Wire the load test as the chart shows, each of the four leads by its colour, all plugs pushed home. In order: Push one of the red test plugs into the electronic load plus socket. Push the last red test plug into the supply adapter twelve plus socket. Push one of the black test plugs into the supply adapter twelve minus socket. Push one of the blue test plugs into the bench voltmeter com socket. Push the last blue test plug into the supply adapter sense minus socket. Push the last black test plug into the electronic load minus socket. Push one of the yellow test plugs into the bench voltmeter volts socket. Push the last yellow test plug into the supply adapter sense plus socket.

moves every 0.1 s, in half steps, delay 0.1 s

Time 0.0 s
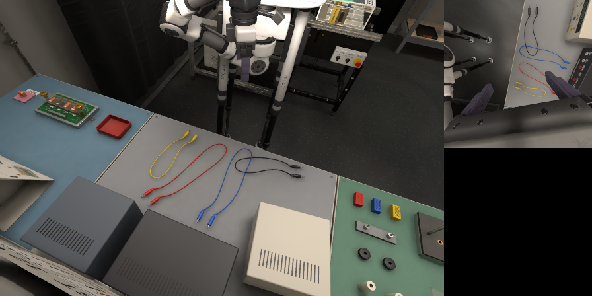C553 R522602400507599493505492400110e465595459

hold
R500494500
R500482500e500482500
R500464500e500464500
R500450500e500450500
R500442500e503448500
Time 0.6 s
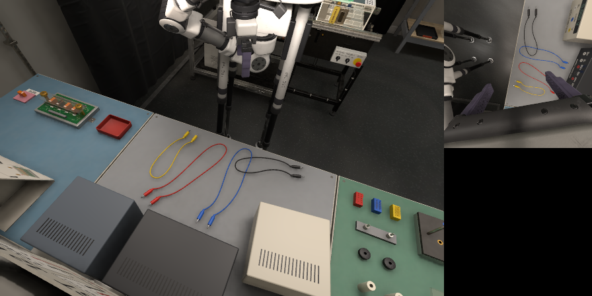C553 R522597400507599493505492400110e465592459

R500446500e503450497
R500454500e500454500
R500458500e499456501
R500464500e497460503
R500478500e496472501
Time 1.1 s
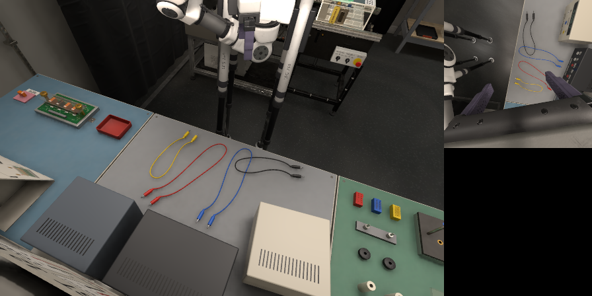C553 R522585400507599493505492400110e466579458

hold
hold
hold
hold
hold
R496508496500504500460
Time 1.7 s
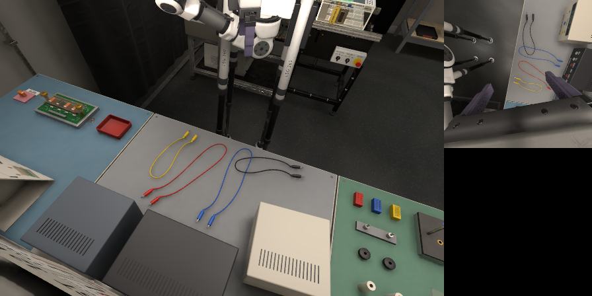C553 R522583400507599493505492400110e465576459

R486518489501510499460
R472540477501522496460
R458558466500532494500
R447574457499544493460
R440580453499554490460
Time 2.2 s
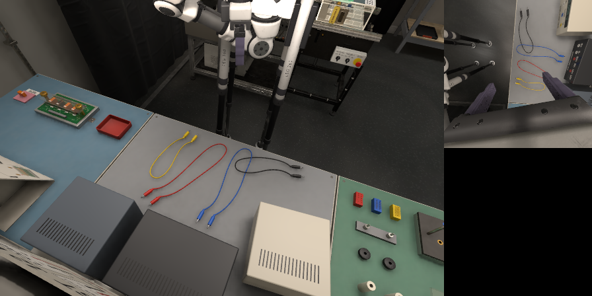C553 R517590396508599492491493401092e463580461

R440580453499560490460
R441578451499562490465
R444574451496562490500
R445572453494562491500
R445570456493564493500
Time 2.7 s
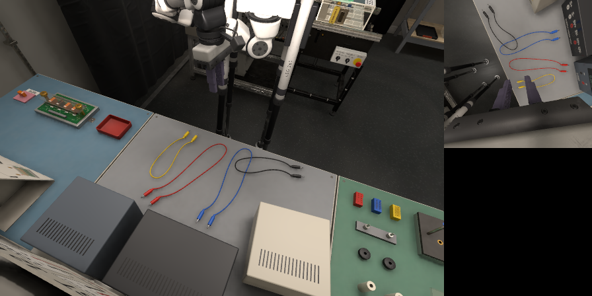C553 R502610384512598486444495417028e458588467

R445570456493564493500
R445568456490564493500
R445568456492564494500
R447566457490564496500
R445568456490564496500
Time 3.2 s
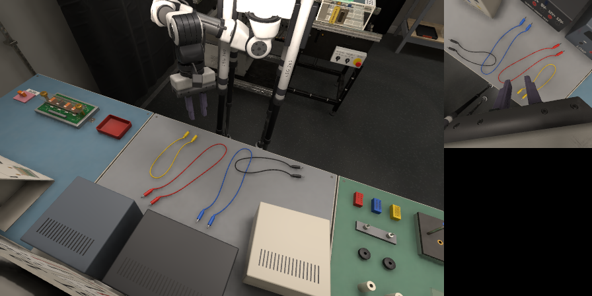C553 R488627373508596475409497459028e456594471

R442568456489564497500
R442568456487564498500
R441570454489564500500
R438572454490564501500
R437574453489562503500
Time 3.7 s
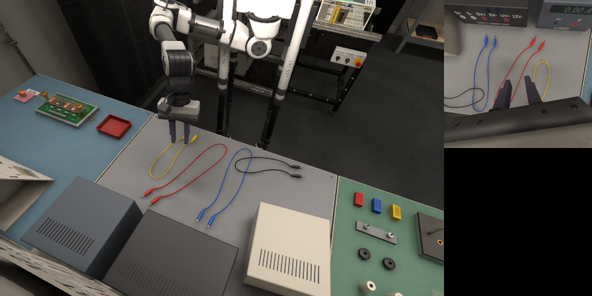C553 R474645362494594466401498512028e455597470

R434576453487562504500
R433582451490560504500
R433584451491556506500
R444576457493544504500
R458562468494532506500
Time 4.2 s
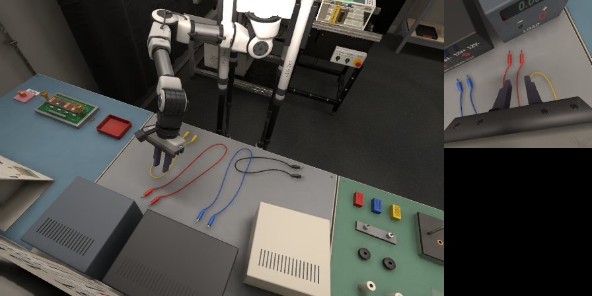C553 R458665350474591466420500560028e455603459

R472542480497516503500
R485524487499506501500
R492510494
hold
hold
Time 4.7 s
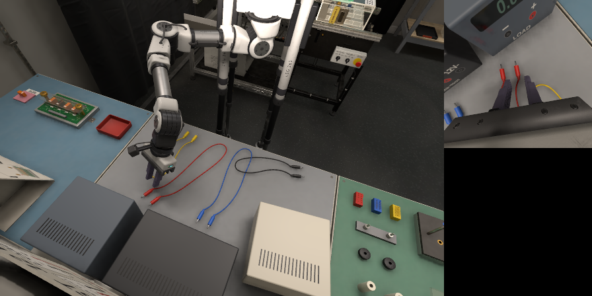C553 R451675345468589468430500571028e456609453

hold
hold
R497508494
R493518490
R487532484
R482542481
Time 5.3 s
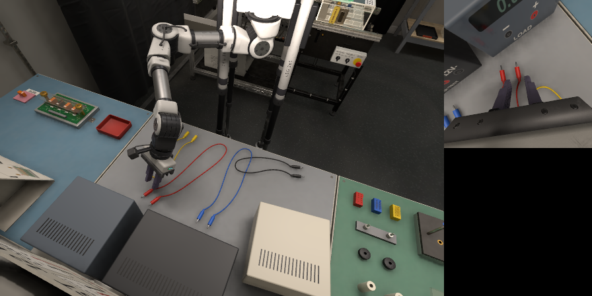C553 R450677344468589468429500571028e456610452

R483542483
R486534486
R490524493
R493516496
hold
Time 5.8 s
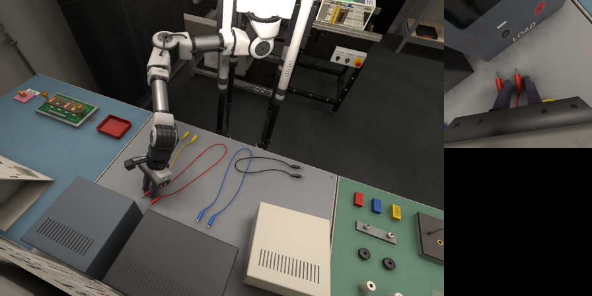C553 R446685340468589468430500571028e457615448

R500506497
hold
hold
R500504497
R500500497500500500472
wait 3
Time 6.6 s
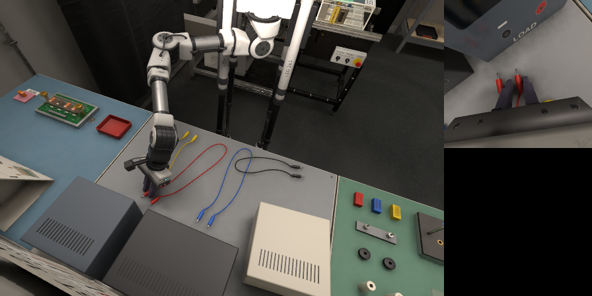C553 R446685340468589468429500571014e457615447

hold
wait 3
R499494501
R499486501500498500500
R496468504500494500500
R489456508500490500500
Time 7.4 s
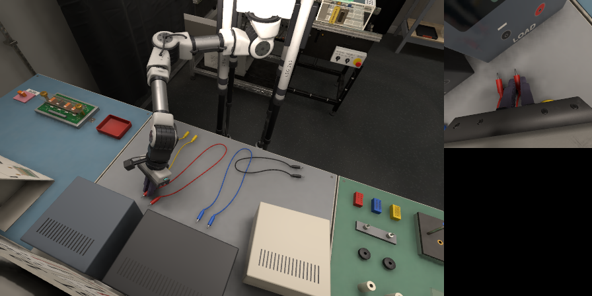C553 R446684340468589468429500571011e457615448

R470458521500482500500
R453472532499472499500
R440488539499466499500
R439494540499464499500
R440498539500466500500
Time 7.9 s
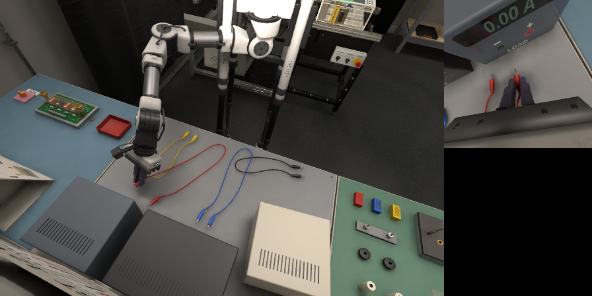C553 R438676346475589463418500557011e454612458

R439498535500470500500
R448498512500478500500
R462500490500488500500
R479500479
R489500483
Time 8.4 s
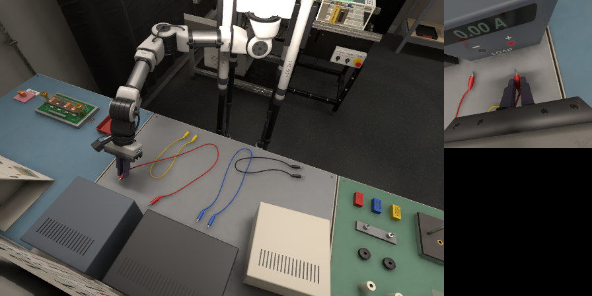C553 R424676351484589458407500537011e453616464

hold
hold
hold
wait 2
R496500490
R495500480
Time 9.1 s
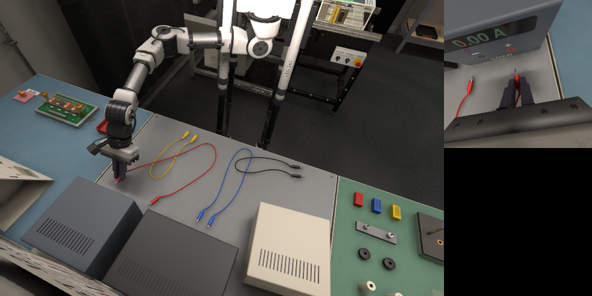C553 R423676349483589458407500537011e454616461

R492500472
R489498472
R489498474
R492500477
R493500482
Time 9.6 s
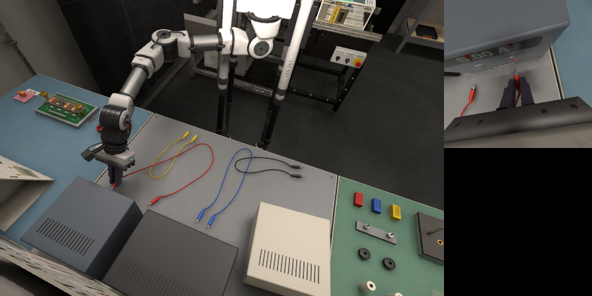C553 R421675343483589458407500537011e455617455

R493500484
R494500489
R497500489
R496498490
R497500491
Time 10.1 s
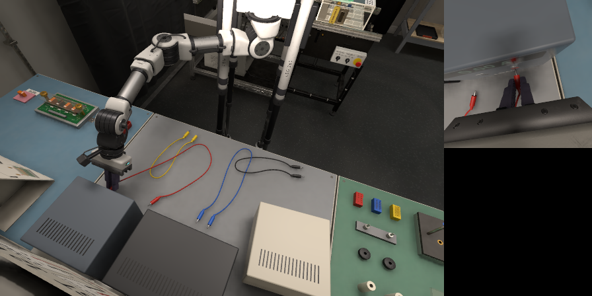C553 R419676339483589458407500537011e456618450

R499500493
hold
hold
hold
R497500491
R494500486
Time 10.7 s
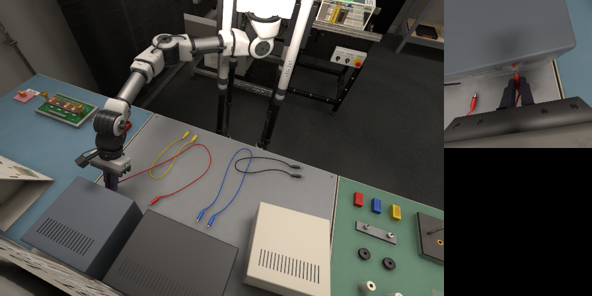C553 R419675338483589458407500537011e456618449

R493500482
R493500482
R493502482496500501500
R493502482494500503500
R496502487493500504500
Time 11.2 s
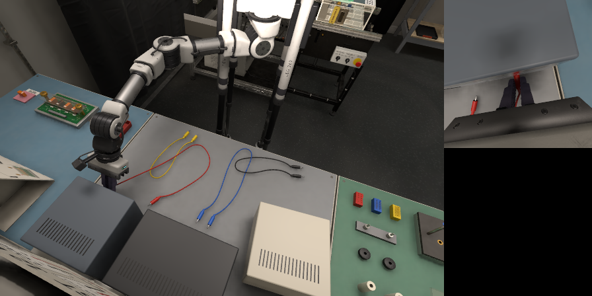C553 R418675336484590459407500537011e457618445

R497502489
R499500496496500501500
R503500503500500500500
R503500506
hold
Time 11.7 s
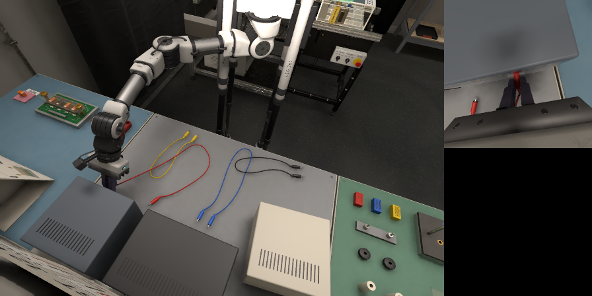C553 R418675336483589458407500537011e457618447

hold
R503500503501498499517
hold
hold
hold
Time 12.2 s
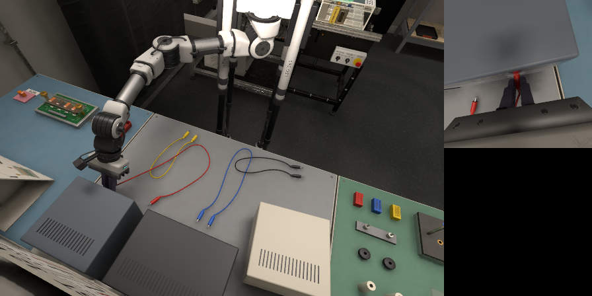C553 R418675336483589457407500537011e457618447

hold
hold
hold
hold
R501492504
R507484507500502500500
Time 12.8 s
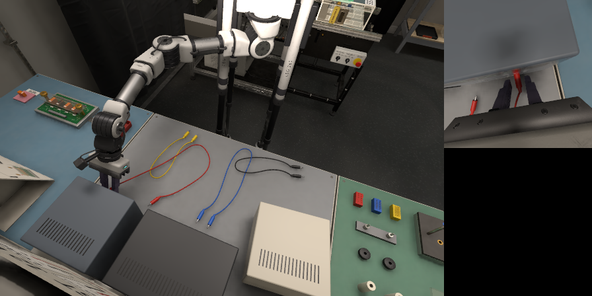C553 R418675336483589458407500537028e457618447

R522470514500504500500
R542462517500508500500
R569470513500518500500
R590486507500528500500
R600500500500532500500
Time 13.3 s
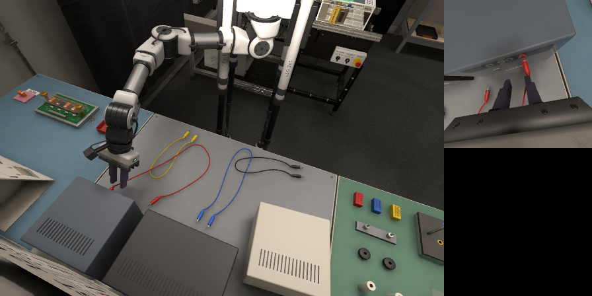C553 R429669339479589459411500545028e455612453

R599502498503534500500
R600502497501534499500
R598504497500532500500
R576516495500524500500
R550524491501514499500
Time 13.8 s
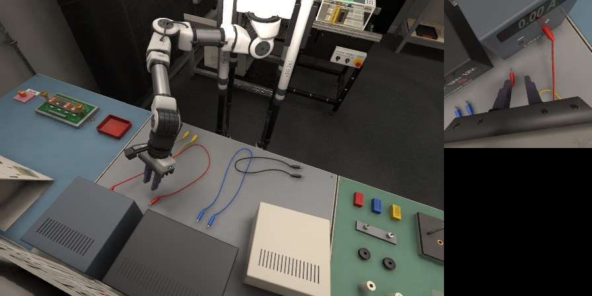C553 R454669339469589466426500568028e457605449

R524528490501506499500
R507520493
R499510496
hold
hold
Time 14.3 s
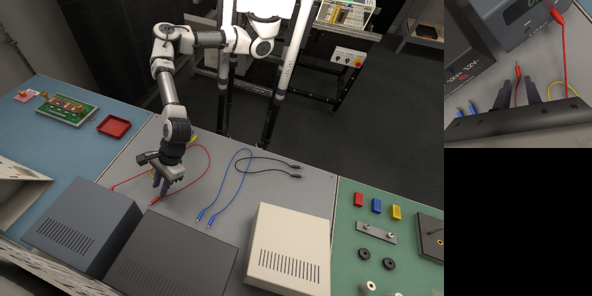C553 R458674337468589468429500571028e459606444

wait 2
R497508497500502500500
R490518493
R485534487500502500500
R482544484500502500500
R485542484
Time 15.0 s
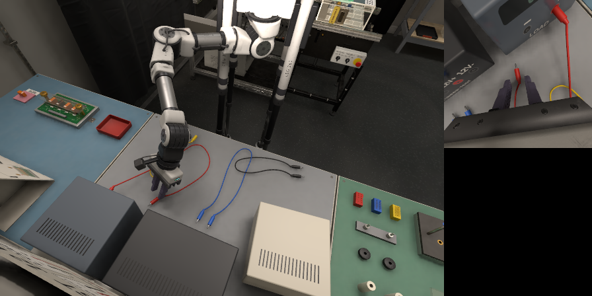C553 R456679336468589468430500572028e459608442

R487534487
R490524493
R494516494
hold
R499504499
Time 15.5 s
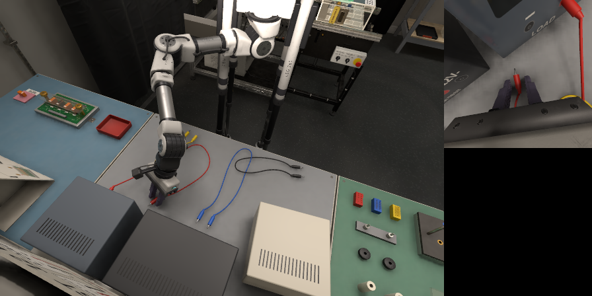C553 R453685333467589468431500572028e460613440

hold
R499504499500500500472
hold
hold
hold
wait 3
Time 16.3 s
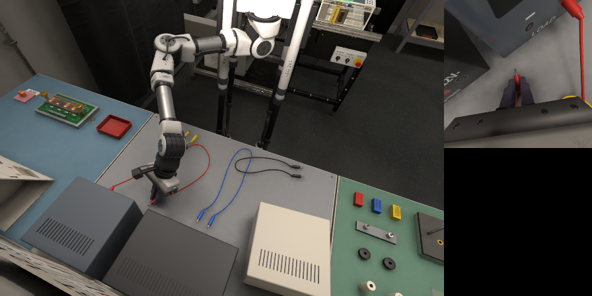C553 R453685333467589468430500572011e460613439

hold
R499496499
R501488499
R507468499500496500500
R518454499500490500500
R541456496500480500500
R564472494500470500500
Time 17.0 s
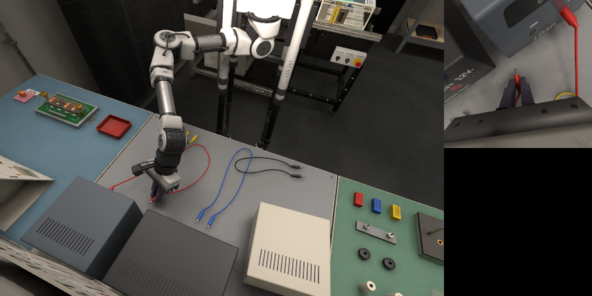C553 R456679333469589467427500569012e460610440

R576486492500464500500
R578492494500464500500
R579494492500466500500
R576494489500468497500
R555496477500478497500
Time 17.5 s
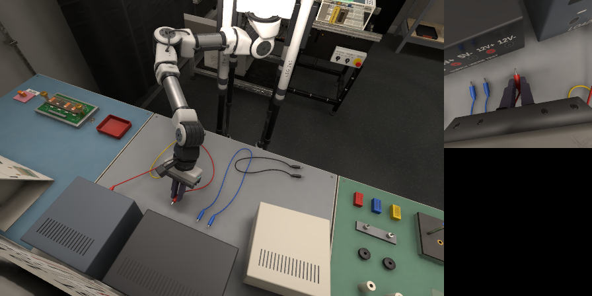C553 R475676331479589459411500545011e460608441

R527498468500488500500
R506502469
R497502480500498500500
hold
hold
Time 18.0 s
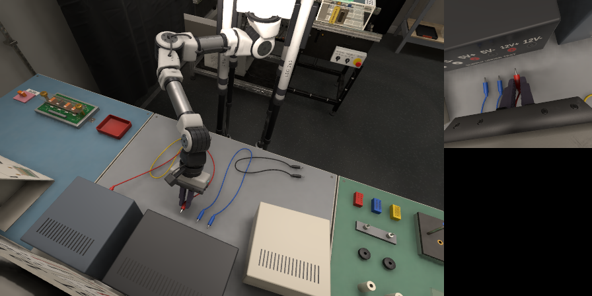C553 R480675325483589458407500537011e462609435

hold
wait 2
R496500493501500499500
R492500483504500499500
R490500476509500497500
R490498473509500497500
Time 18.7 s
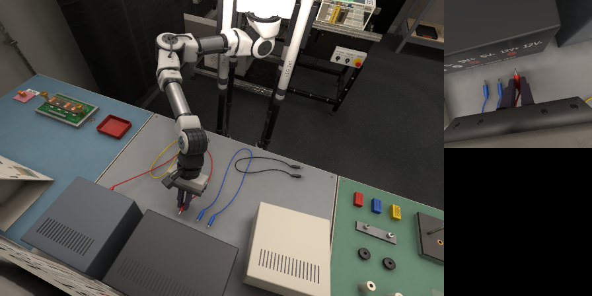C553 R478675323484590460407500537011e462609434

R490498476506500497500
R492498480
R492500483
R493500484
R493500487
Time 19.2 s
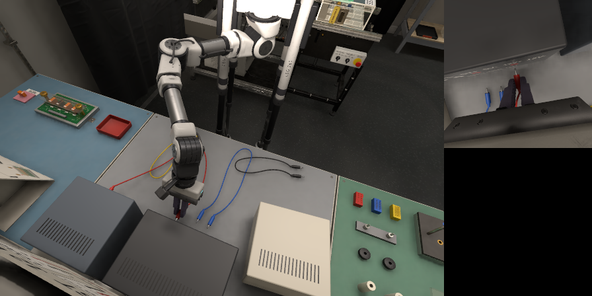C553 R476675318485592463407500537011e466611428

R496500490
R496498490
R497500491
R497498491
hold
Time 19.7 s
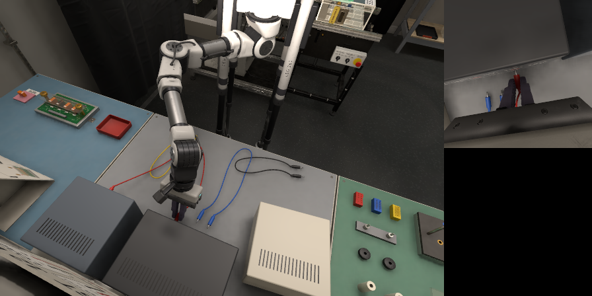C553 R476675316486592463407500537011e467611426

hold
hold
R497496491
R493496484
R492498480
R493498482
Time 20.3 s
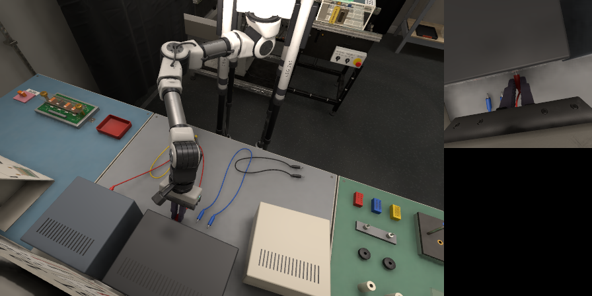C553 R475675314486592464407500537011e468612425

R493498482
R493498484494500503500
R494498489491500503500
hold
R499498496496500501500
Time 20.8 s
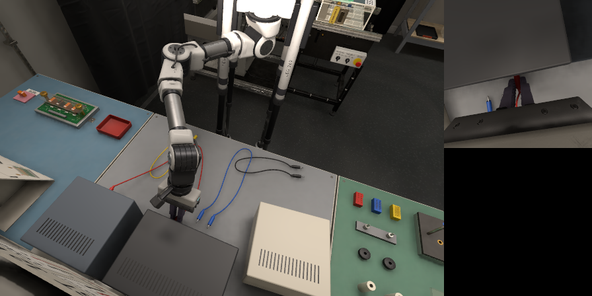C553 R475675313485592464407500537011e469612423

R501498504
R501498504499500501500
R501496504500500500500
hold
hold
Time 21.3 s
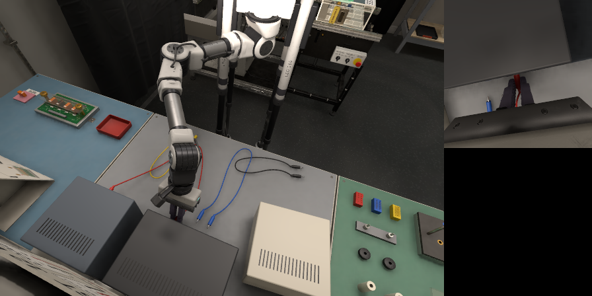C553 R475675313485592463407500537011e468612424

R501496504500500500517
hold
hold
hold
hold
hold
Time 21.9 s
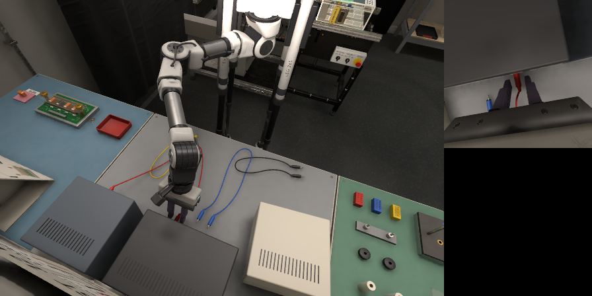C553 R475675314485592463407500537028e468612425

hold
hold
R504492504
R510482510
R532468524500492500500
R558464536500480500500
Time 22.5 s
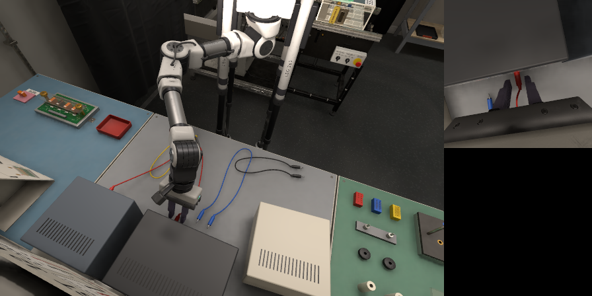C553 R476673314485592463407500537028e467611425

R586472548499464499500
R603486551499452499500
R610496549497442500500
R610500546497438500500
R606502545499438499500
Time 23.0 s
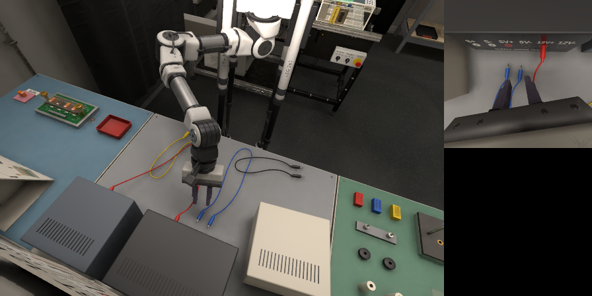C553 R496668326497591459400500506028e463607433

R604500544499438499500
R600502545499436499500
R600502545499436499500
R597502545500436497500
R597502545500436497500
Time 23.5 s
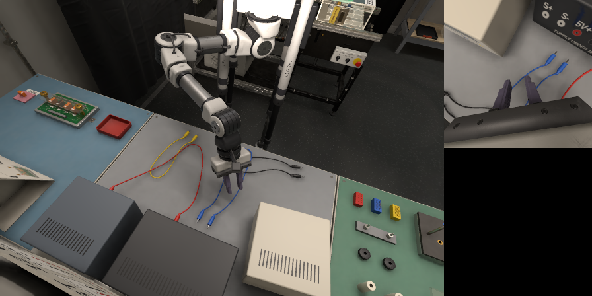C553 R522668337519591462411499454028e461610436

R597502548499436496500
R600500548499436496500
R603500551500438497500
R603502551499440499500
R606504553499442499500
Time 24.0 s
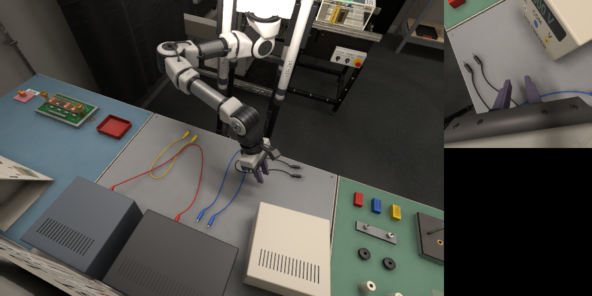C553 R546669349538590477448500414028e464616430

R607508552500446497500
R593516543500456497500
R572522530500470497500
R544522516501486499500
R524516507
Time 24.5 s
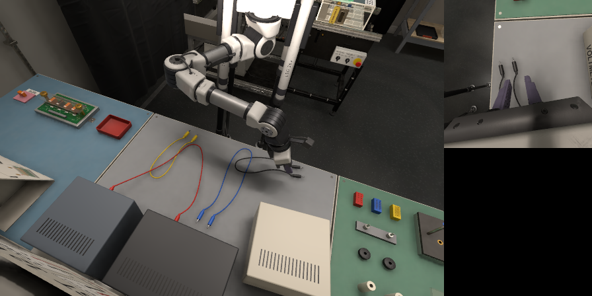C553 R570672361545589494487500401028e471620419

R508510500500500500500
hold
hold
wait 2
R504508499
R510520496
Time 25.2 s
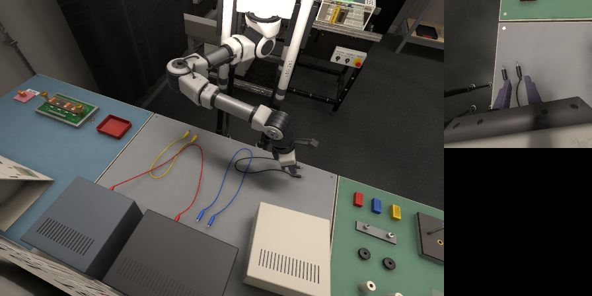C553 R573674361545589495489500401028e473621417

R518534493
R523542492500502500500
R523544495
R520536497
R513526499
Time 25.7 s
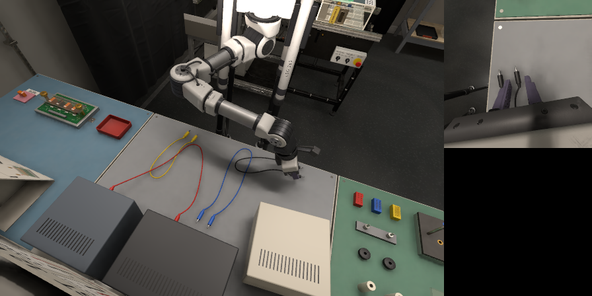C553 R578682360545589495488500401028e476625414

R507514499
R503506500
R500502500
hold
R500500500500500500472
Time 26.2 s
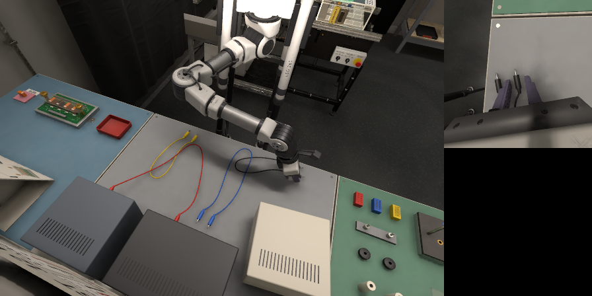C553 R579686360545589495488500401028e477627413

hold
hold
hold
hold
hold
hold
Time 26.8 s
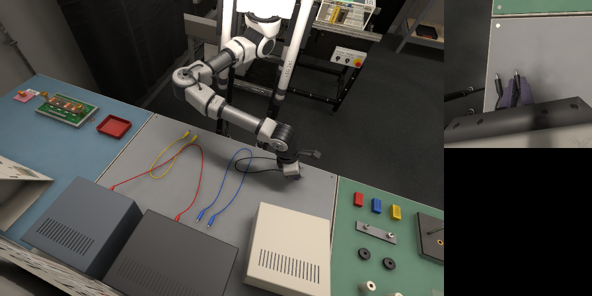C553 R579686360545589495488500401011e477627413

hold
R499490499
R492476497500502500500
R469458491500512500500
R441448485500524500500
R410454476500538500500
R391468472500548500500
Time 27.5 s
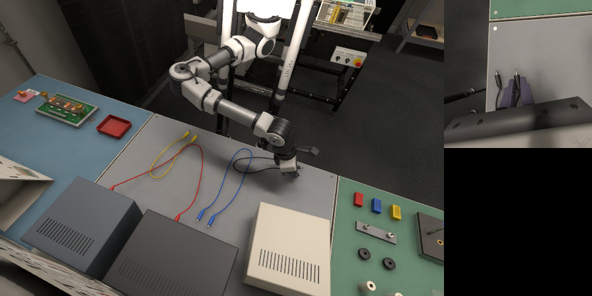C553 R574679358545589491480500402011e473622416

R382482468500556500500
R380488469501560501500e458486569
R383494472501562501500e467484563
R386498472500562503500e471480559
R389502472499562501500
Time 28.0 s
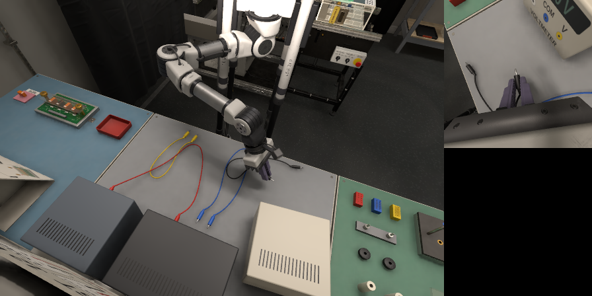C553 R545673351536589472438501422011e462617434

R389498472499564501500
R389500475500564500500
R386500475501564501500
R386502475501562501500
R384502476500562503500
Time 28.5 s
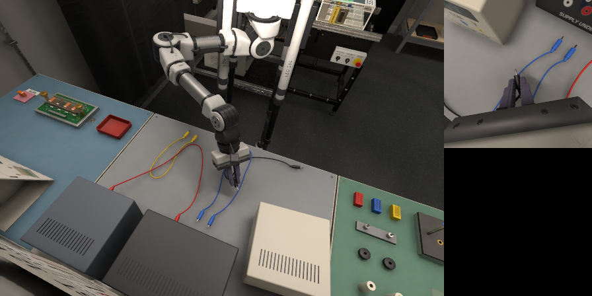C553 R517673344516589457406501466011e458613445

R381504476499562501500
R377506475500560500500
R376508470501556501500
R379508468501552501500
R399506465500540503500
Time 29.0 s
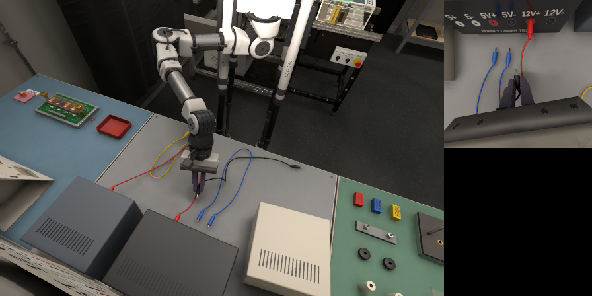C553 R487674337493589456401501517011e457611447

R424506465499526501500
R456504470499512501500
R478502477500504500500
R493500487
hold
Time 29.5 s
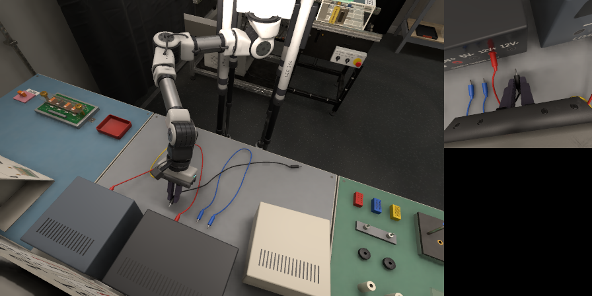C553 R470676329483589458407500537011e459613442

hold
hold
hold
R497498491
R493498482
R490500476
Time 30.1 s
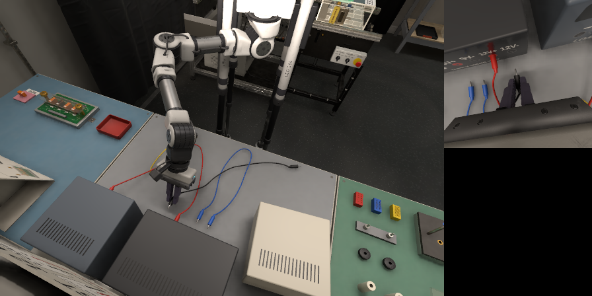C553 R469675328483589458407500537011e459613441

R489500474
R490500476
R492498477
R495500483
R494500486
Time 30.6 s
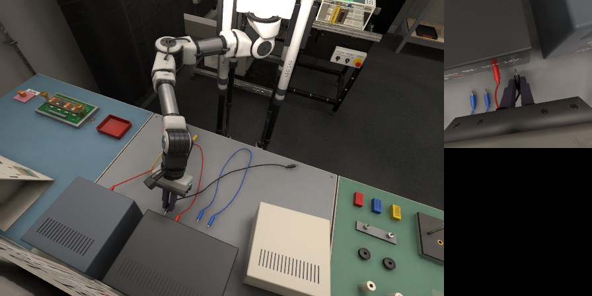C553 R467675322483589458407500537011e461614436

R494500489
R496500490
R497500491
R497500491
hold
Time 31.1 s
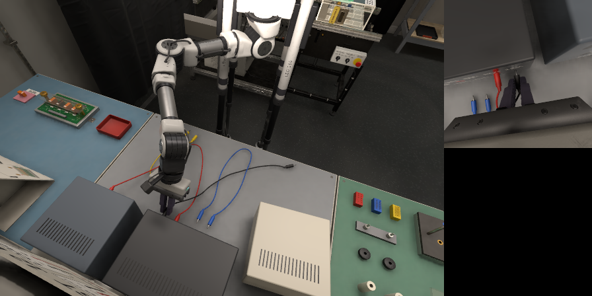C553 R466675320483589458407500537011e462614434

hold
hold
R497500491
R495500483
R493500479
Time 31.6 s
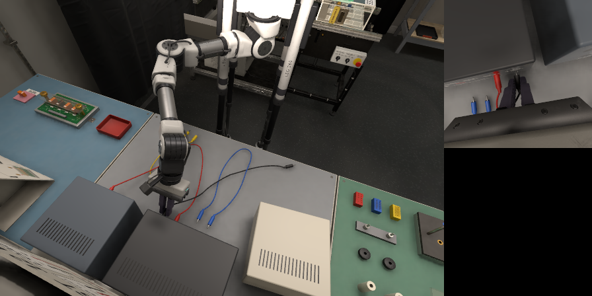C553 R465675319483589459407500538011e463614433

R495500480
R495500480494500503500
R495500480491500503500
R495500483
R497500489491498503500
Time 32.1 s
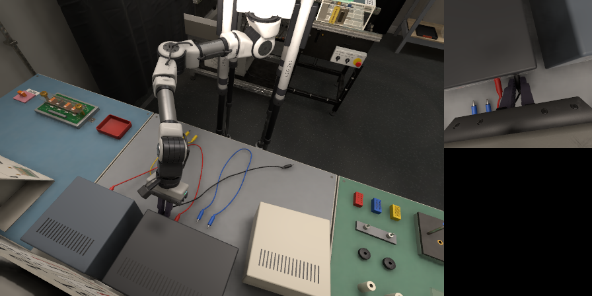C553 R465675317483589459408500538011e464615431

R500500494496498501500
R503498503
R504498504501500499500
hold
hold
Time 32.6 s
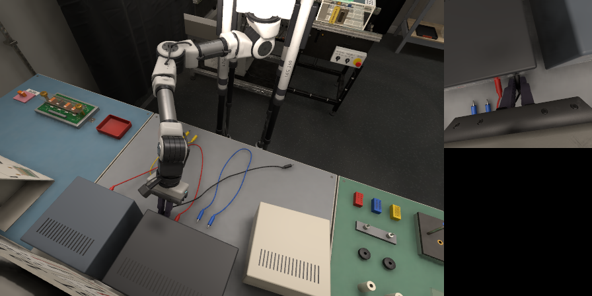C553 R465675317483589458407500538011e463615432

hold
R504498504500500500517
hold
hold
hold
hold
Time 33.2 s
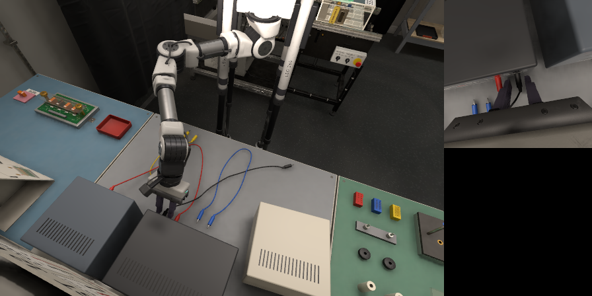C553 R465675317482589458407500538028e463615432

hold
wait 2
R501494501
R506486506
R515470513
R531462520
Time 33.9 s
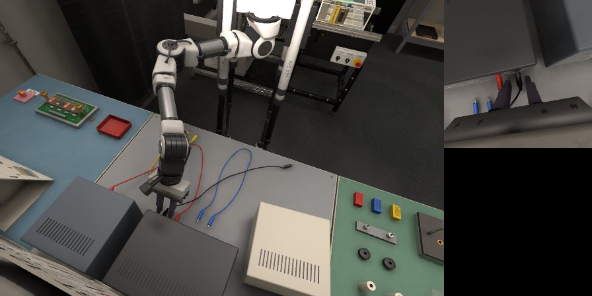C553 R466673318483589458407500538028e463614432

R561470519501502499500
R590486515503506497500
R607496510504506499500
R609502508503506500500
R605504507503506500500
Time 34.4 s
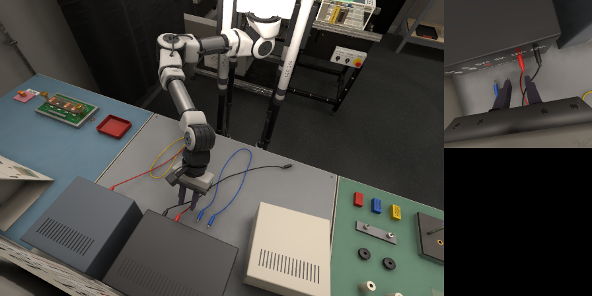C553 R485668322482590460409500541028e464608432

R598508505503506500500
R572516499503504497500
R544526493501502499500
R517526492
R507518493
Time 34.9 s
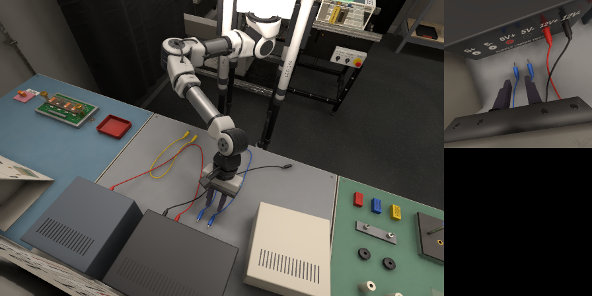C553 R503672322481590462410500544028e469608423

hold
hold
hold
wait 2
R497510494
R494520491500502500500
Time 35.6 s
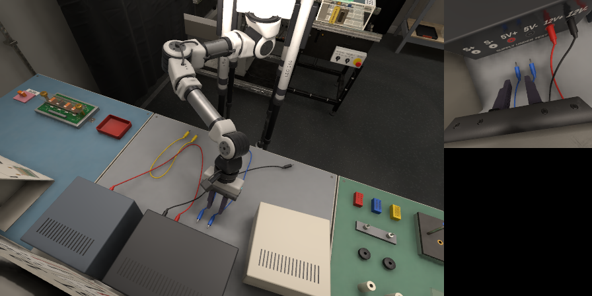C553 R504674322481590462410500544028e470609422

R493534484
R490542482
R490542482
R492536486
R496524490
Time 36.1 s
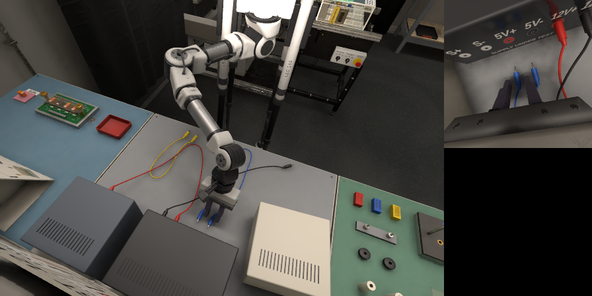C553 R502683318481591462411500545028e471614420

R497514494
hold
R499502499
hold
R500502500500500500472
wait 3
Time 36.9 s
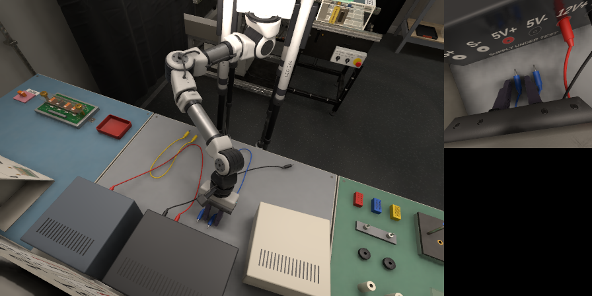C553 R501685316481590462411500545028e472616419

hold
hold
hold
hold
R500492500
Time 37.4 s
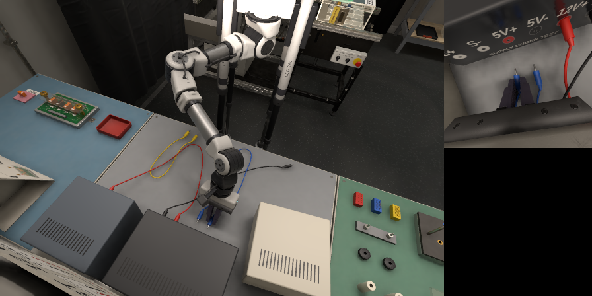C553 R501685316481590462411500545011e472616419

R501482501
R507462507
R520452517500498500500
R545458537500496500500
R572480556500494500500
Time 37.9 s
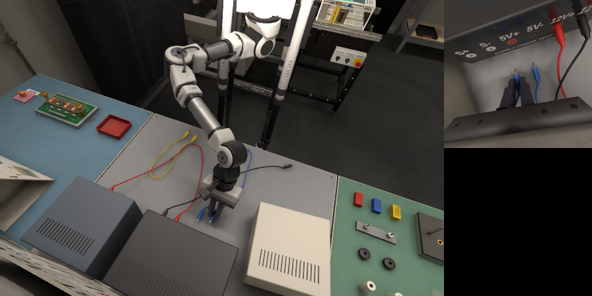C553 R504678319481590461410500544011e471612420

R586494565500492500500
R591498562501490499500
R594500553501490499500
R601500543501490499500
R604500535501490501500
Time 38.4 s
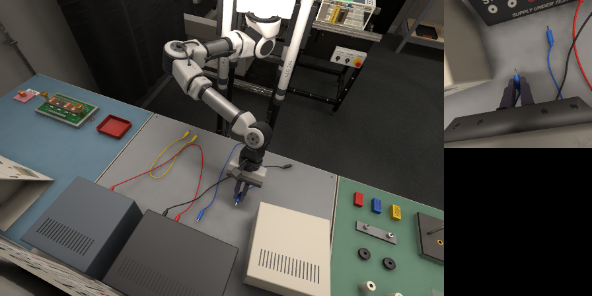C553 R526677334484590460407500537011e471609421

R607500527501490501500
R609500517500490500500
R610498510500490500500
R607496501500492500500
R601494491500492500500
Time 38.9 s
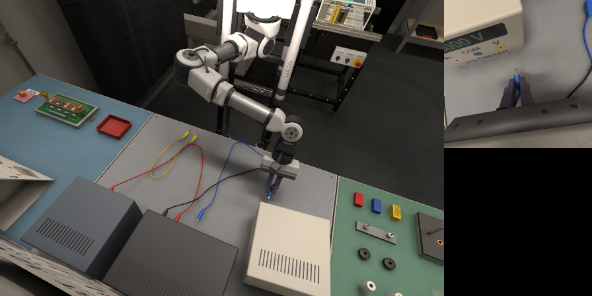C553 R553676339487590459404500529011e481608409

R571494478
R539496468
R512498469
R500500477
R497500489
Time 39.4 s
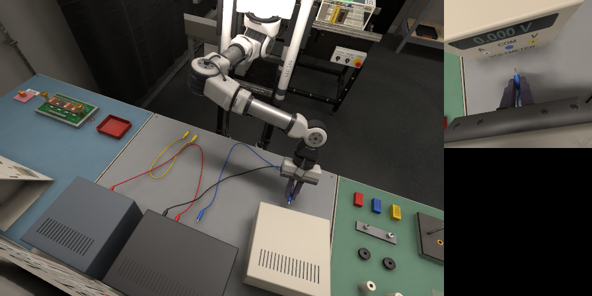C553 R565675333488591459404500527011e492609400

R499500496
hold
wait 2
R497500491
R496502482500498500500
R495502472
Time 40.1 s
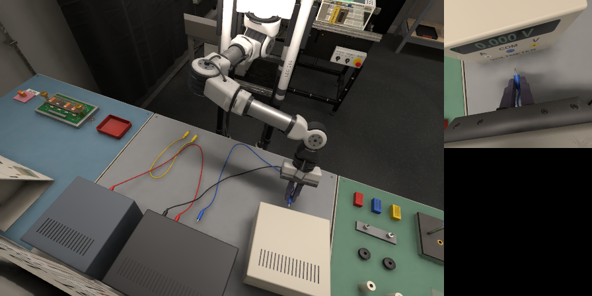C553 R565675331488590459404500527011e493609399

R496502470
R495500472
R495500477
R495500483
R497500486
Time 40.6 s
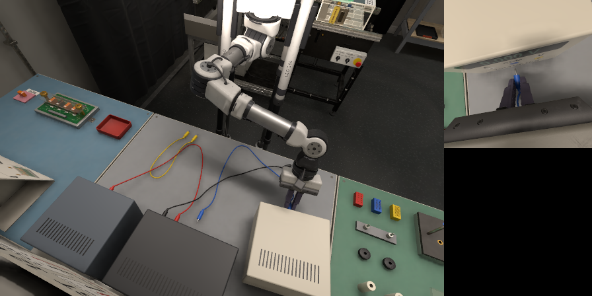C553 R563676325489590459403500526011e494610398

R496500487
R497500489
R496500490
R497500491
hold
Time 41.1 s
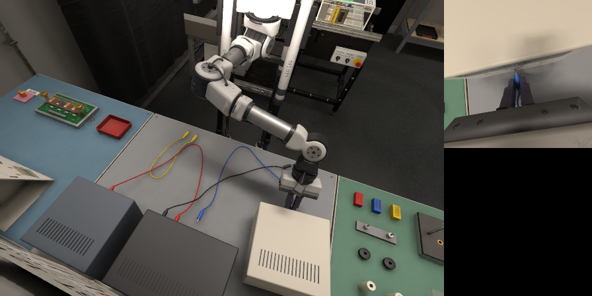C553 R563676322489590459403500526011e495611398

hold
hold
R499498490
R497498483
R496500479
R496500482
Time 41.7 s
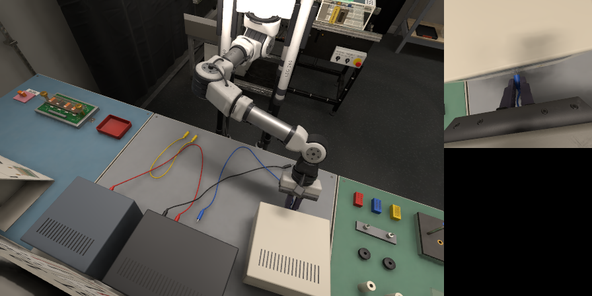C553 R562676321489591460403500526011e496611397

R496500482
R496500482494500500500
R499502487493500501500
R499500490
R500500497
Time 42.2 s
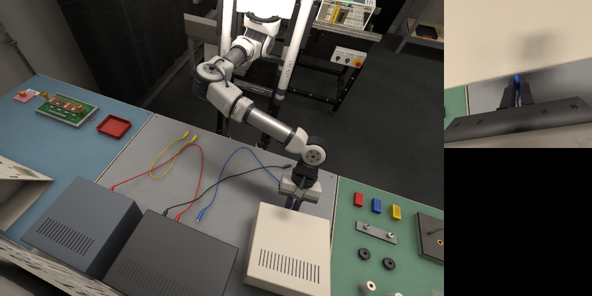C553 R562676319489591459404500526011e496611397

R501500504499498499500
R503498506
R503498506501500499500
hold
hold
R501498504501500501517
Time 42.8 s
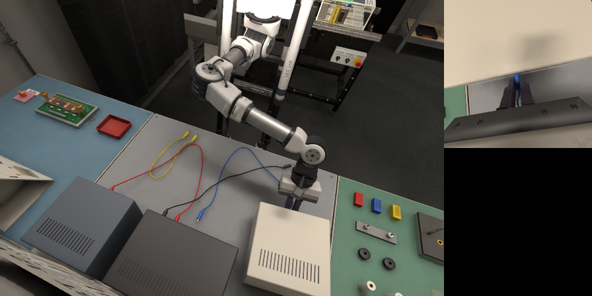C553 R562676319489590458403500526011e496611397

hold
hold
R503498506501500499500
hold
hold
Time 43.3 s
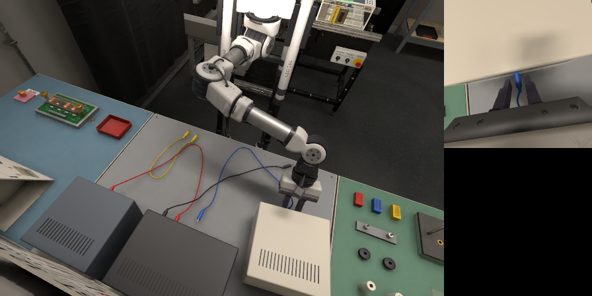C553 R562675320489590459403500526028e496611397

hold
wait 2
R500494503
R498484510
R484470524
R464462538500502500500
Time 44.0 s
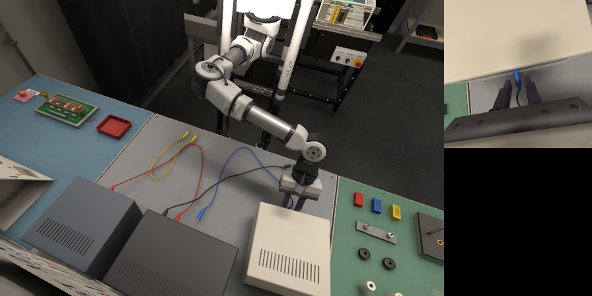C553 R562674321489590459403500526028e495610398

R432470545500506500500
R406484544499508501500
R389496536499510501500
R385500526500510500500
R384502516500512500500
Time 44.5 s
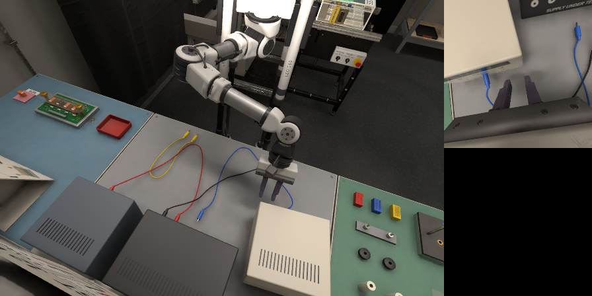C553 R542669331486590458405500532028e481606410

R383502509499512501500
R383502503497512500500
R384502496499510501500
R384506487500510500500
R391510480500508500500
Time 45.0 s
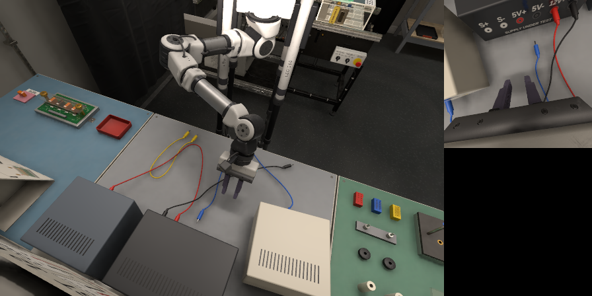C553 R512669332482589459408500540028e468606426

R413518476500506500500
R439522478499504501500
R466522483
R483516489
R496508493
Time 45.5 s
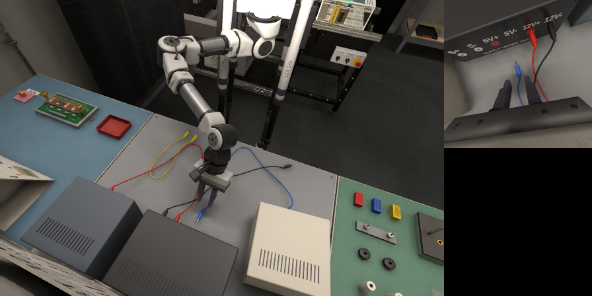C553 R495673327480589459410500544028e464610430

hold
hold
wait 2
R497508497
R493520493500498500500
R492534486500494500500
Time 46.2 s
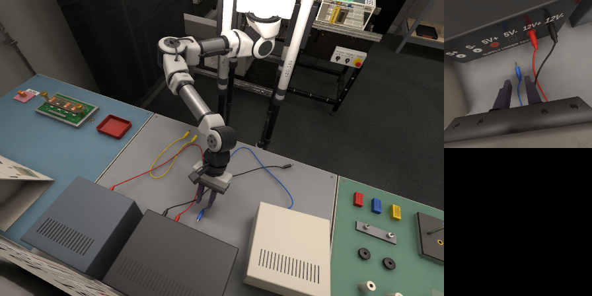C553 R495674326480589459410500544028e465611430

R490542482500492500500
R492542480500494500500
R493534484
R496524490
R497514494
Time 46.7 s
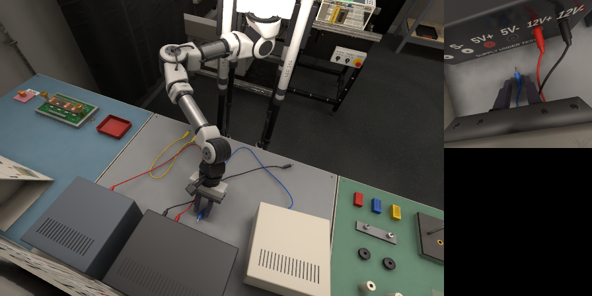C553 R493684322482589459408500540028e466616427

hold
hold
R500500500500500500472
hold
hold
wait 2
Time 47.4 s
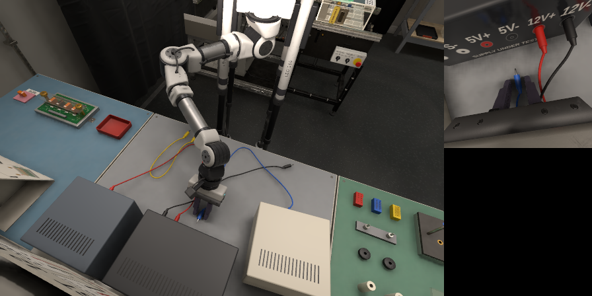C553 R492685321482589459408500540024e466617427

hold
hold
hold
R500492500
R501482499
R514460497
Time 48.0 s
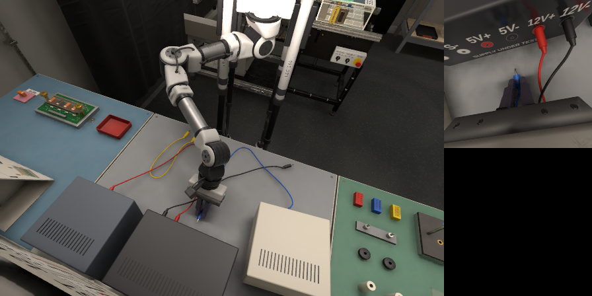C553 R492684321482589459408500540011e466617427

R531448495500498500500
R565456489500496500500
R591478484500496500500
R578494471500496500500
R544498462
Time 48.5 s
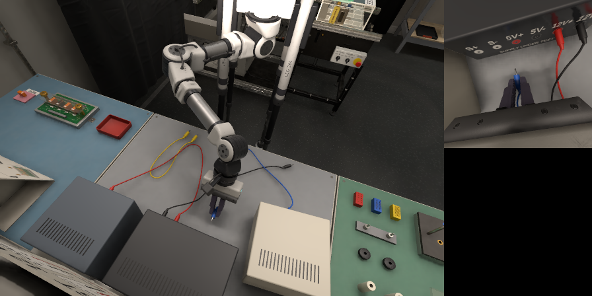C553 R508676318483589458407500538011e471612420

R512500466
R500500477
hold
R499500496
hold
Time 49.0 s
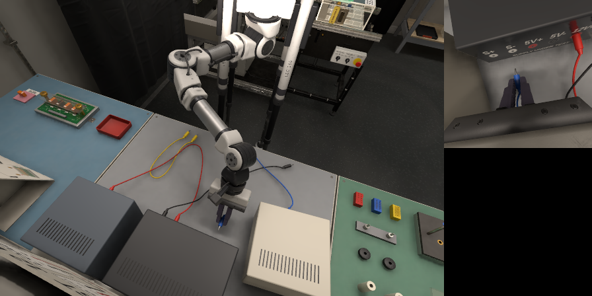C553 R509676312483589458407500537011e474613416

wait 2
R496498493
R490498484
R487498479
R488500476
R489500477
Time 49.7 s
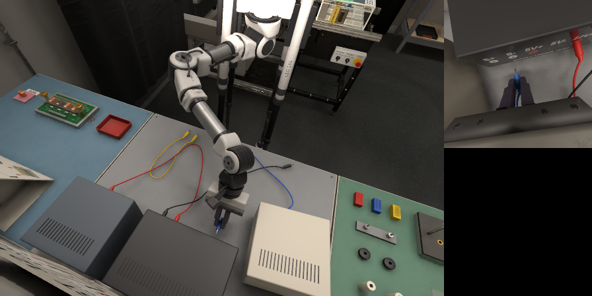C553 R507675309483589458407500537011e475613414

R490500479
R493500484
R496500487
R494500489
R496500490
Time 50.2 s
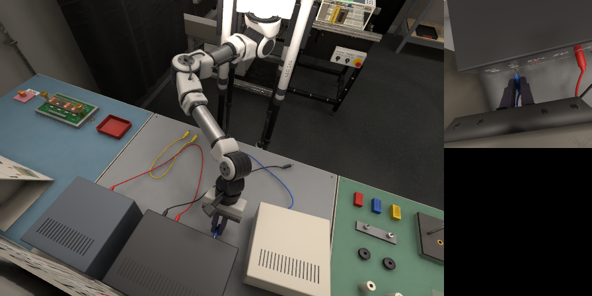C553 R505675305483589458407500537011e477614412

R494500491
R497500491
hold
hold
hold
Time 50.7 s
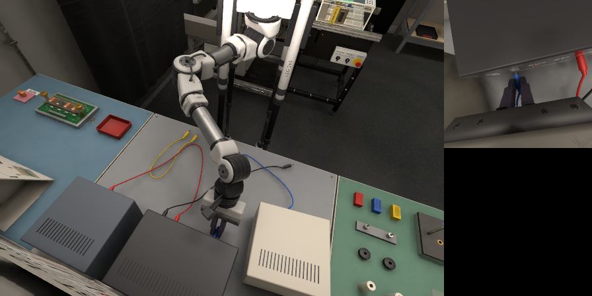C553 R505675303483589458407500538011e478615411

R496500490
R493500484
R492500480
R493500482
R493500482496500501500
R493500484
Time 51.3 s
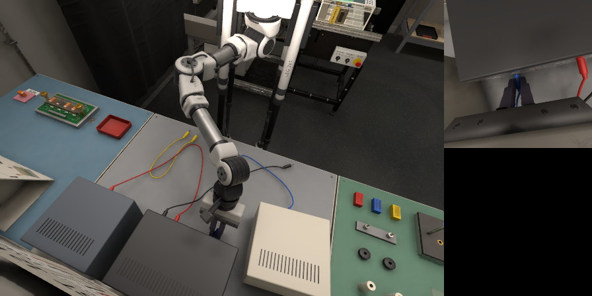C553 R504675301483590459407500538011e480615409

R493502487493500501500
R494502489
R499500496
R500500503499500501500
R501500504500500500500
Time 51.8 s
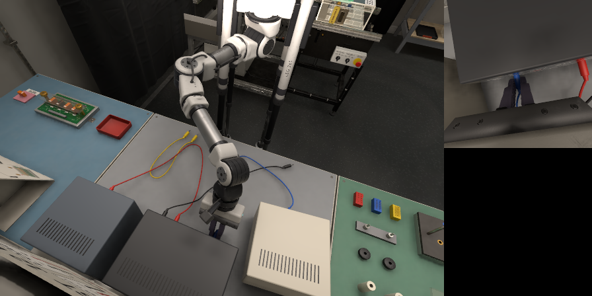C553 R504675301483589458407500538011e480615410

hold
hold
R501500504501500499517
hold
hold
hold
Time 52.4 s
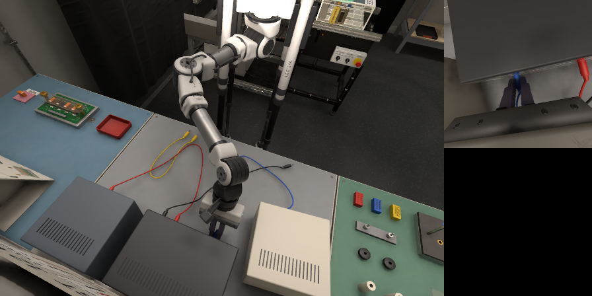C553 R504675301483589457407500537011e479615410

hold
R499498501
hold
hold
hold
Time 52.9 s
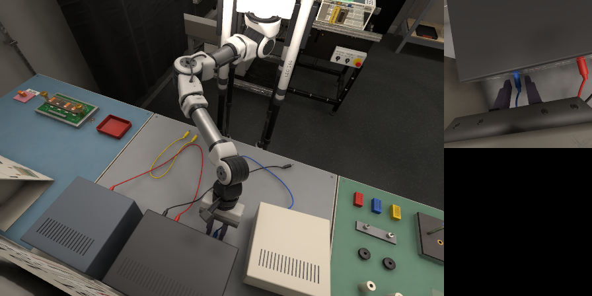C553 R504675302483589458407500537028e479615410

R504492504
R508482514500498500500
R524472533500488500500
R536468551500474500500
R552472564500456500500
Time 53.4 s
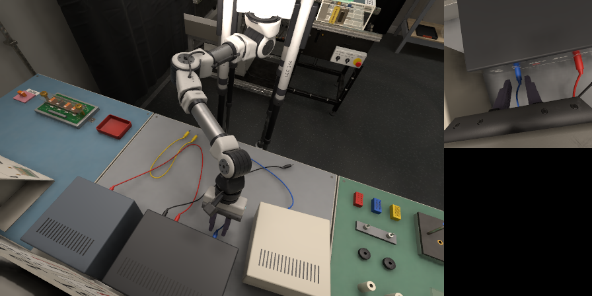C553 R507672306486589457405500533028e477613412

R559482568500442500500
R562492569500434500500
R560498564500434500500
R559500560501434499500
R557502559501432499500
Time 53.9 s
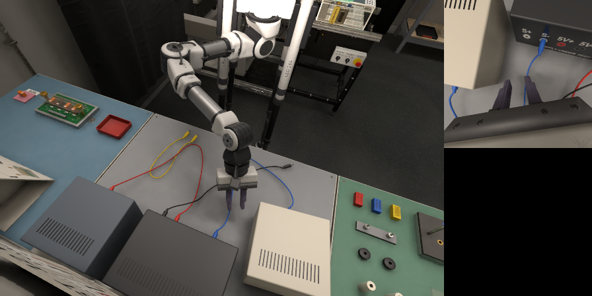C553 R521668323507589455401499483028e468612424

R553502557500432497500
R553500557500432497500
R555500556501434499500
R553502557501434499500
R552502556501434499500
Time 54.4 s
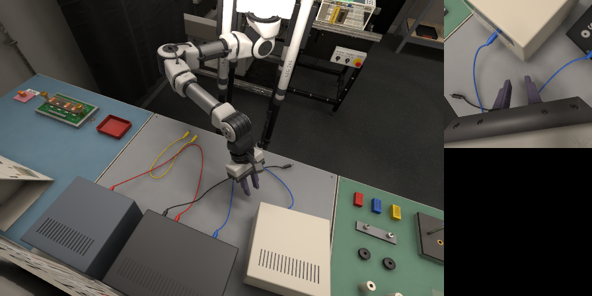C553 R535669337530589467426500432028e464616431

R552500556499432499500
R553500557500432500500
R553500560500434500500
R555500561501434499500
R559502563501434499500
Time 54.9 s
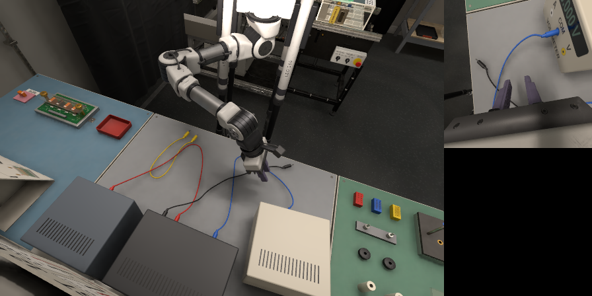C553 R547669352544589488475499403028e464622429

R563504564501434499500
R564506563500436500500
R562512554500448500500
R552520542500462500500
R535524524500480500500
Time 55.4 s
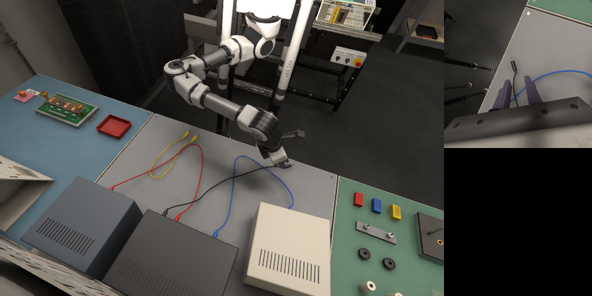C553 R563671366544589512526500403028e470625422

R518520513500492500500
R507510504
hold
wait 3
R506510500
R511520500
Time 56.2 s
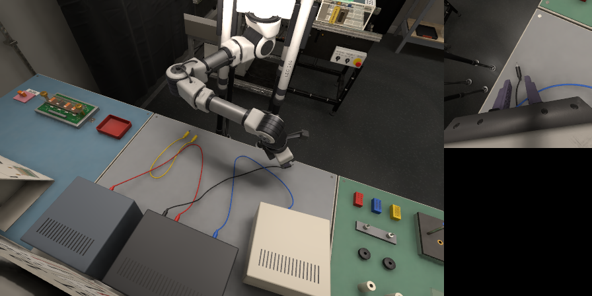C553 R566674369543589514532500405028e472627419

R518534502
R521544504
R523544506
R518536504
R513524504
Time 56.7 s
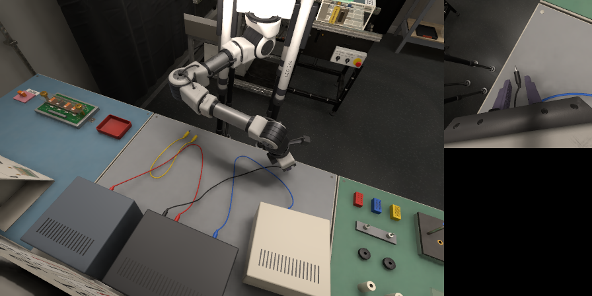C553 R571682370543589514532500405028e474631417

R506516503
hold
hold
R500500500500500500472
hold
hold
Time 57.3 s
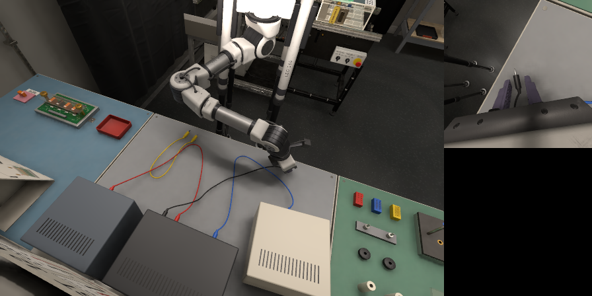C553 R572686370543589514532500405028e474633417

hold
hold
hold
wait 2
R499488499
R490476498500502500500
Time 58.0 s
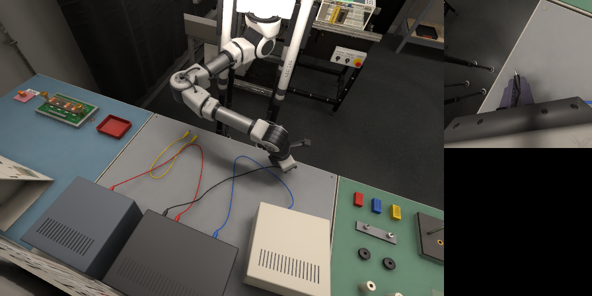C553 R572686370543589514532500405011e474633417

R465462493500512500500
R435458488500526500500
R404466482501540499500
R387480479501550499500
R380492478501556501500
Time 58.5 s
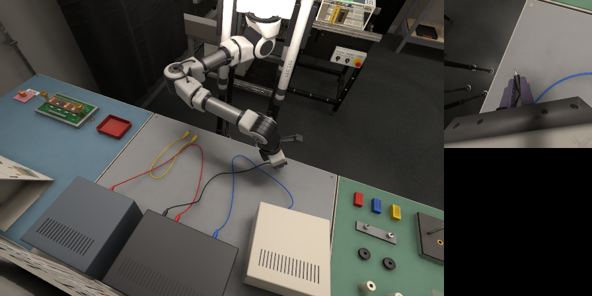C553 R561678368545589507517500401011e467629425

R381496476500558503500
R384498476500560500500
R386500478500562500500
R389500478500562500500
R390500479500562503500e484492563
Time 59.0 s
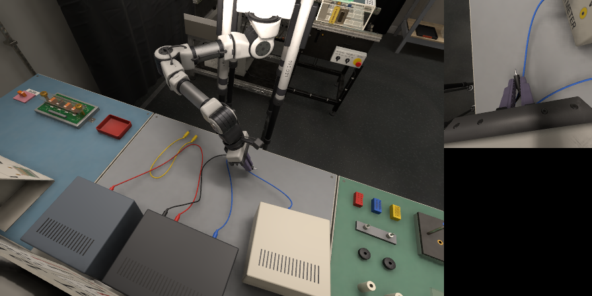C553 R531677362543589485467500406011e457627448

R390498479501562501500
R390498479500564500500
R390500479500564500500
R391500480500564503500
R388498480500564503500
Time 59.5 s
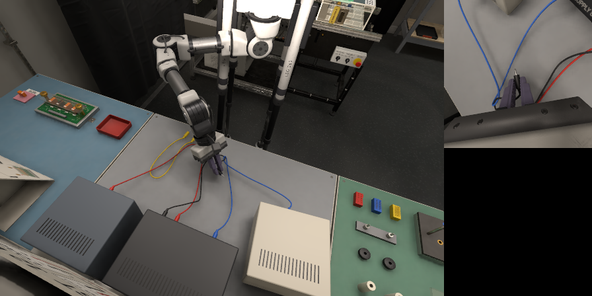C553 R504676357529589465422501437011e454624462

R387498482500562503500
R383500483500562500500
R381500485500562500500
R379500485500562500500
R377498483501560501500
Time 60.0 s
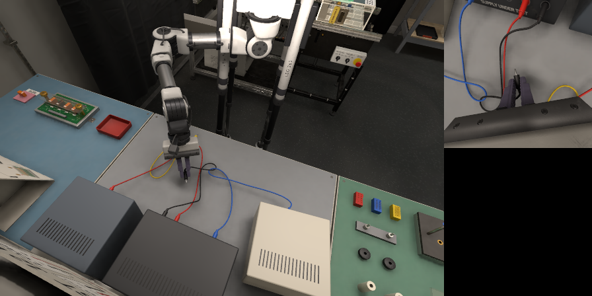C553 R475676352507589455401501486011e453620467

R373498479501556501500
R374498475500550503500
R393500471500540503500
R420500469500528503500
R452500471
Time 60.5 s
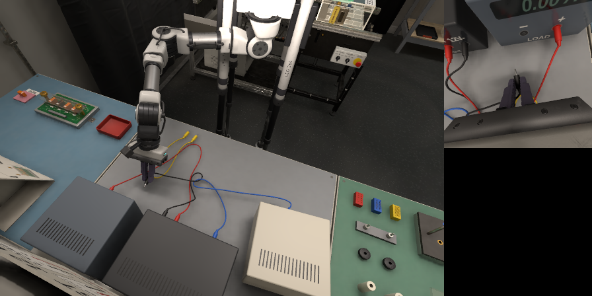C553 R444675346486589457405500531011e453618462

R476500479500504500500
R492500489
R499500496
hold
hold
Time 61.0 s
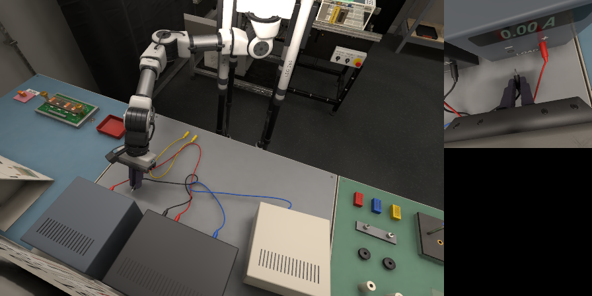C553 R438675342483589458407500537011e454618457

hold
R497500491
R495498483
R492498474
R490500473
R490500476
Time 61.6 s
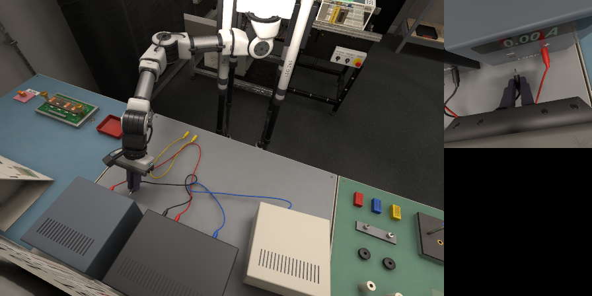C553 R437675338484589458407500537011e455618454

R493500479499500501500
R493498484
R494500486
R494500489
R497500489
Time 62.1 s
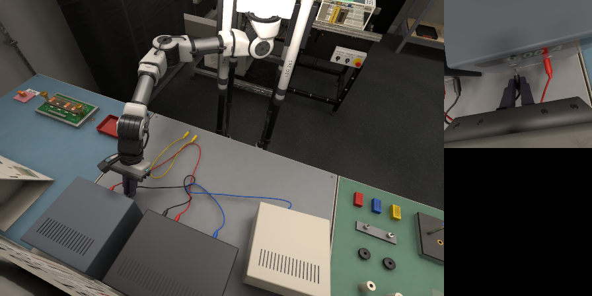C553 R435675333483589458407500537011e456619449

R496498490
R496500490
hold
hold
hold
R497500491
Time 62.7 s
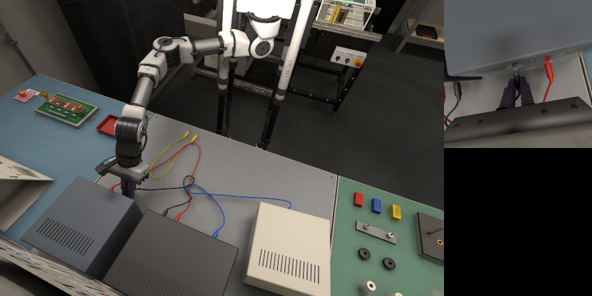C553 R434675332483589458407500537011e457619446

R494500486
R493500482
R493500482
R493500482496500501500
R493500482494500503500
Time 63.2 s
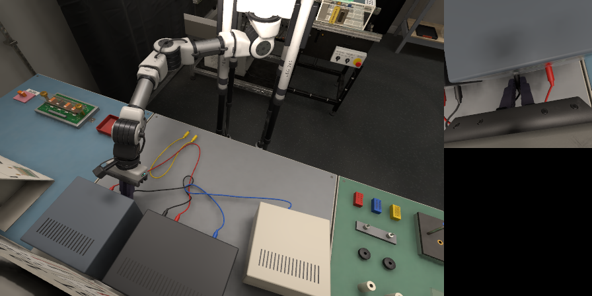C553 R433675330484590459407500537011e458619444

R496500487494500503500
R496500490
R499500496
R501500504497500500500
R501500504500500500500
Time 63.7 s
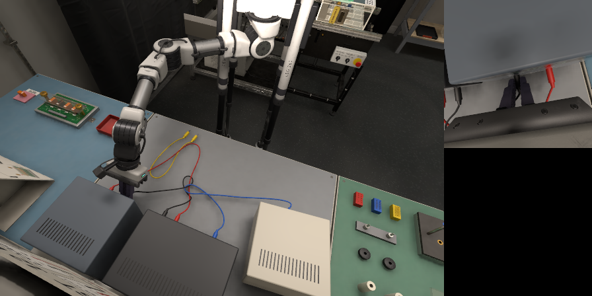C553 R433675330483589457407500537011e458619444

hold
R503498503
hold
hold
R501498504501500499517
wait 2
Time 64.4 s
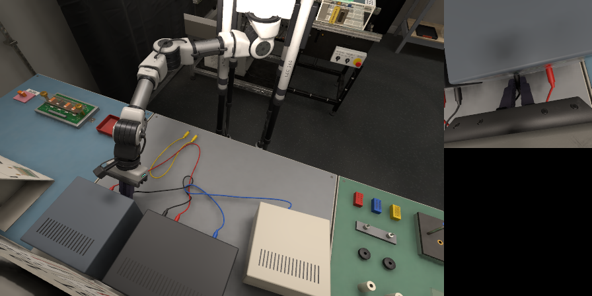C553 R433675330483589457407500538011e458619444

hold
hold
hold
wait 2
R503492506
R507484513500498500500
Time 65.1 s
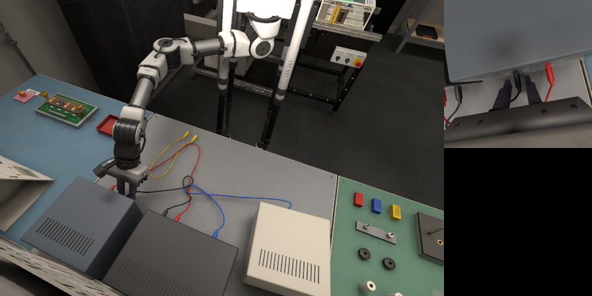C553 R433675330483589458407500538028e457619445

R515472527500486500500
R524468541500472500500
R531472551500454500500
R535484553499442499500
R536494551500434497500
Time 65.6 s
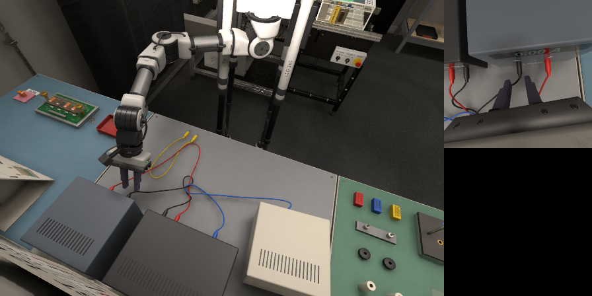C553 R438669338490589456402499521028e455617454

R535498550501434499500
R533500548501432499500
R532500547499432499500
R529500547499432499500
R531500546500434500500
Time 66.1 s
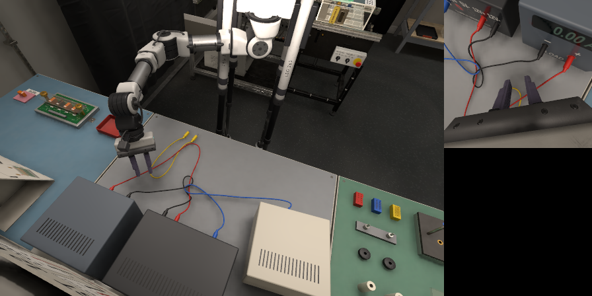C553 R447668351518589459408500460028e453623465

R528500546501434499500
R528502546501434499500
R526500544500434500500
R528500546500434500500
R525500546500434500500
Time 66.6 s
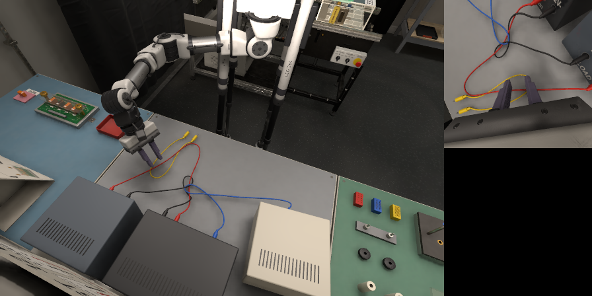C553 R453668362535590473440500420028e453625466

R524502547500434500500
R521500547500434500500
R522500548501434501500
R521500547501434501500
R522500548500432500500e499468493
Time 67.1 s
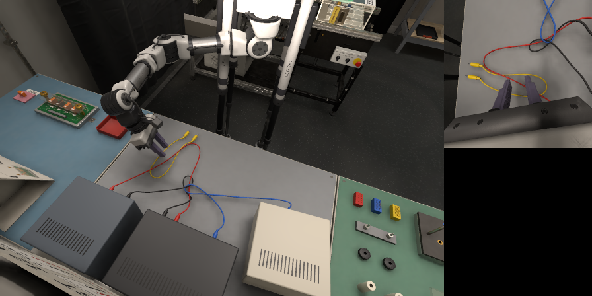C553 R459669374543590496493499400028e453626464

R521500550500434500500
R521500550500434500500
R522502551500434500500
R521502553500434500500e504404507
R522502557500436500500e504394513
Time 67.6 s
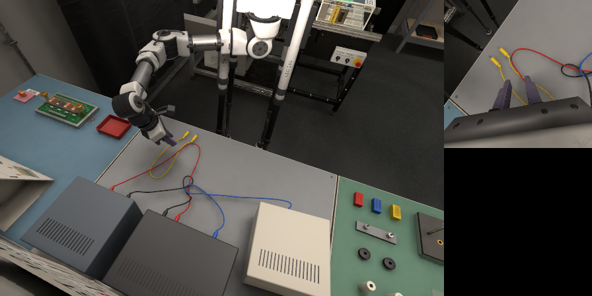C553 R464669386538590521549500413028e453621464

R519502560500438500500e507412516
R524514553499446499500e503468520
R519522545500458500500e501484521
R514522531500476500500e500498517
R510516518e500500508
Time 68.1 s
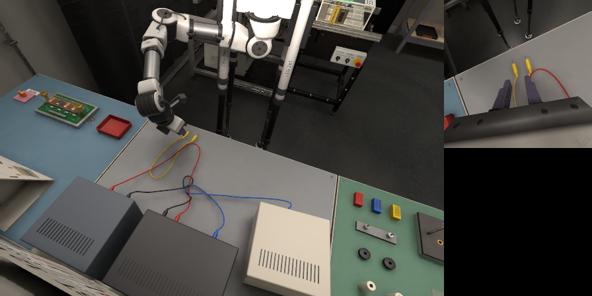C553 R470672399523591536584500446028e454605468

R504510507e500500503
Re499506501
hold
hold
hold
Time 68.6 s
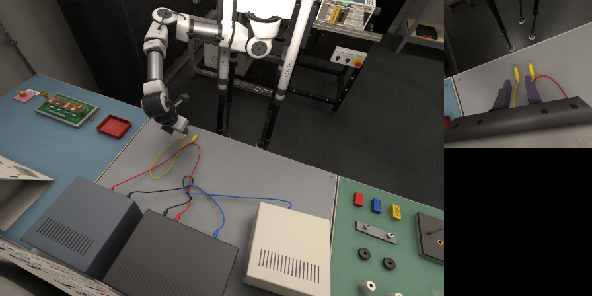C553 R471674402522590537586500450028e454605470

R500508503
R501520507
R504534513
R507542518
R508542517
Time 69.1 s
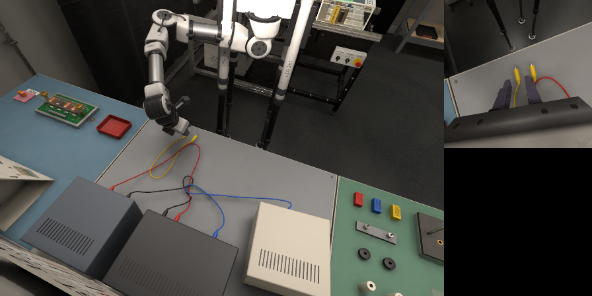C553 R471679404522590537586500450028e453607471

R507536516
R506524509
R503516506
hold
R501502501
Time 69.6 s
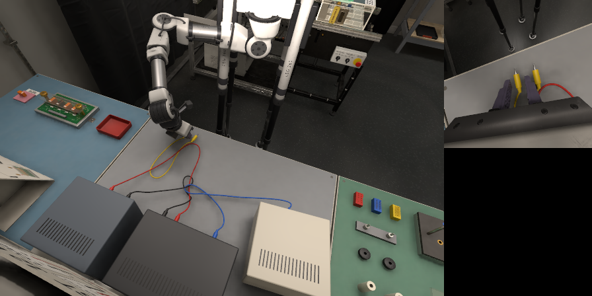C553 R472686406522590537586500450028e453611473

hold
R500500500500500500472
hold
hold
hold
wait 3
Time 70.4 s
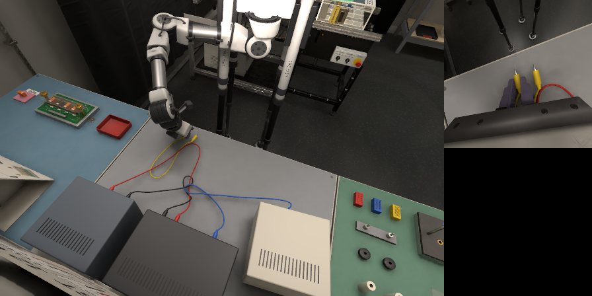C553 R473686407522590537586500450012e453611473

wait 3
R501488499
R507476496500502500500
R527460482500518500500
R550454465500536500500
R568462450500552500500
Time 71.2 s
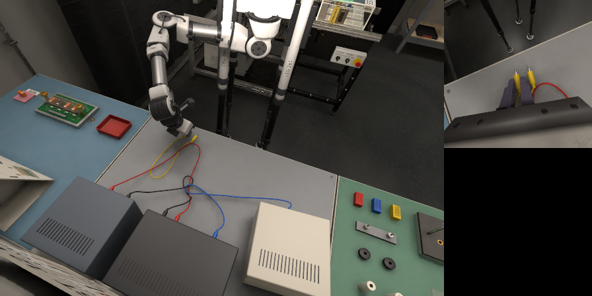C553 R476680404524591535582500443011e453609473

R578476443501562501500
R580490441500566500500e502494482
R576494443500568500500e503488483
R571496444500568500500
R567496446500570500500
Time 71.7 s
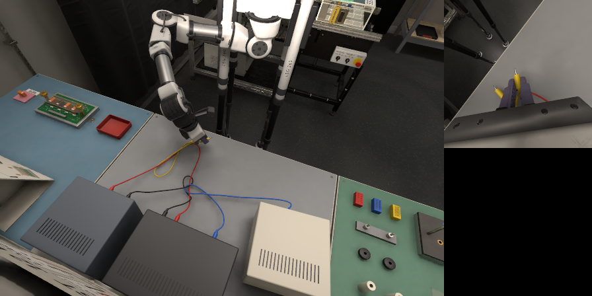C553 R495676391538591518541501409011e454606468

R564496448499570499500
R561496448499570499500
R560496450500568500500
R557496450500568500500
R556496451499570501500
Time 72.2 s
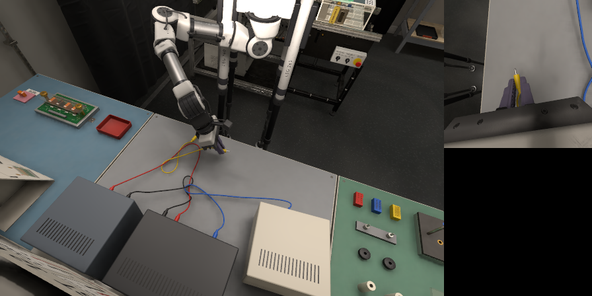C553 R511675378542591494483501401011e455602465

R556496451499570501500
R556498451499568501500e519456459
R554498452500568500500e513486453
R554496452500570500500e510504448
R554496452500570500500e515508435
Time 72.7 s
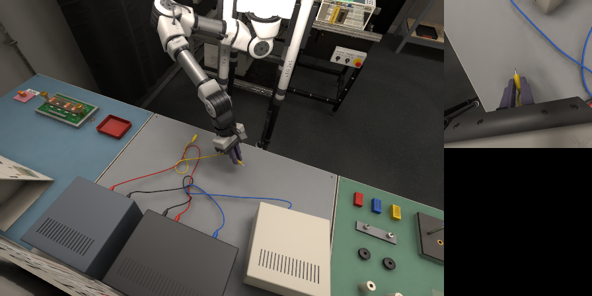C553 R525674366531591471431501427011e459592456

R556496451499570501500e523506421
R557496450499570501500e536492408
R559494448499570501500e543504399
R561494448500570500500e552520390
R564496443500570500500e563522385
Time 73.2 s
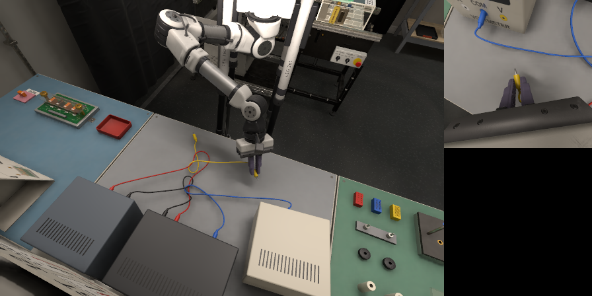C553 R539672353509590458402500478011e465593436

R566496438501566501500
R556496437501554501500
R542496440500540500500
R520500455500524500500
R507500470
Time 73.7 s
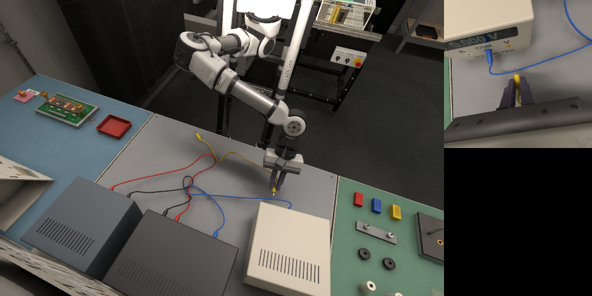C553 R553671338490591459403500524011e483596411

R500500486
hold
hold
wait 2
R496500490
R495500480
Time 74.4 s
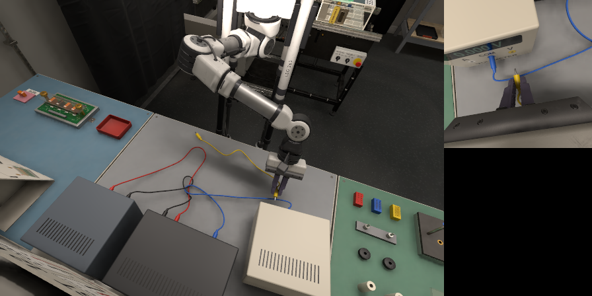C553 R553672336489591459403500526011e486597408

R492502469
R492504466
R492510472
R496516482
R499518490
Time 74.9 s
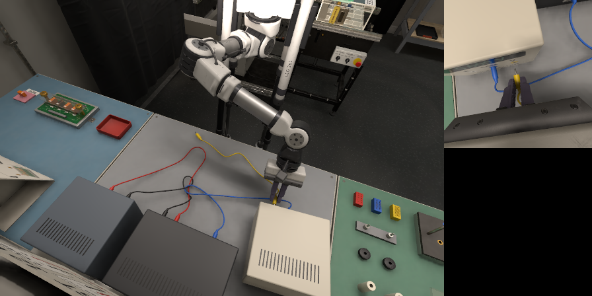C553 R551672329489591460403500526011e487598406

R499516493
R499508493
R497502491
R497500491
R496500490
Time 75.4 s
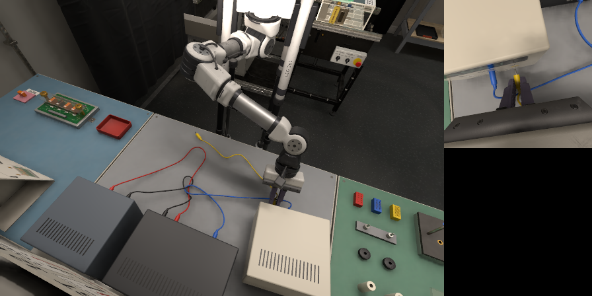C553 R551675327489591459403500526011e488601405

R499500490
R499500490
hold
hold
hold
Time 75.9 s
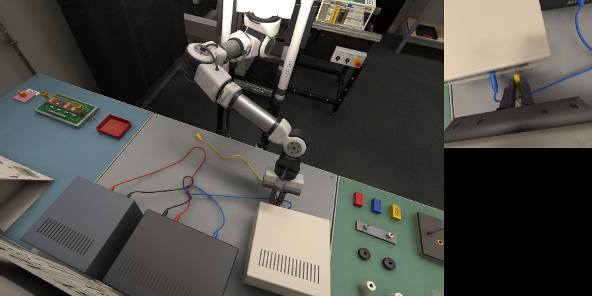C553 R550675325489591460404500526011e488601404

R500502497494498500500
R499502496490498501500
R497500491
R496500484
R495500480
R495500480
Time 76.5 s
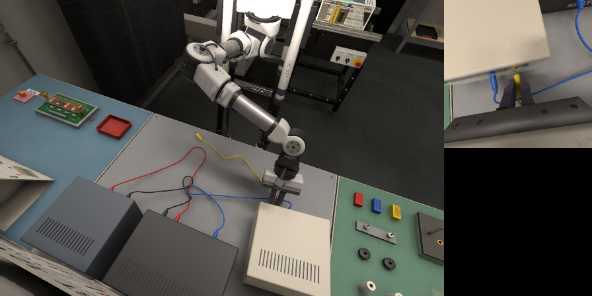C553 R550676324489589456403500526011e488601405

R496500482496500501500
R496502482
R497502489493500501500
R497502491493500501500
R500500497496500501500
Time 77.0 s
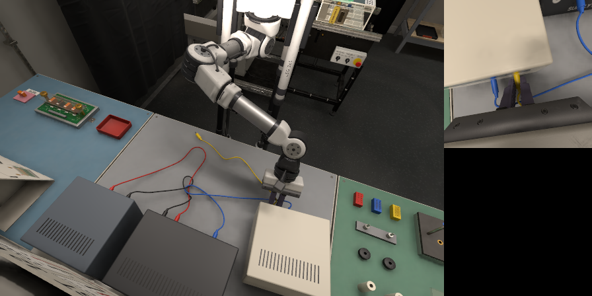C553 R550676323488589456403500526011e489601404

R500500503500500500500
R501500504501500499500
hold
hold
R501500504500500500517
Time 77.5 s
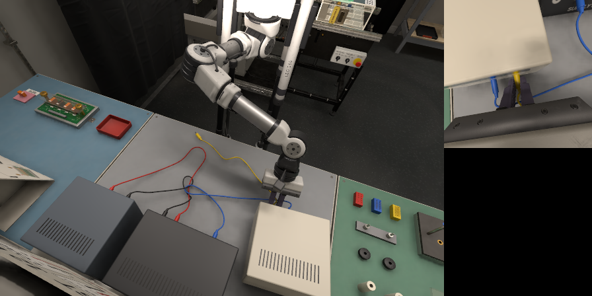C553 R550676323488589455403500526011e488601404

hold
hold
hold
hold
hold
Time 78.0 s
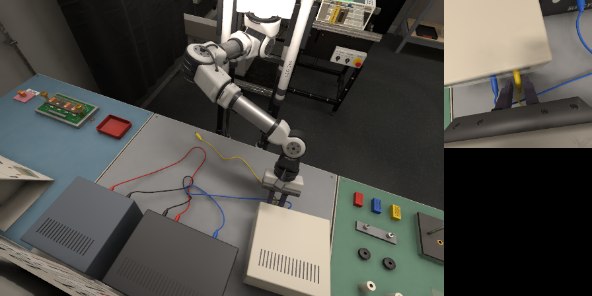C553 R550676323488589455403500526028e488601404

hold
hold
R500492503
R500484508
R497466520
R488450531
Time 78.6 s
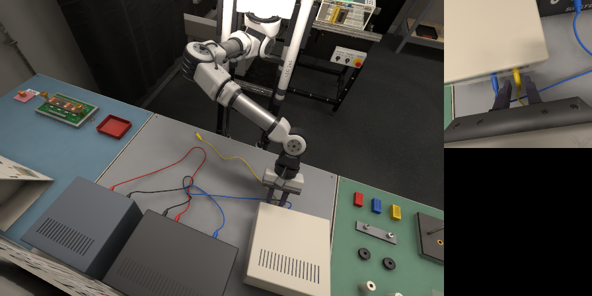C553 R550674324488589455403500526028e488600405

R464440546
R439440557
R426444561e434478581
R426448559e434498581
R440462550e447504569
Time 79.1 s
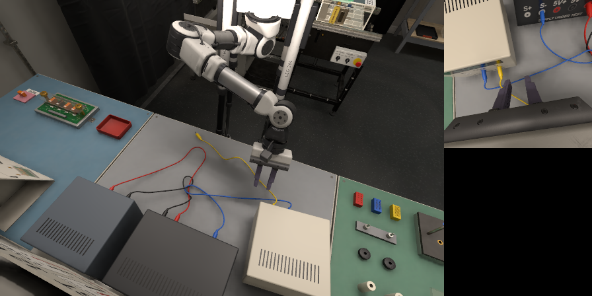C553 R538659337488589455403500526028e477592418

R454474539
R471486525
R481492515
hold
hold
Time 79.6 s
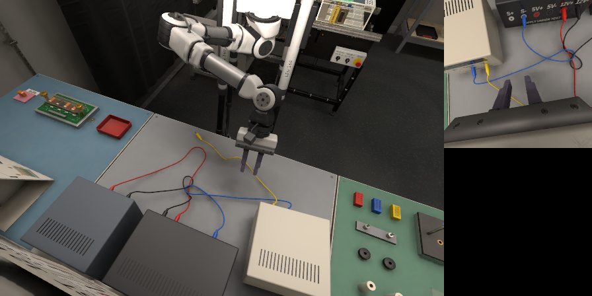C553 R529654344488589455403500526028e469592431

hold
hold
B501504498
B502511494
B503519490
B504527486
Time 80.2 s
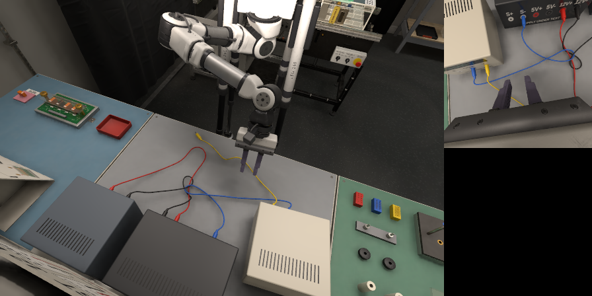C553 R529654344488589456404500527028e469592431

R501500501 B506533482
B507538479
B507541478
B507542478
B508541478
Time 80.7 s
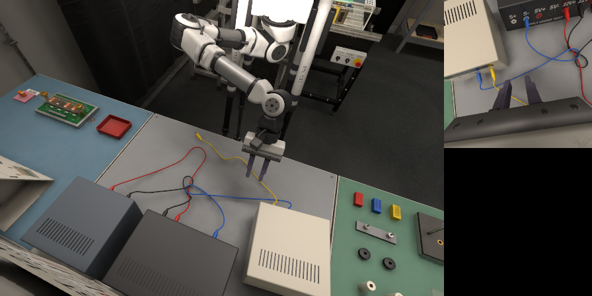C553 R533654339485589457406500533028e479592430

B507539478
B506536480
B505530483
B504524488
B503516492
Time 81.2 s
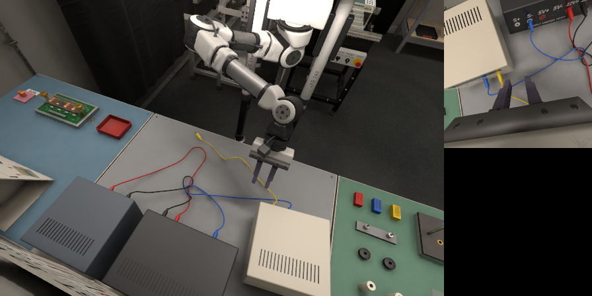C553 R537654333482589458408500540028e489592428

hold
hold
hold
hold
hold
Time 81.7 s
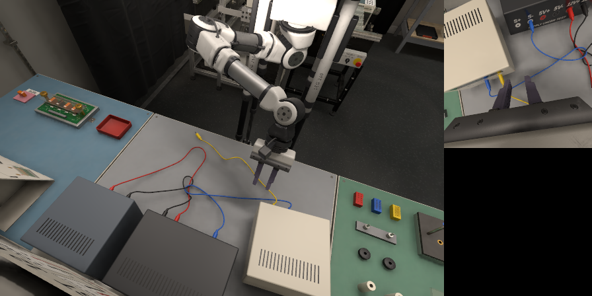C553 R537654333481589458409500540028e491592427

hold
hold
R500490506
R498482516500502500500
R485478539500514500500e491492531
R467482563501528499500e483514542
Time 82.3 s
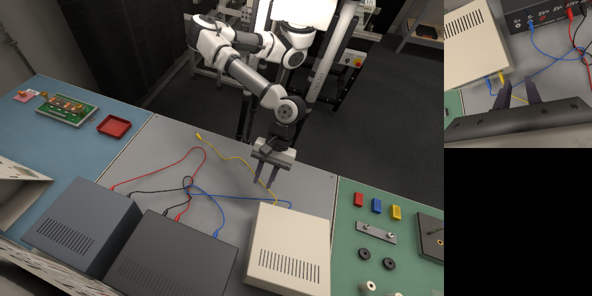C553 R538652334481589458409500541028e491591428

R451496576501546499500e481512549
R441512577504560499500e485502545
R438520574504566499500e495494532
R443522570504568499500e494492531
R446524567503570497500
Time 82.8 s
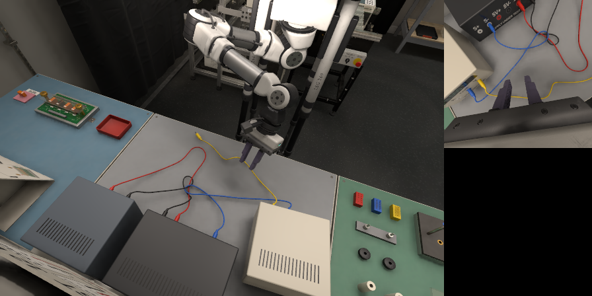C553 R526652351468590469432500573028e488592439

R450522566503570497500
R451522565503568497500
R454520562503568497500
R454520562501568499500
R456520560501568499500
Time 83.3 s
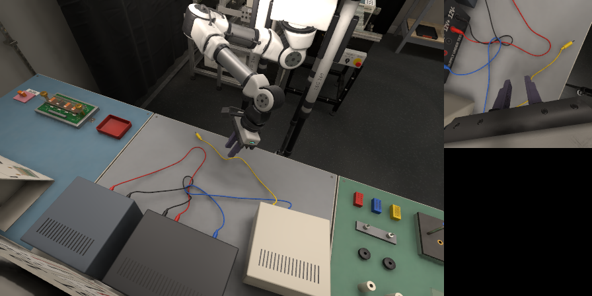C553 R513658367459591493484500599028e486591446

R456520560500568497500
R457520562500568497500
R454522565500568497500e497502542
R453522566500568497500e500496548
R450526569499566496500
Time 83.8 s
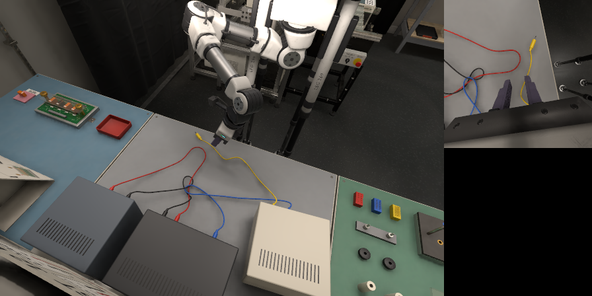C553 R502663382465592516542500591028e485592454

R451530570497564497500
R456536563499554499500
R464536552500542500500
R476532532500522500500
R486522517500508500500
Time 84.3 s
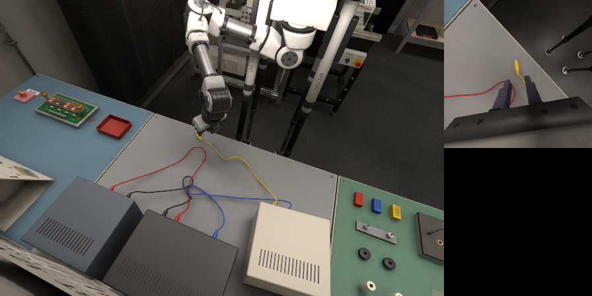C553 R490671398479593529581500559028e485595468

R496512507
hold
hold
hold
hold
R497510503
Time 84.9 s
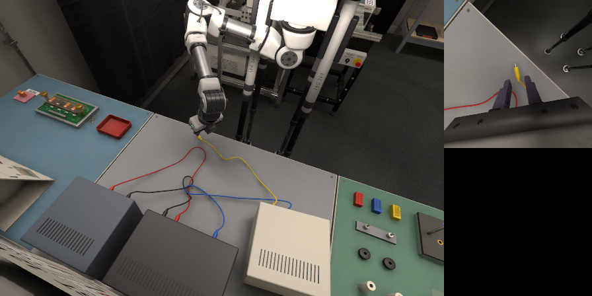C553 R488674401480593530583500556028e485596470

R494520506
R490534510
R489542514
R490544515
R493538513
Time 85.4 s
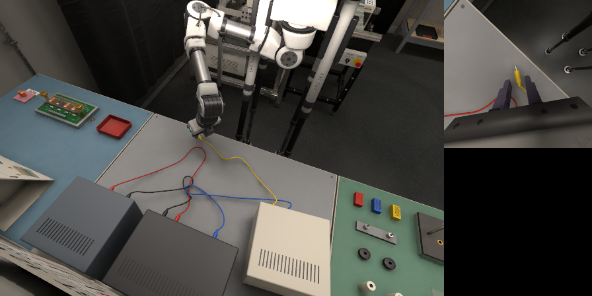C553 R486681403480593530583500556028e484599471

R494526508
R496514504
R499506501
hold
hold
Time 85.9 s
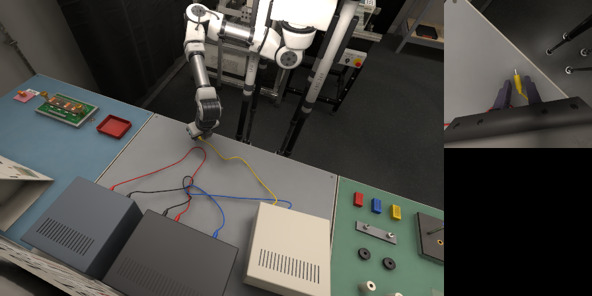C553 R485686405480593530583500556028e484602472

R500500500500500500472
hold
hold
hold
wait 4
R500490500
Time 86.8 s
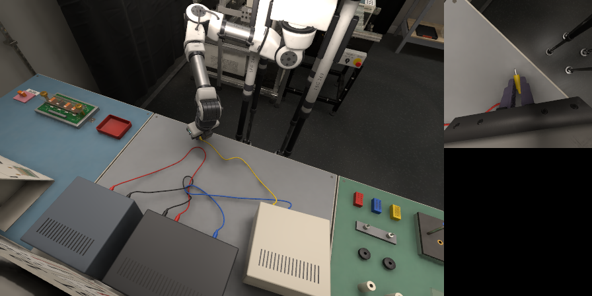C553 R485686405480593530583500556011e484602472

R503478494500498500500
R509464475499488501500
R516456451499474501500
R525460425499456501500
R531474411499444501500
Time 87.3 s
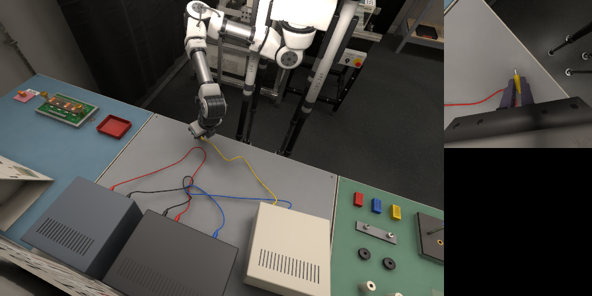C553 R488679398476593527576501565011e484598469

R532488407497438503500
R532494410496438501500e498506443
R532494413494438500500
R531494414494436500500
R529496418494436503500
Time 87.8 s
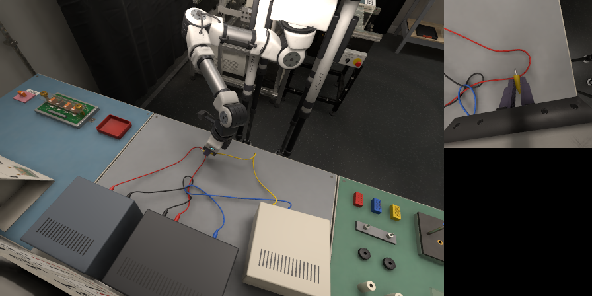C553 R496676376465593508532504595011e484598454

R531498420494436500500
R532496421494436500500
R532496421494436500500
R533496420493436499500
R535496418494438497500
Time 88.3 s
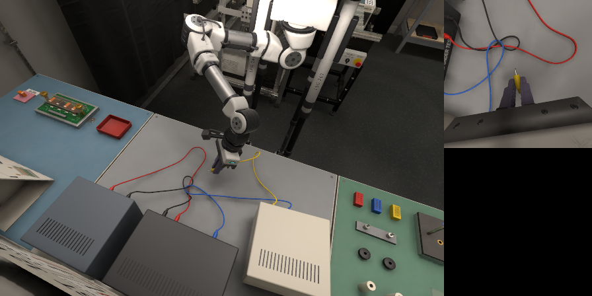C553 R504675356466593485477507597011e484599444

R535494418494438497500
R538494418497436497500
R538496416496436496500
R539496411496436496500
R541496407496438496500
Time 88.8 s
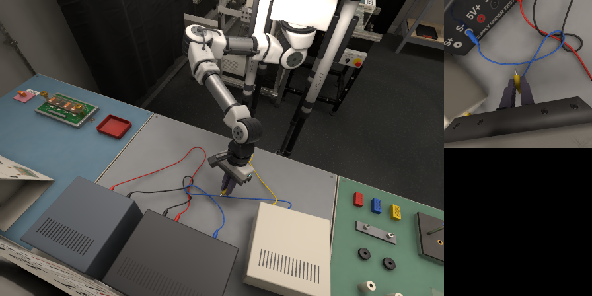C553 R513673335482593467430511570011e485603436

R539494403497442497500
R528494411497454497500
R513498428497470497500
R500498452499486499500
R497500472
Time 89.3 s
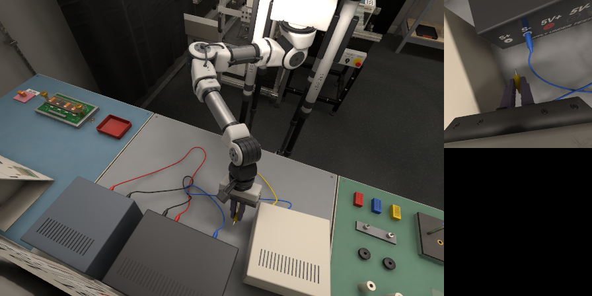C553 R520672314499592462409514538011e489609422

R497498486
R499500496
hold
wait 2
R496504493
R490508484
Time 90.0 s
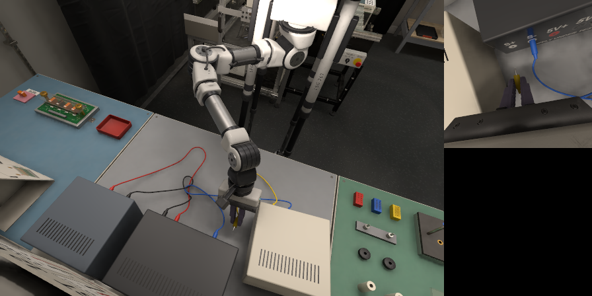C553 R520672311499592462408514537011e490610419

R488512476
R486514472
R486512472
R489508474
R490504479
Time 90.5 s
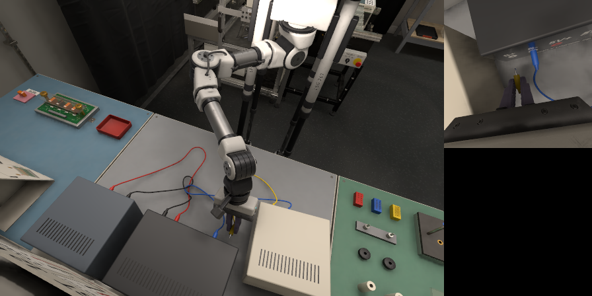C553 R517675305499593462408514537011e492613415

R492502483
R494500486
R496500487
R496500490
R496500490
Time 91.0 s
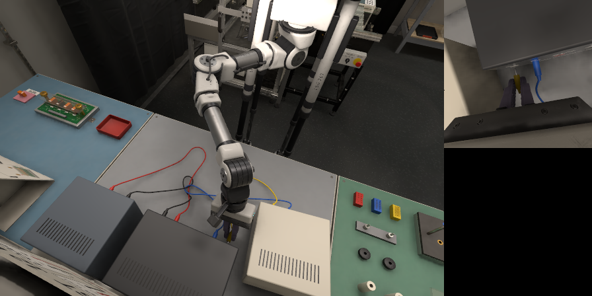C553 R515675301499592462408514537011e494614411

R497500491
R497500491
hold
hold
R497498497
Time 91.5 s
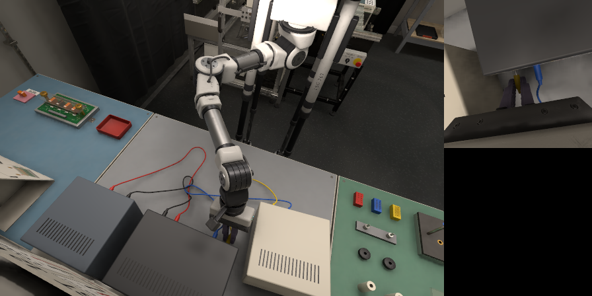C553 R514676299499593462408514537011e495614410

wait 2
R496498490
R493498484
R490498482
R492498483496500501500
R490500482
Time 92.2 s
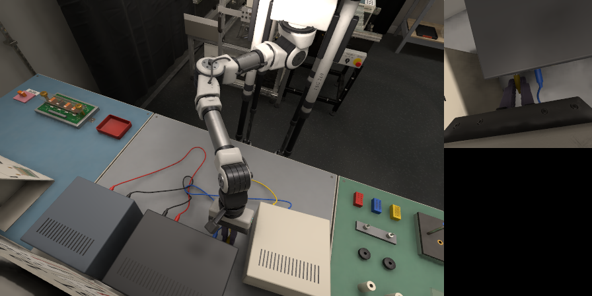C553 R514676298499593463408514537011e496615408

R492500483493500501500
R493500487491500503500
R494500489
R499498496496500501500
R500498503500500500500
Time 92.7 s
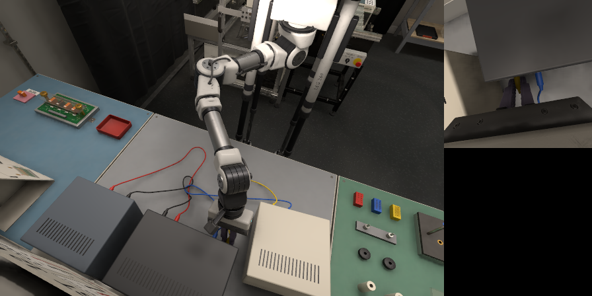C553 R513676297499592461408514537011e496615408

R501498504
hold
hold
R501498504500500500517
hold
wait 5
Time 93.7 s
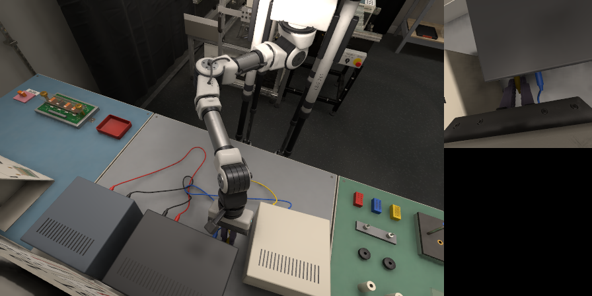C553 R513676297498592461408514537011e496615409

hold
hold
hold
hold
hold
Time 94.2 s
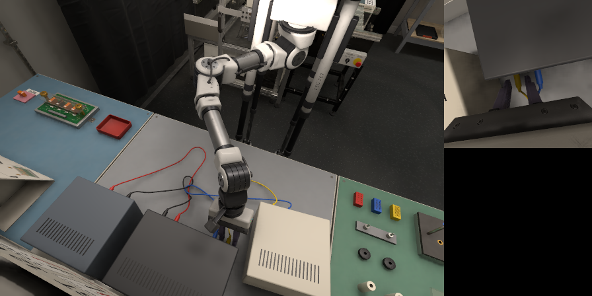C553 R514675298499592461408514537028e495615409

R500492503
R500482506
R501458516
R504436524500500500540
R510412527500500500540
R514404528500500500540
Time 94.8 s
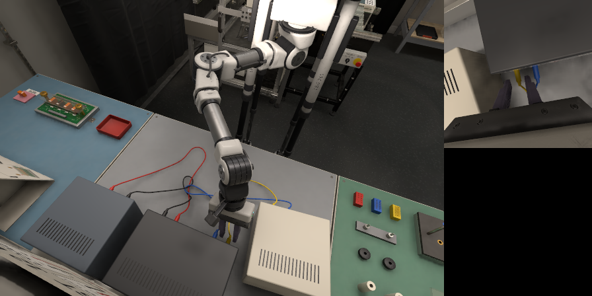C553 R514668300498592461408514537028e494610412

R515408524501500499540
R513424521501500499540
R508444514501500499540
R506464509500500500529
R503482506
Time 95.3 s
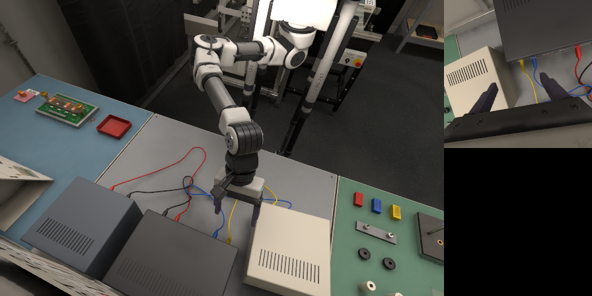C553 R517648306499592461408514537095e494600417

hold
hold
hold
hold
hold
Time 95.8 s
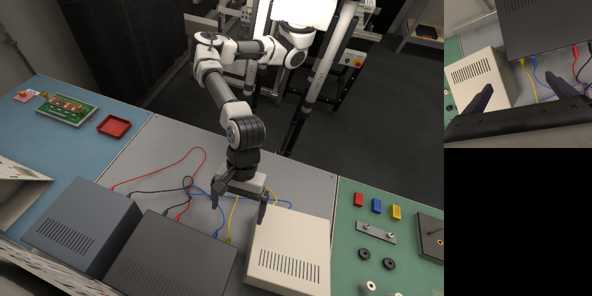C553 R517645307499592461408514537110e494598417

hold
hold
hold
hold
hold
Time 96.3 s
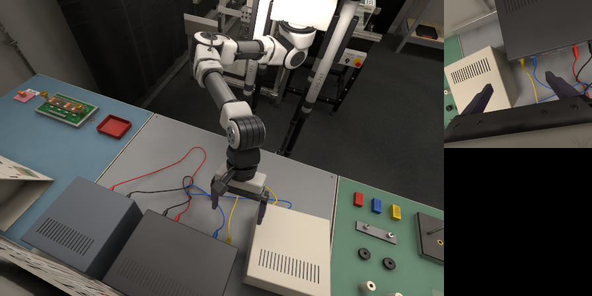C553 R517645307499592461408514537110e494598417

done
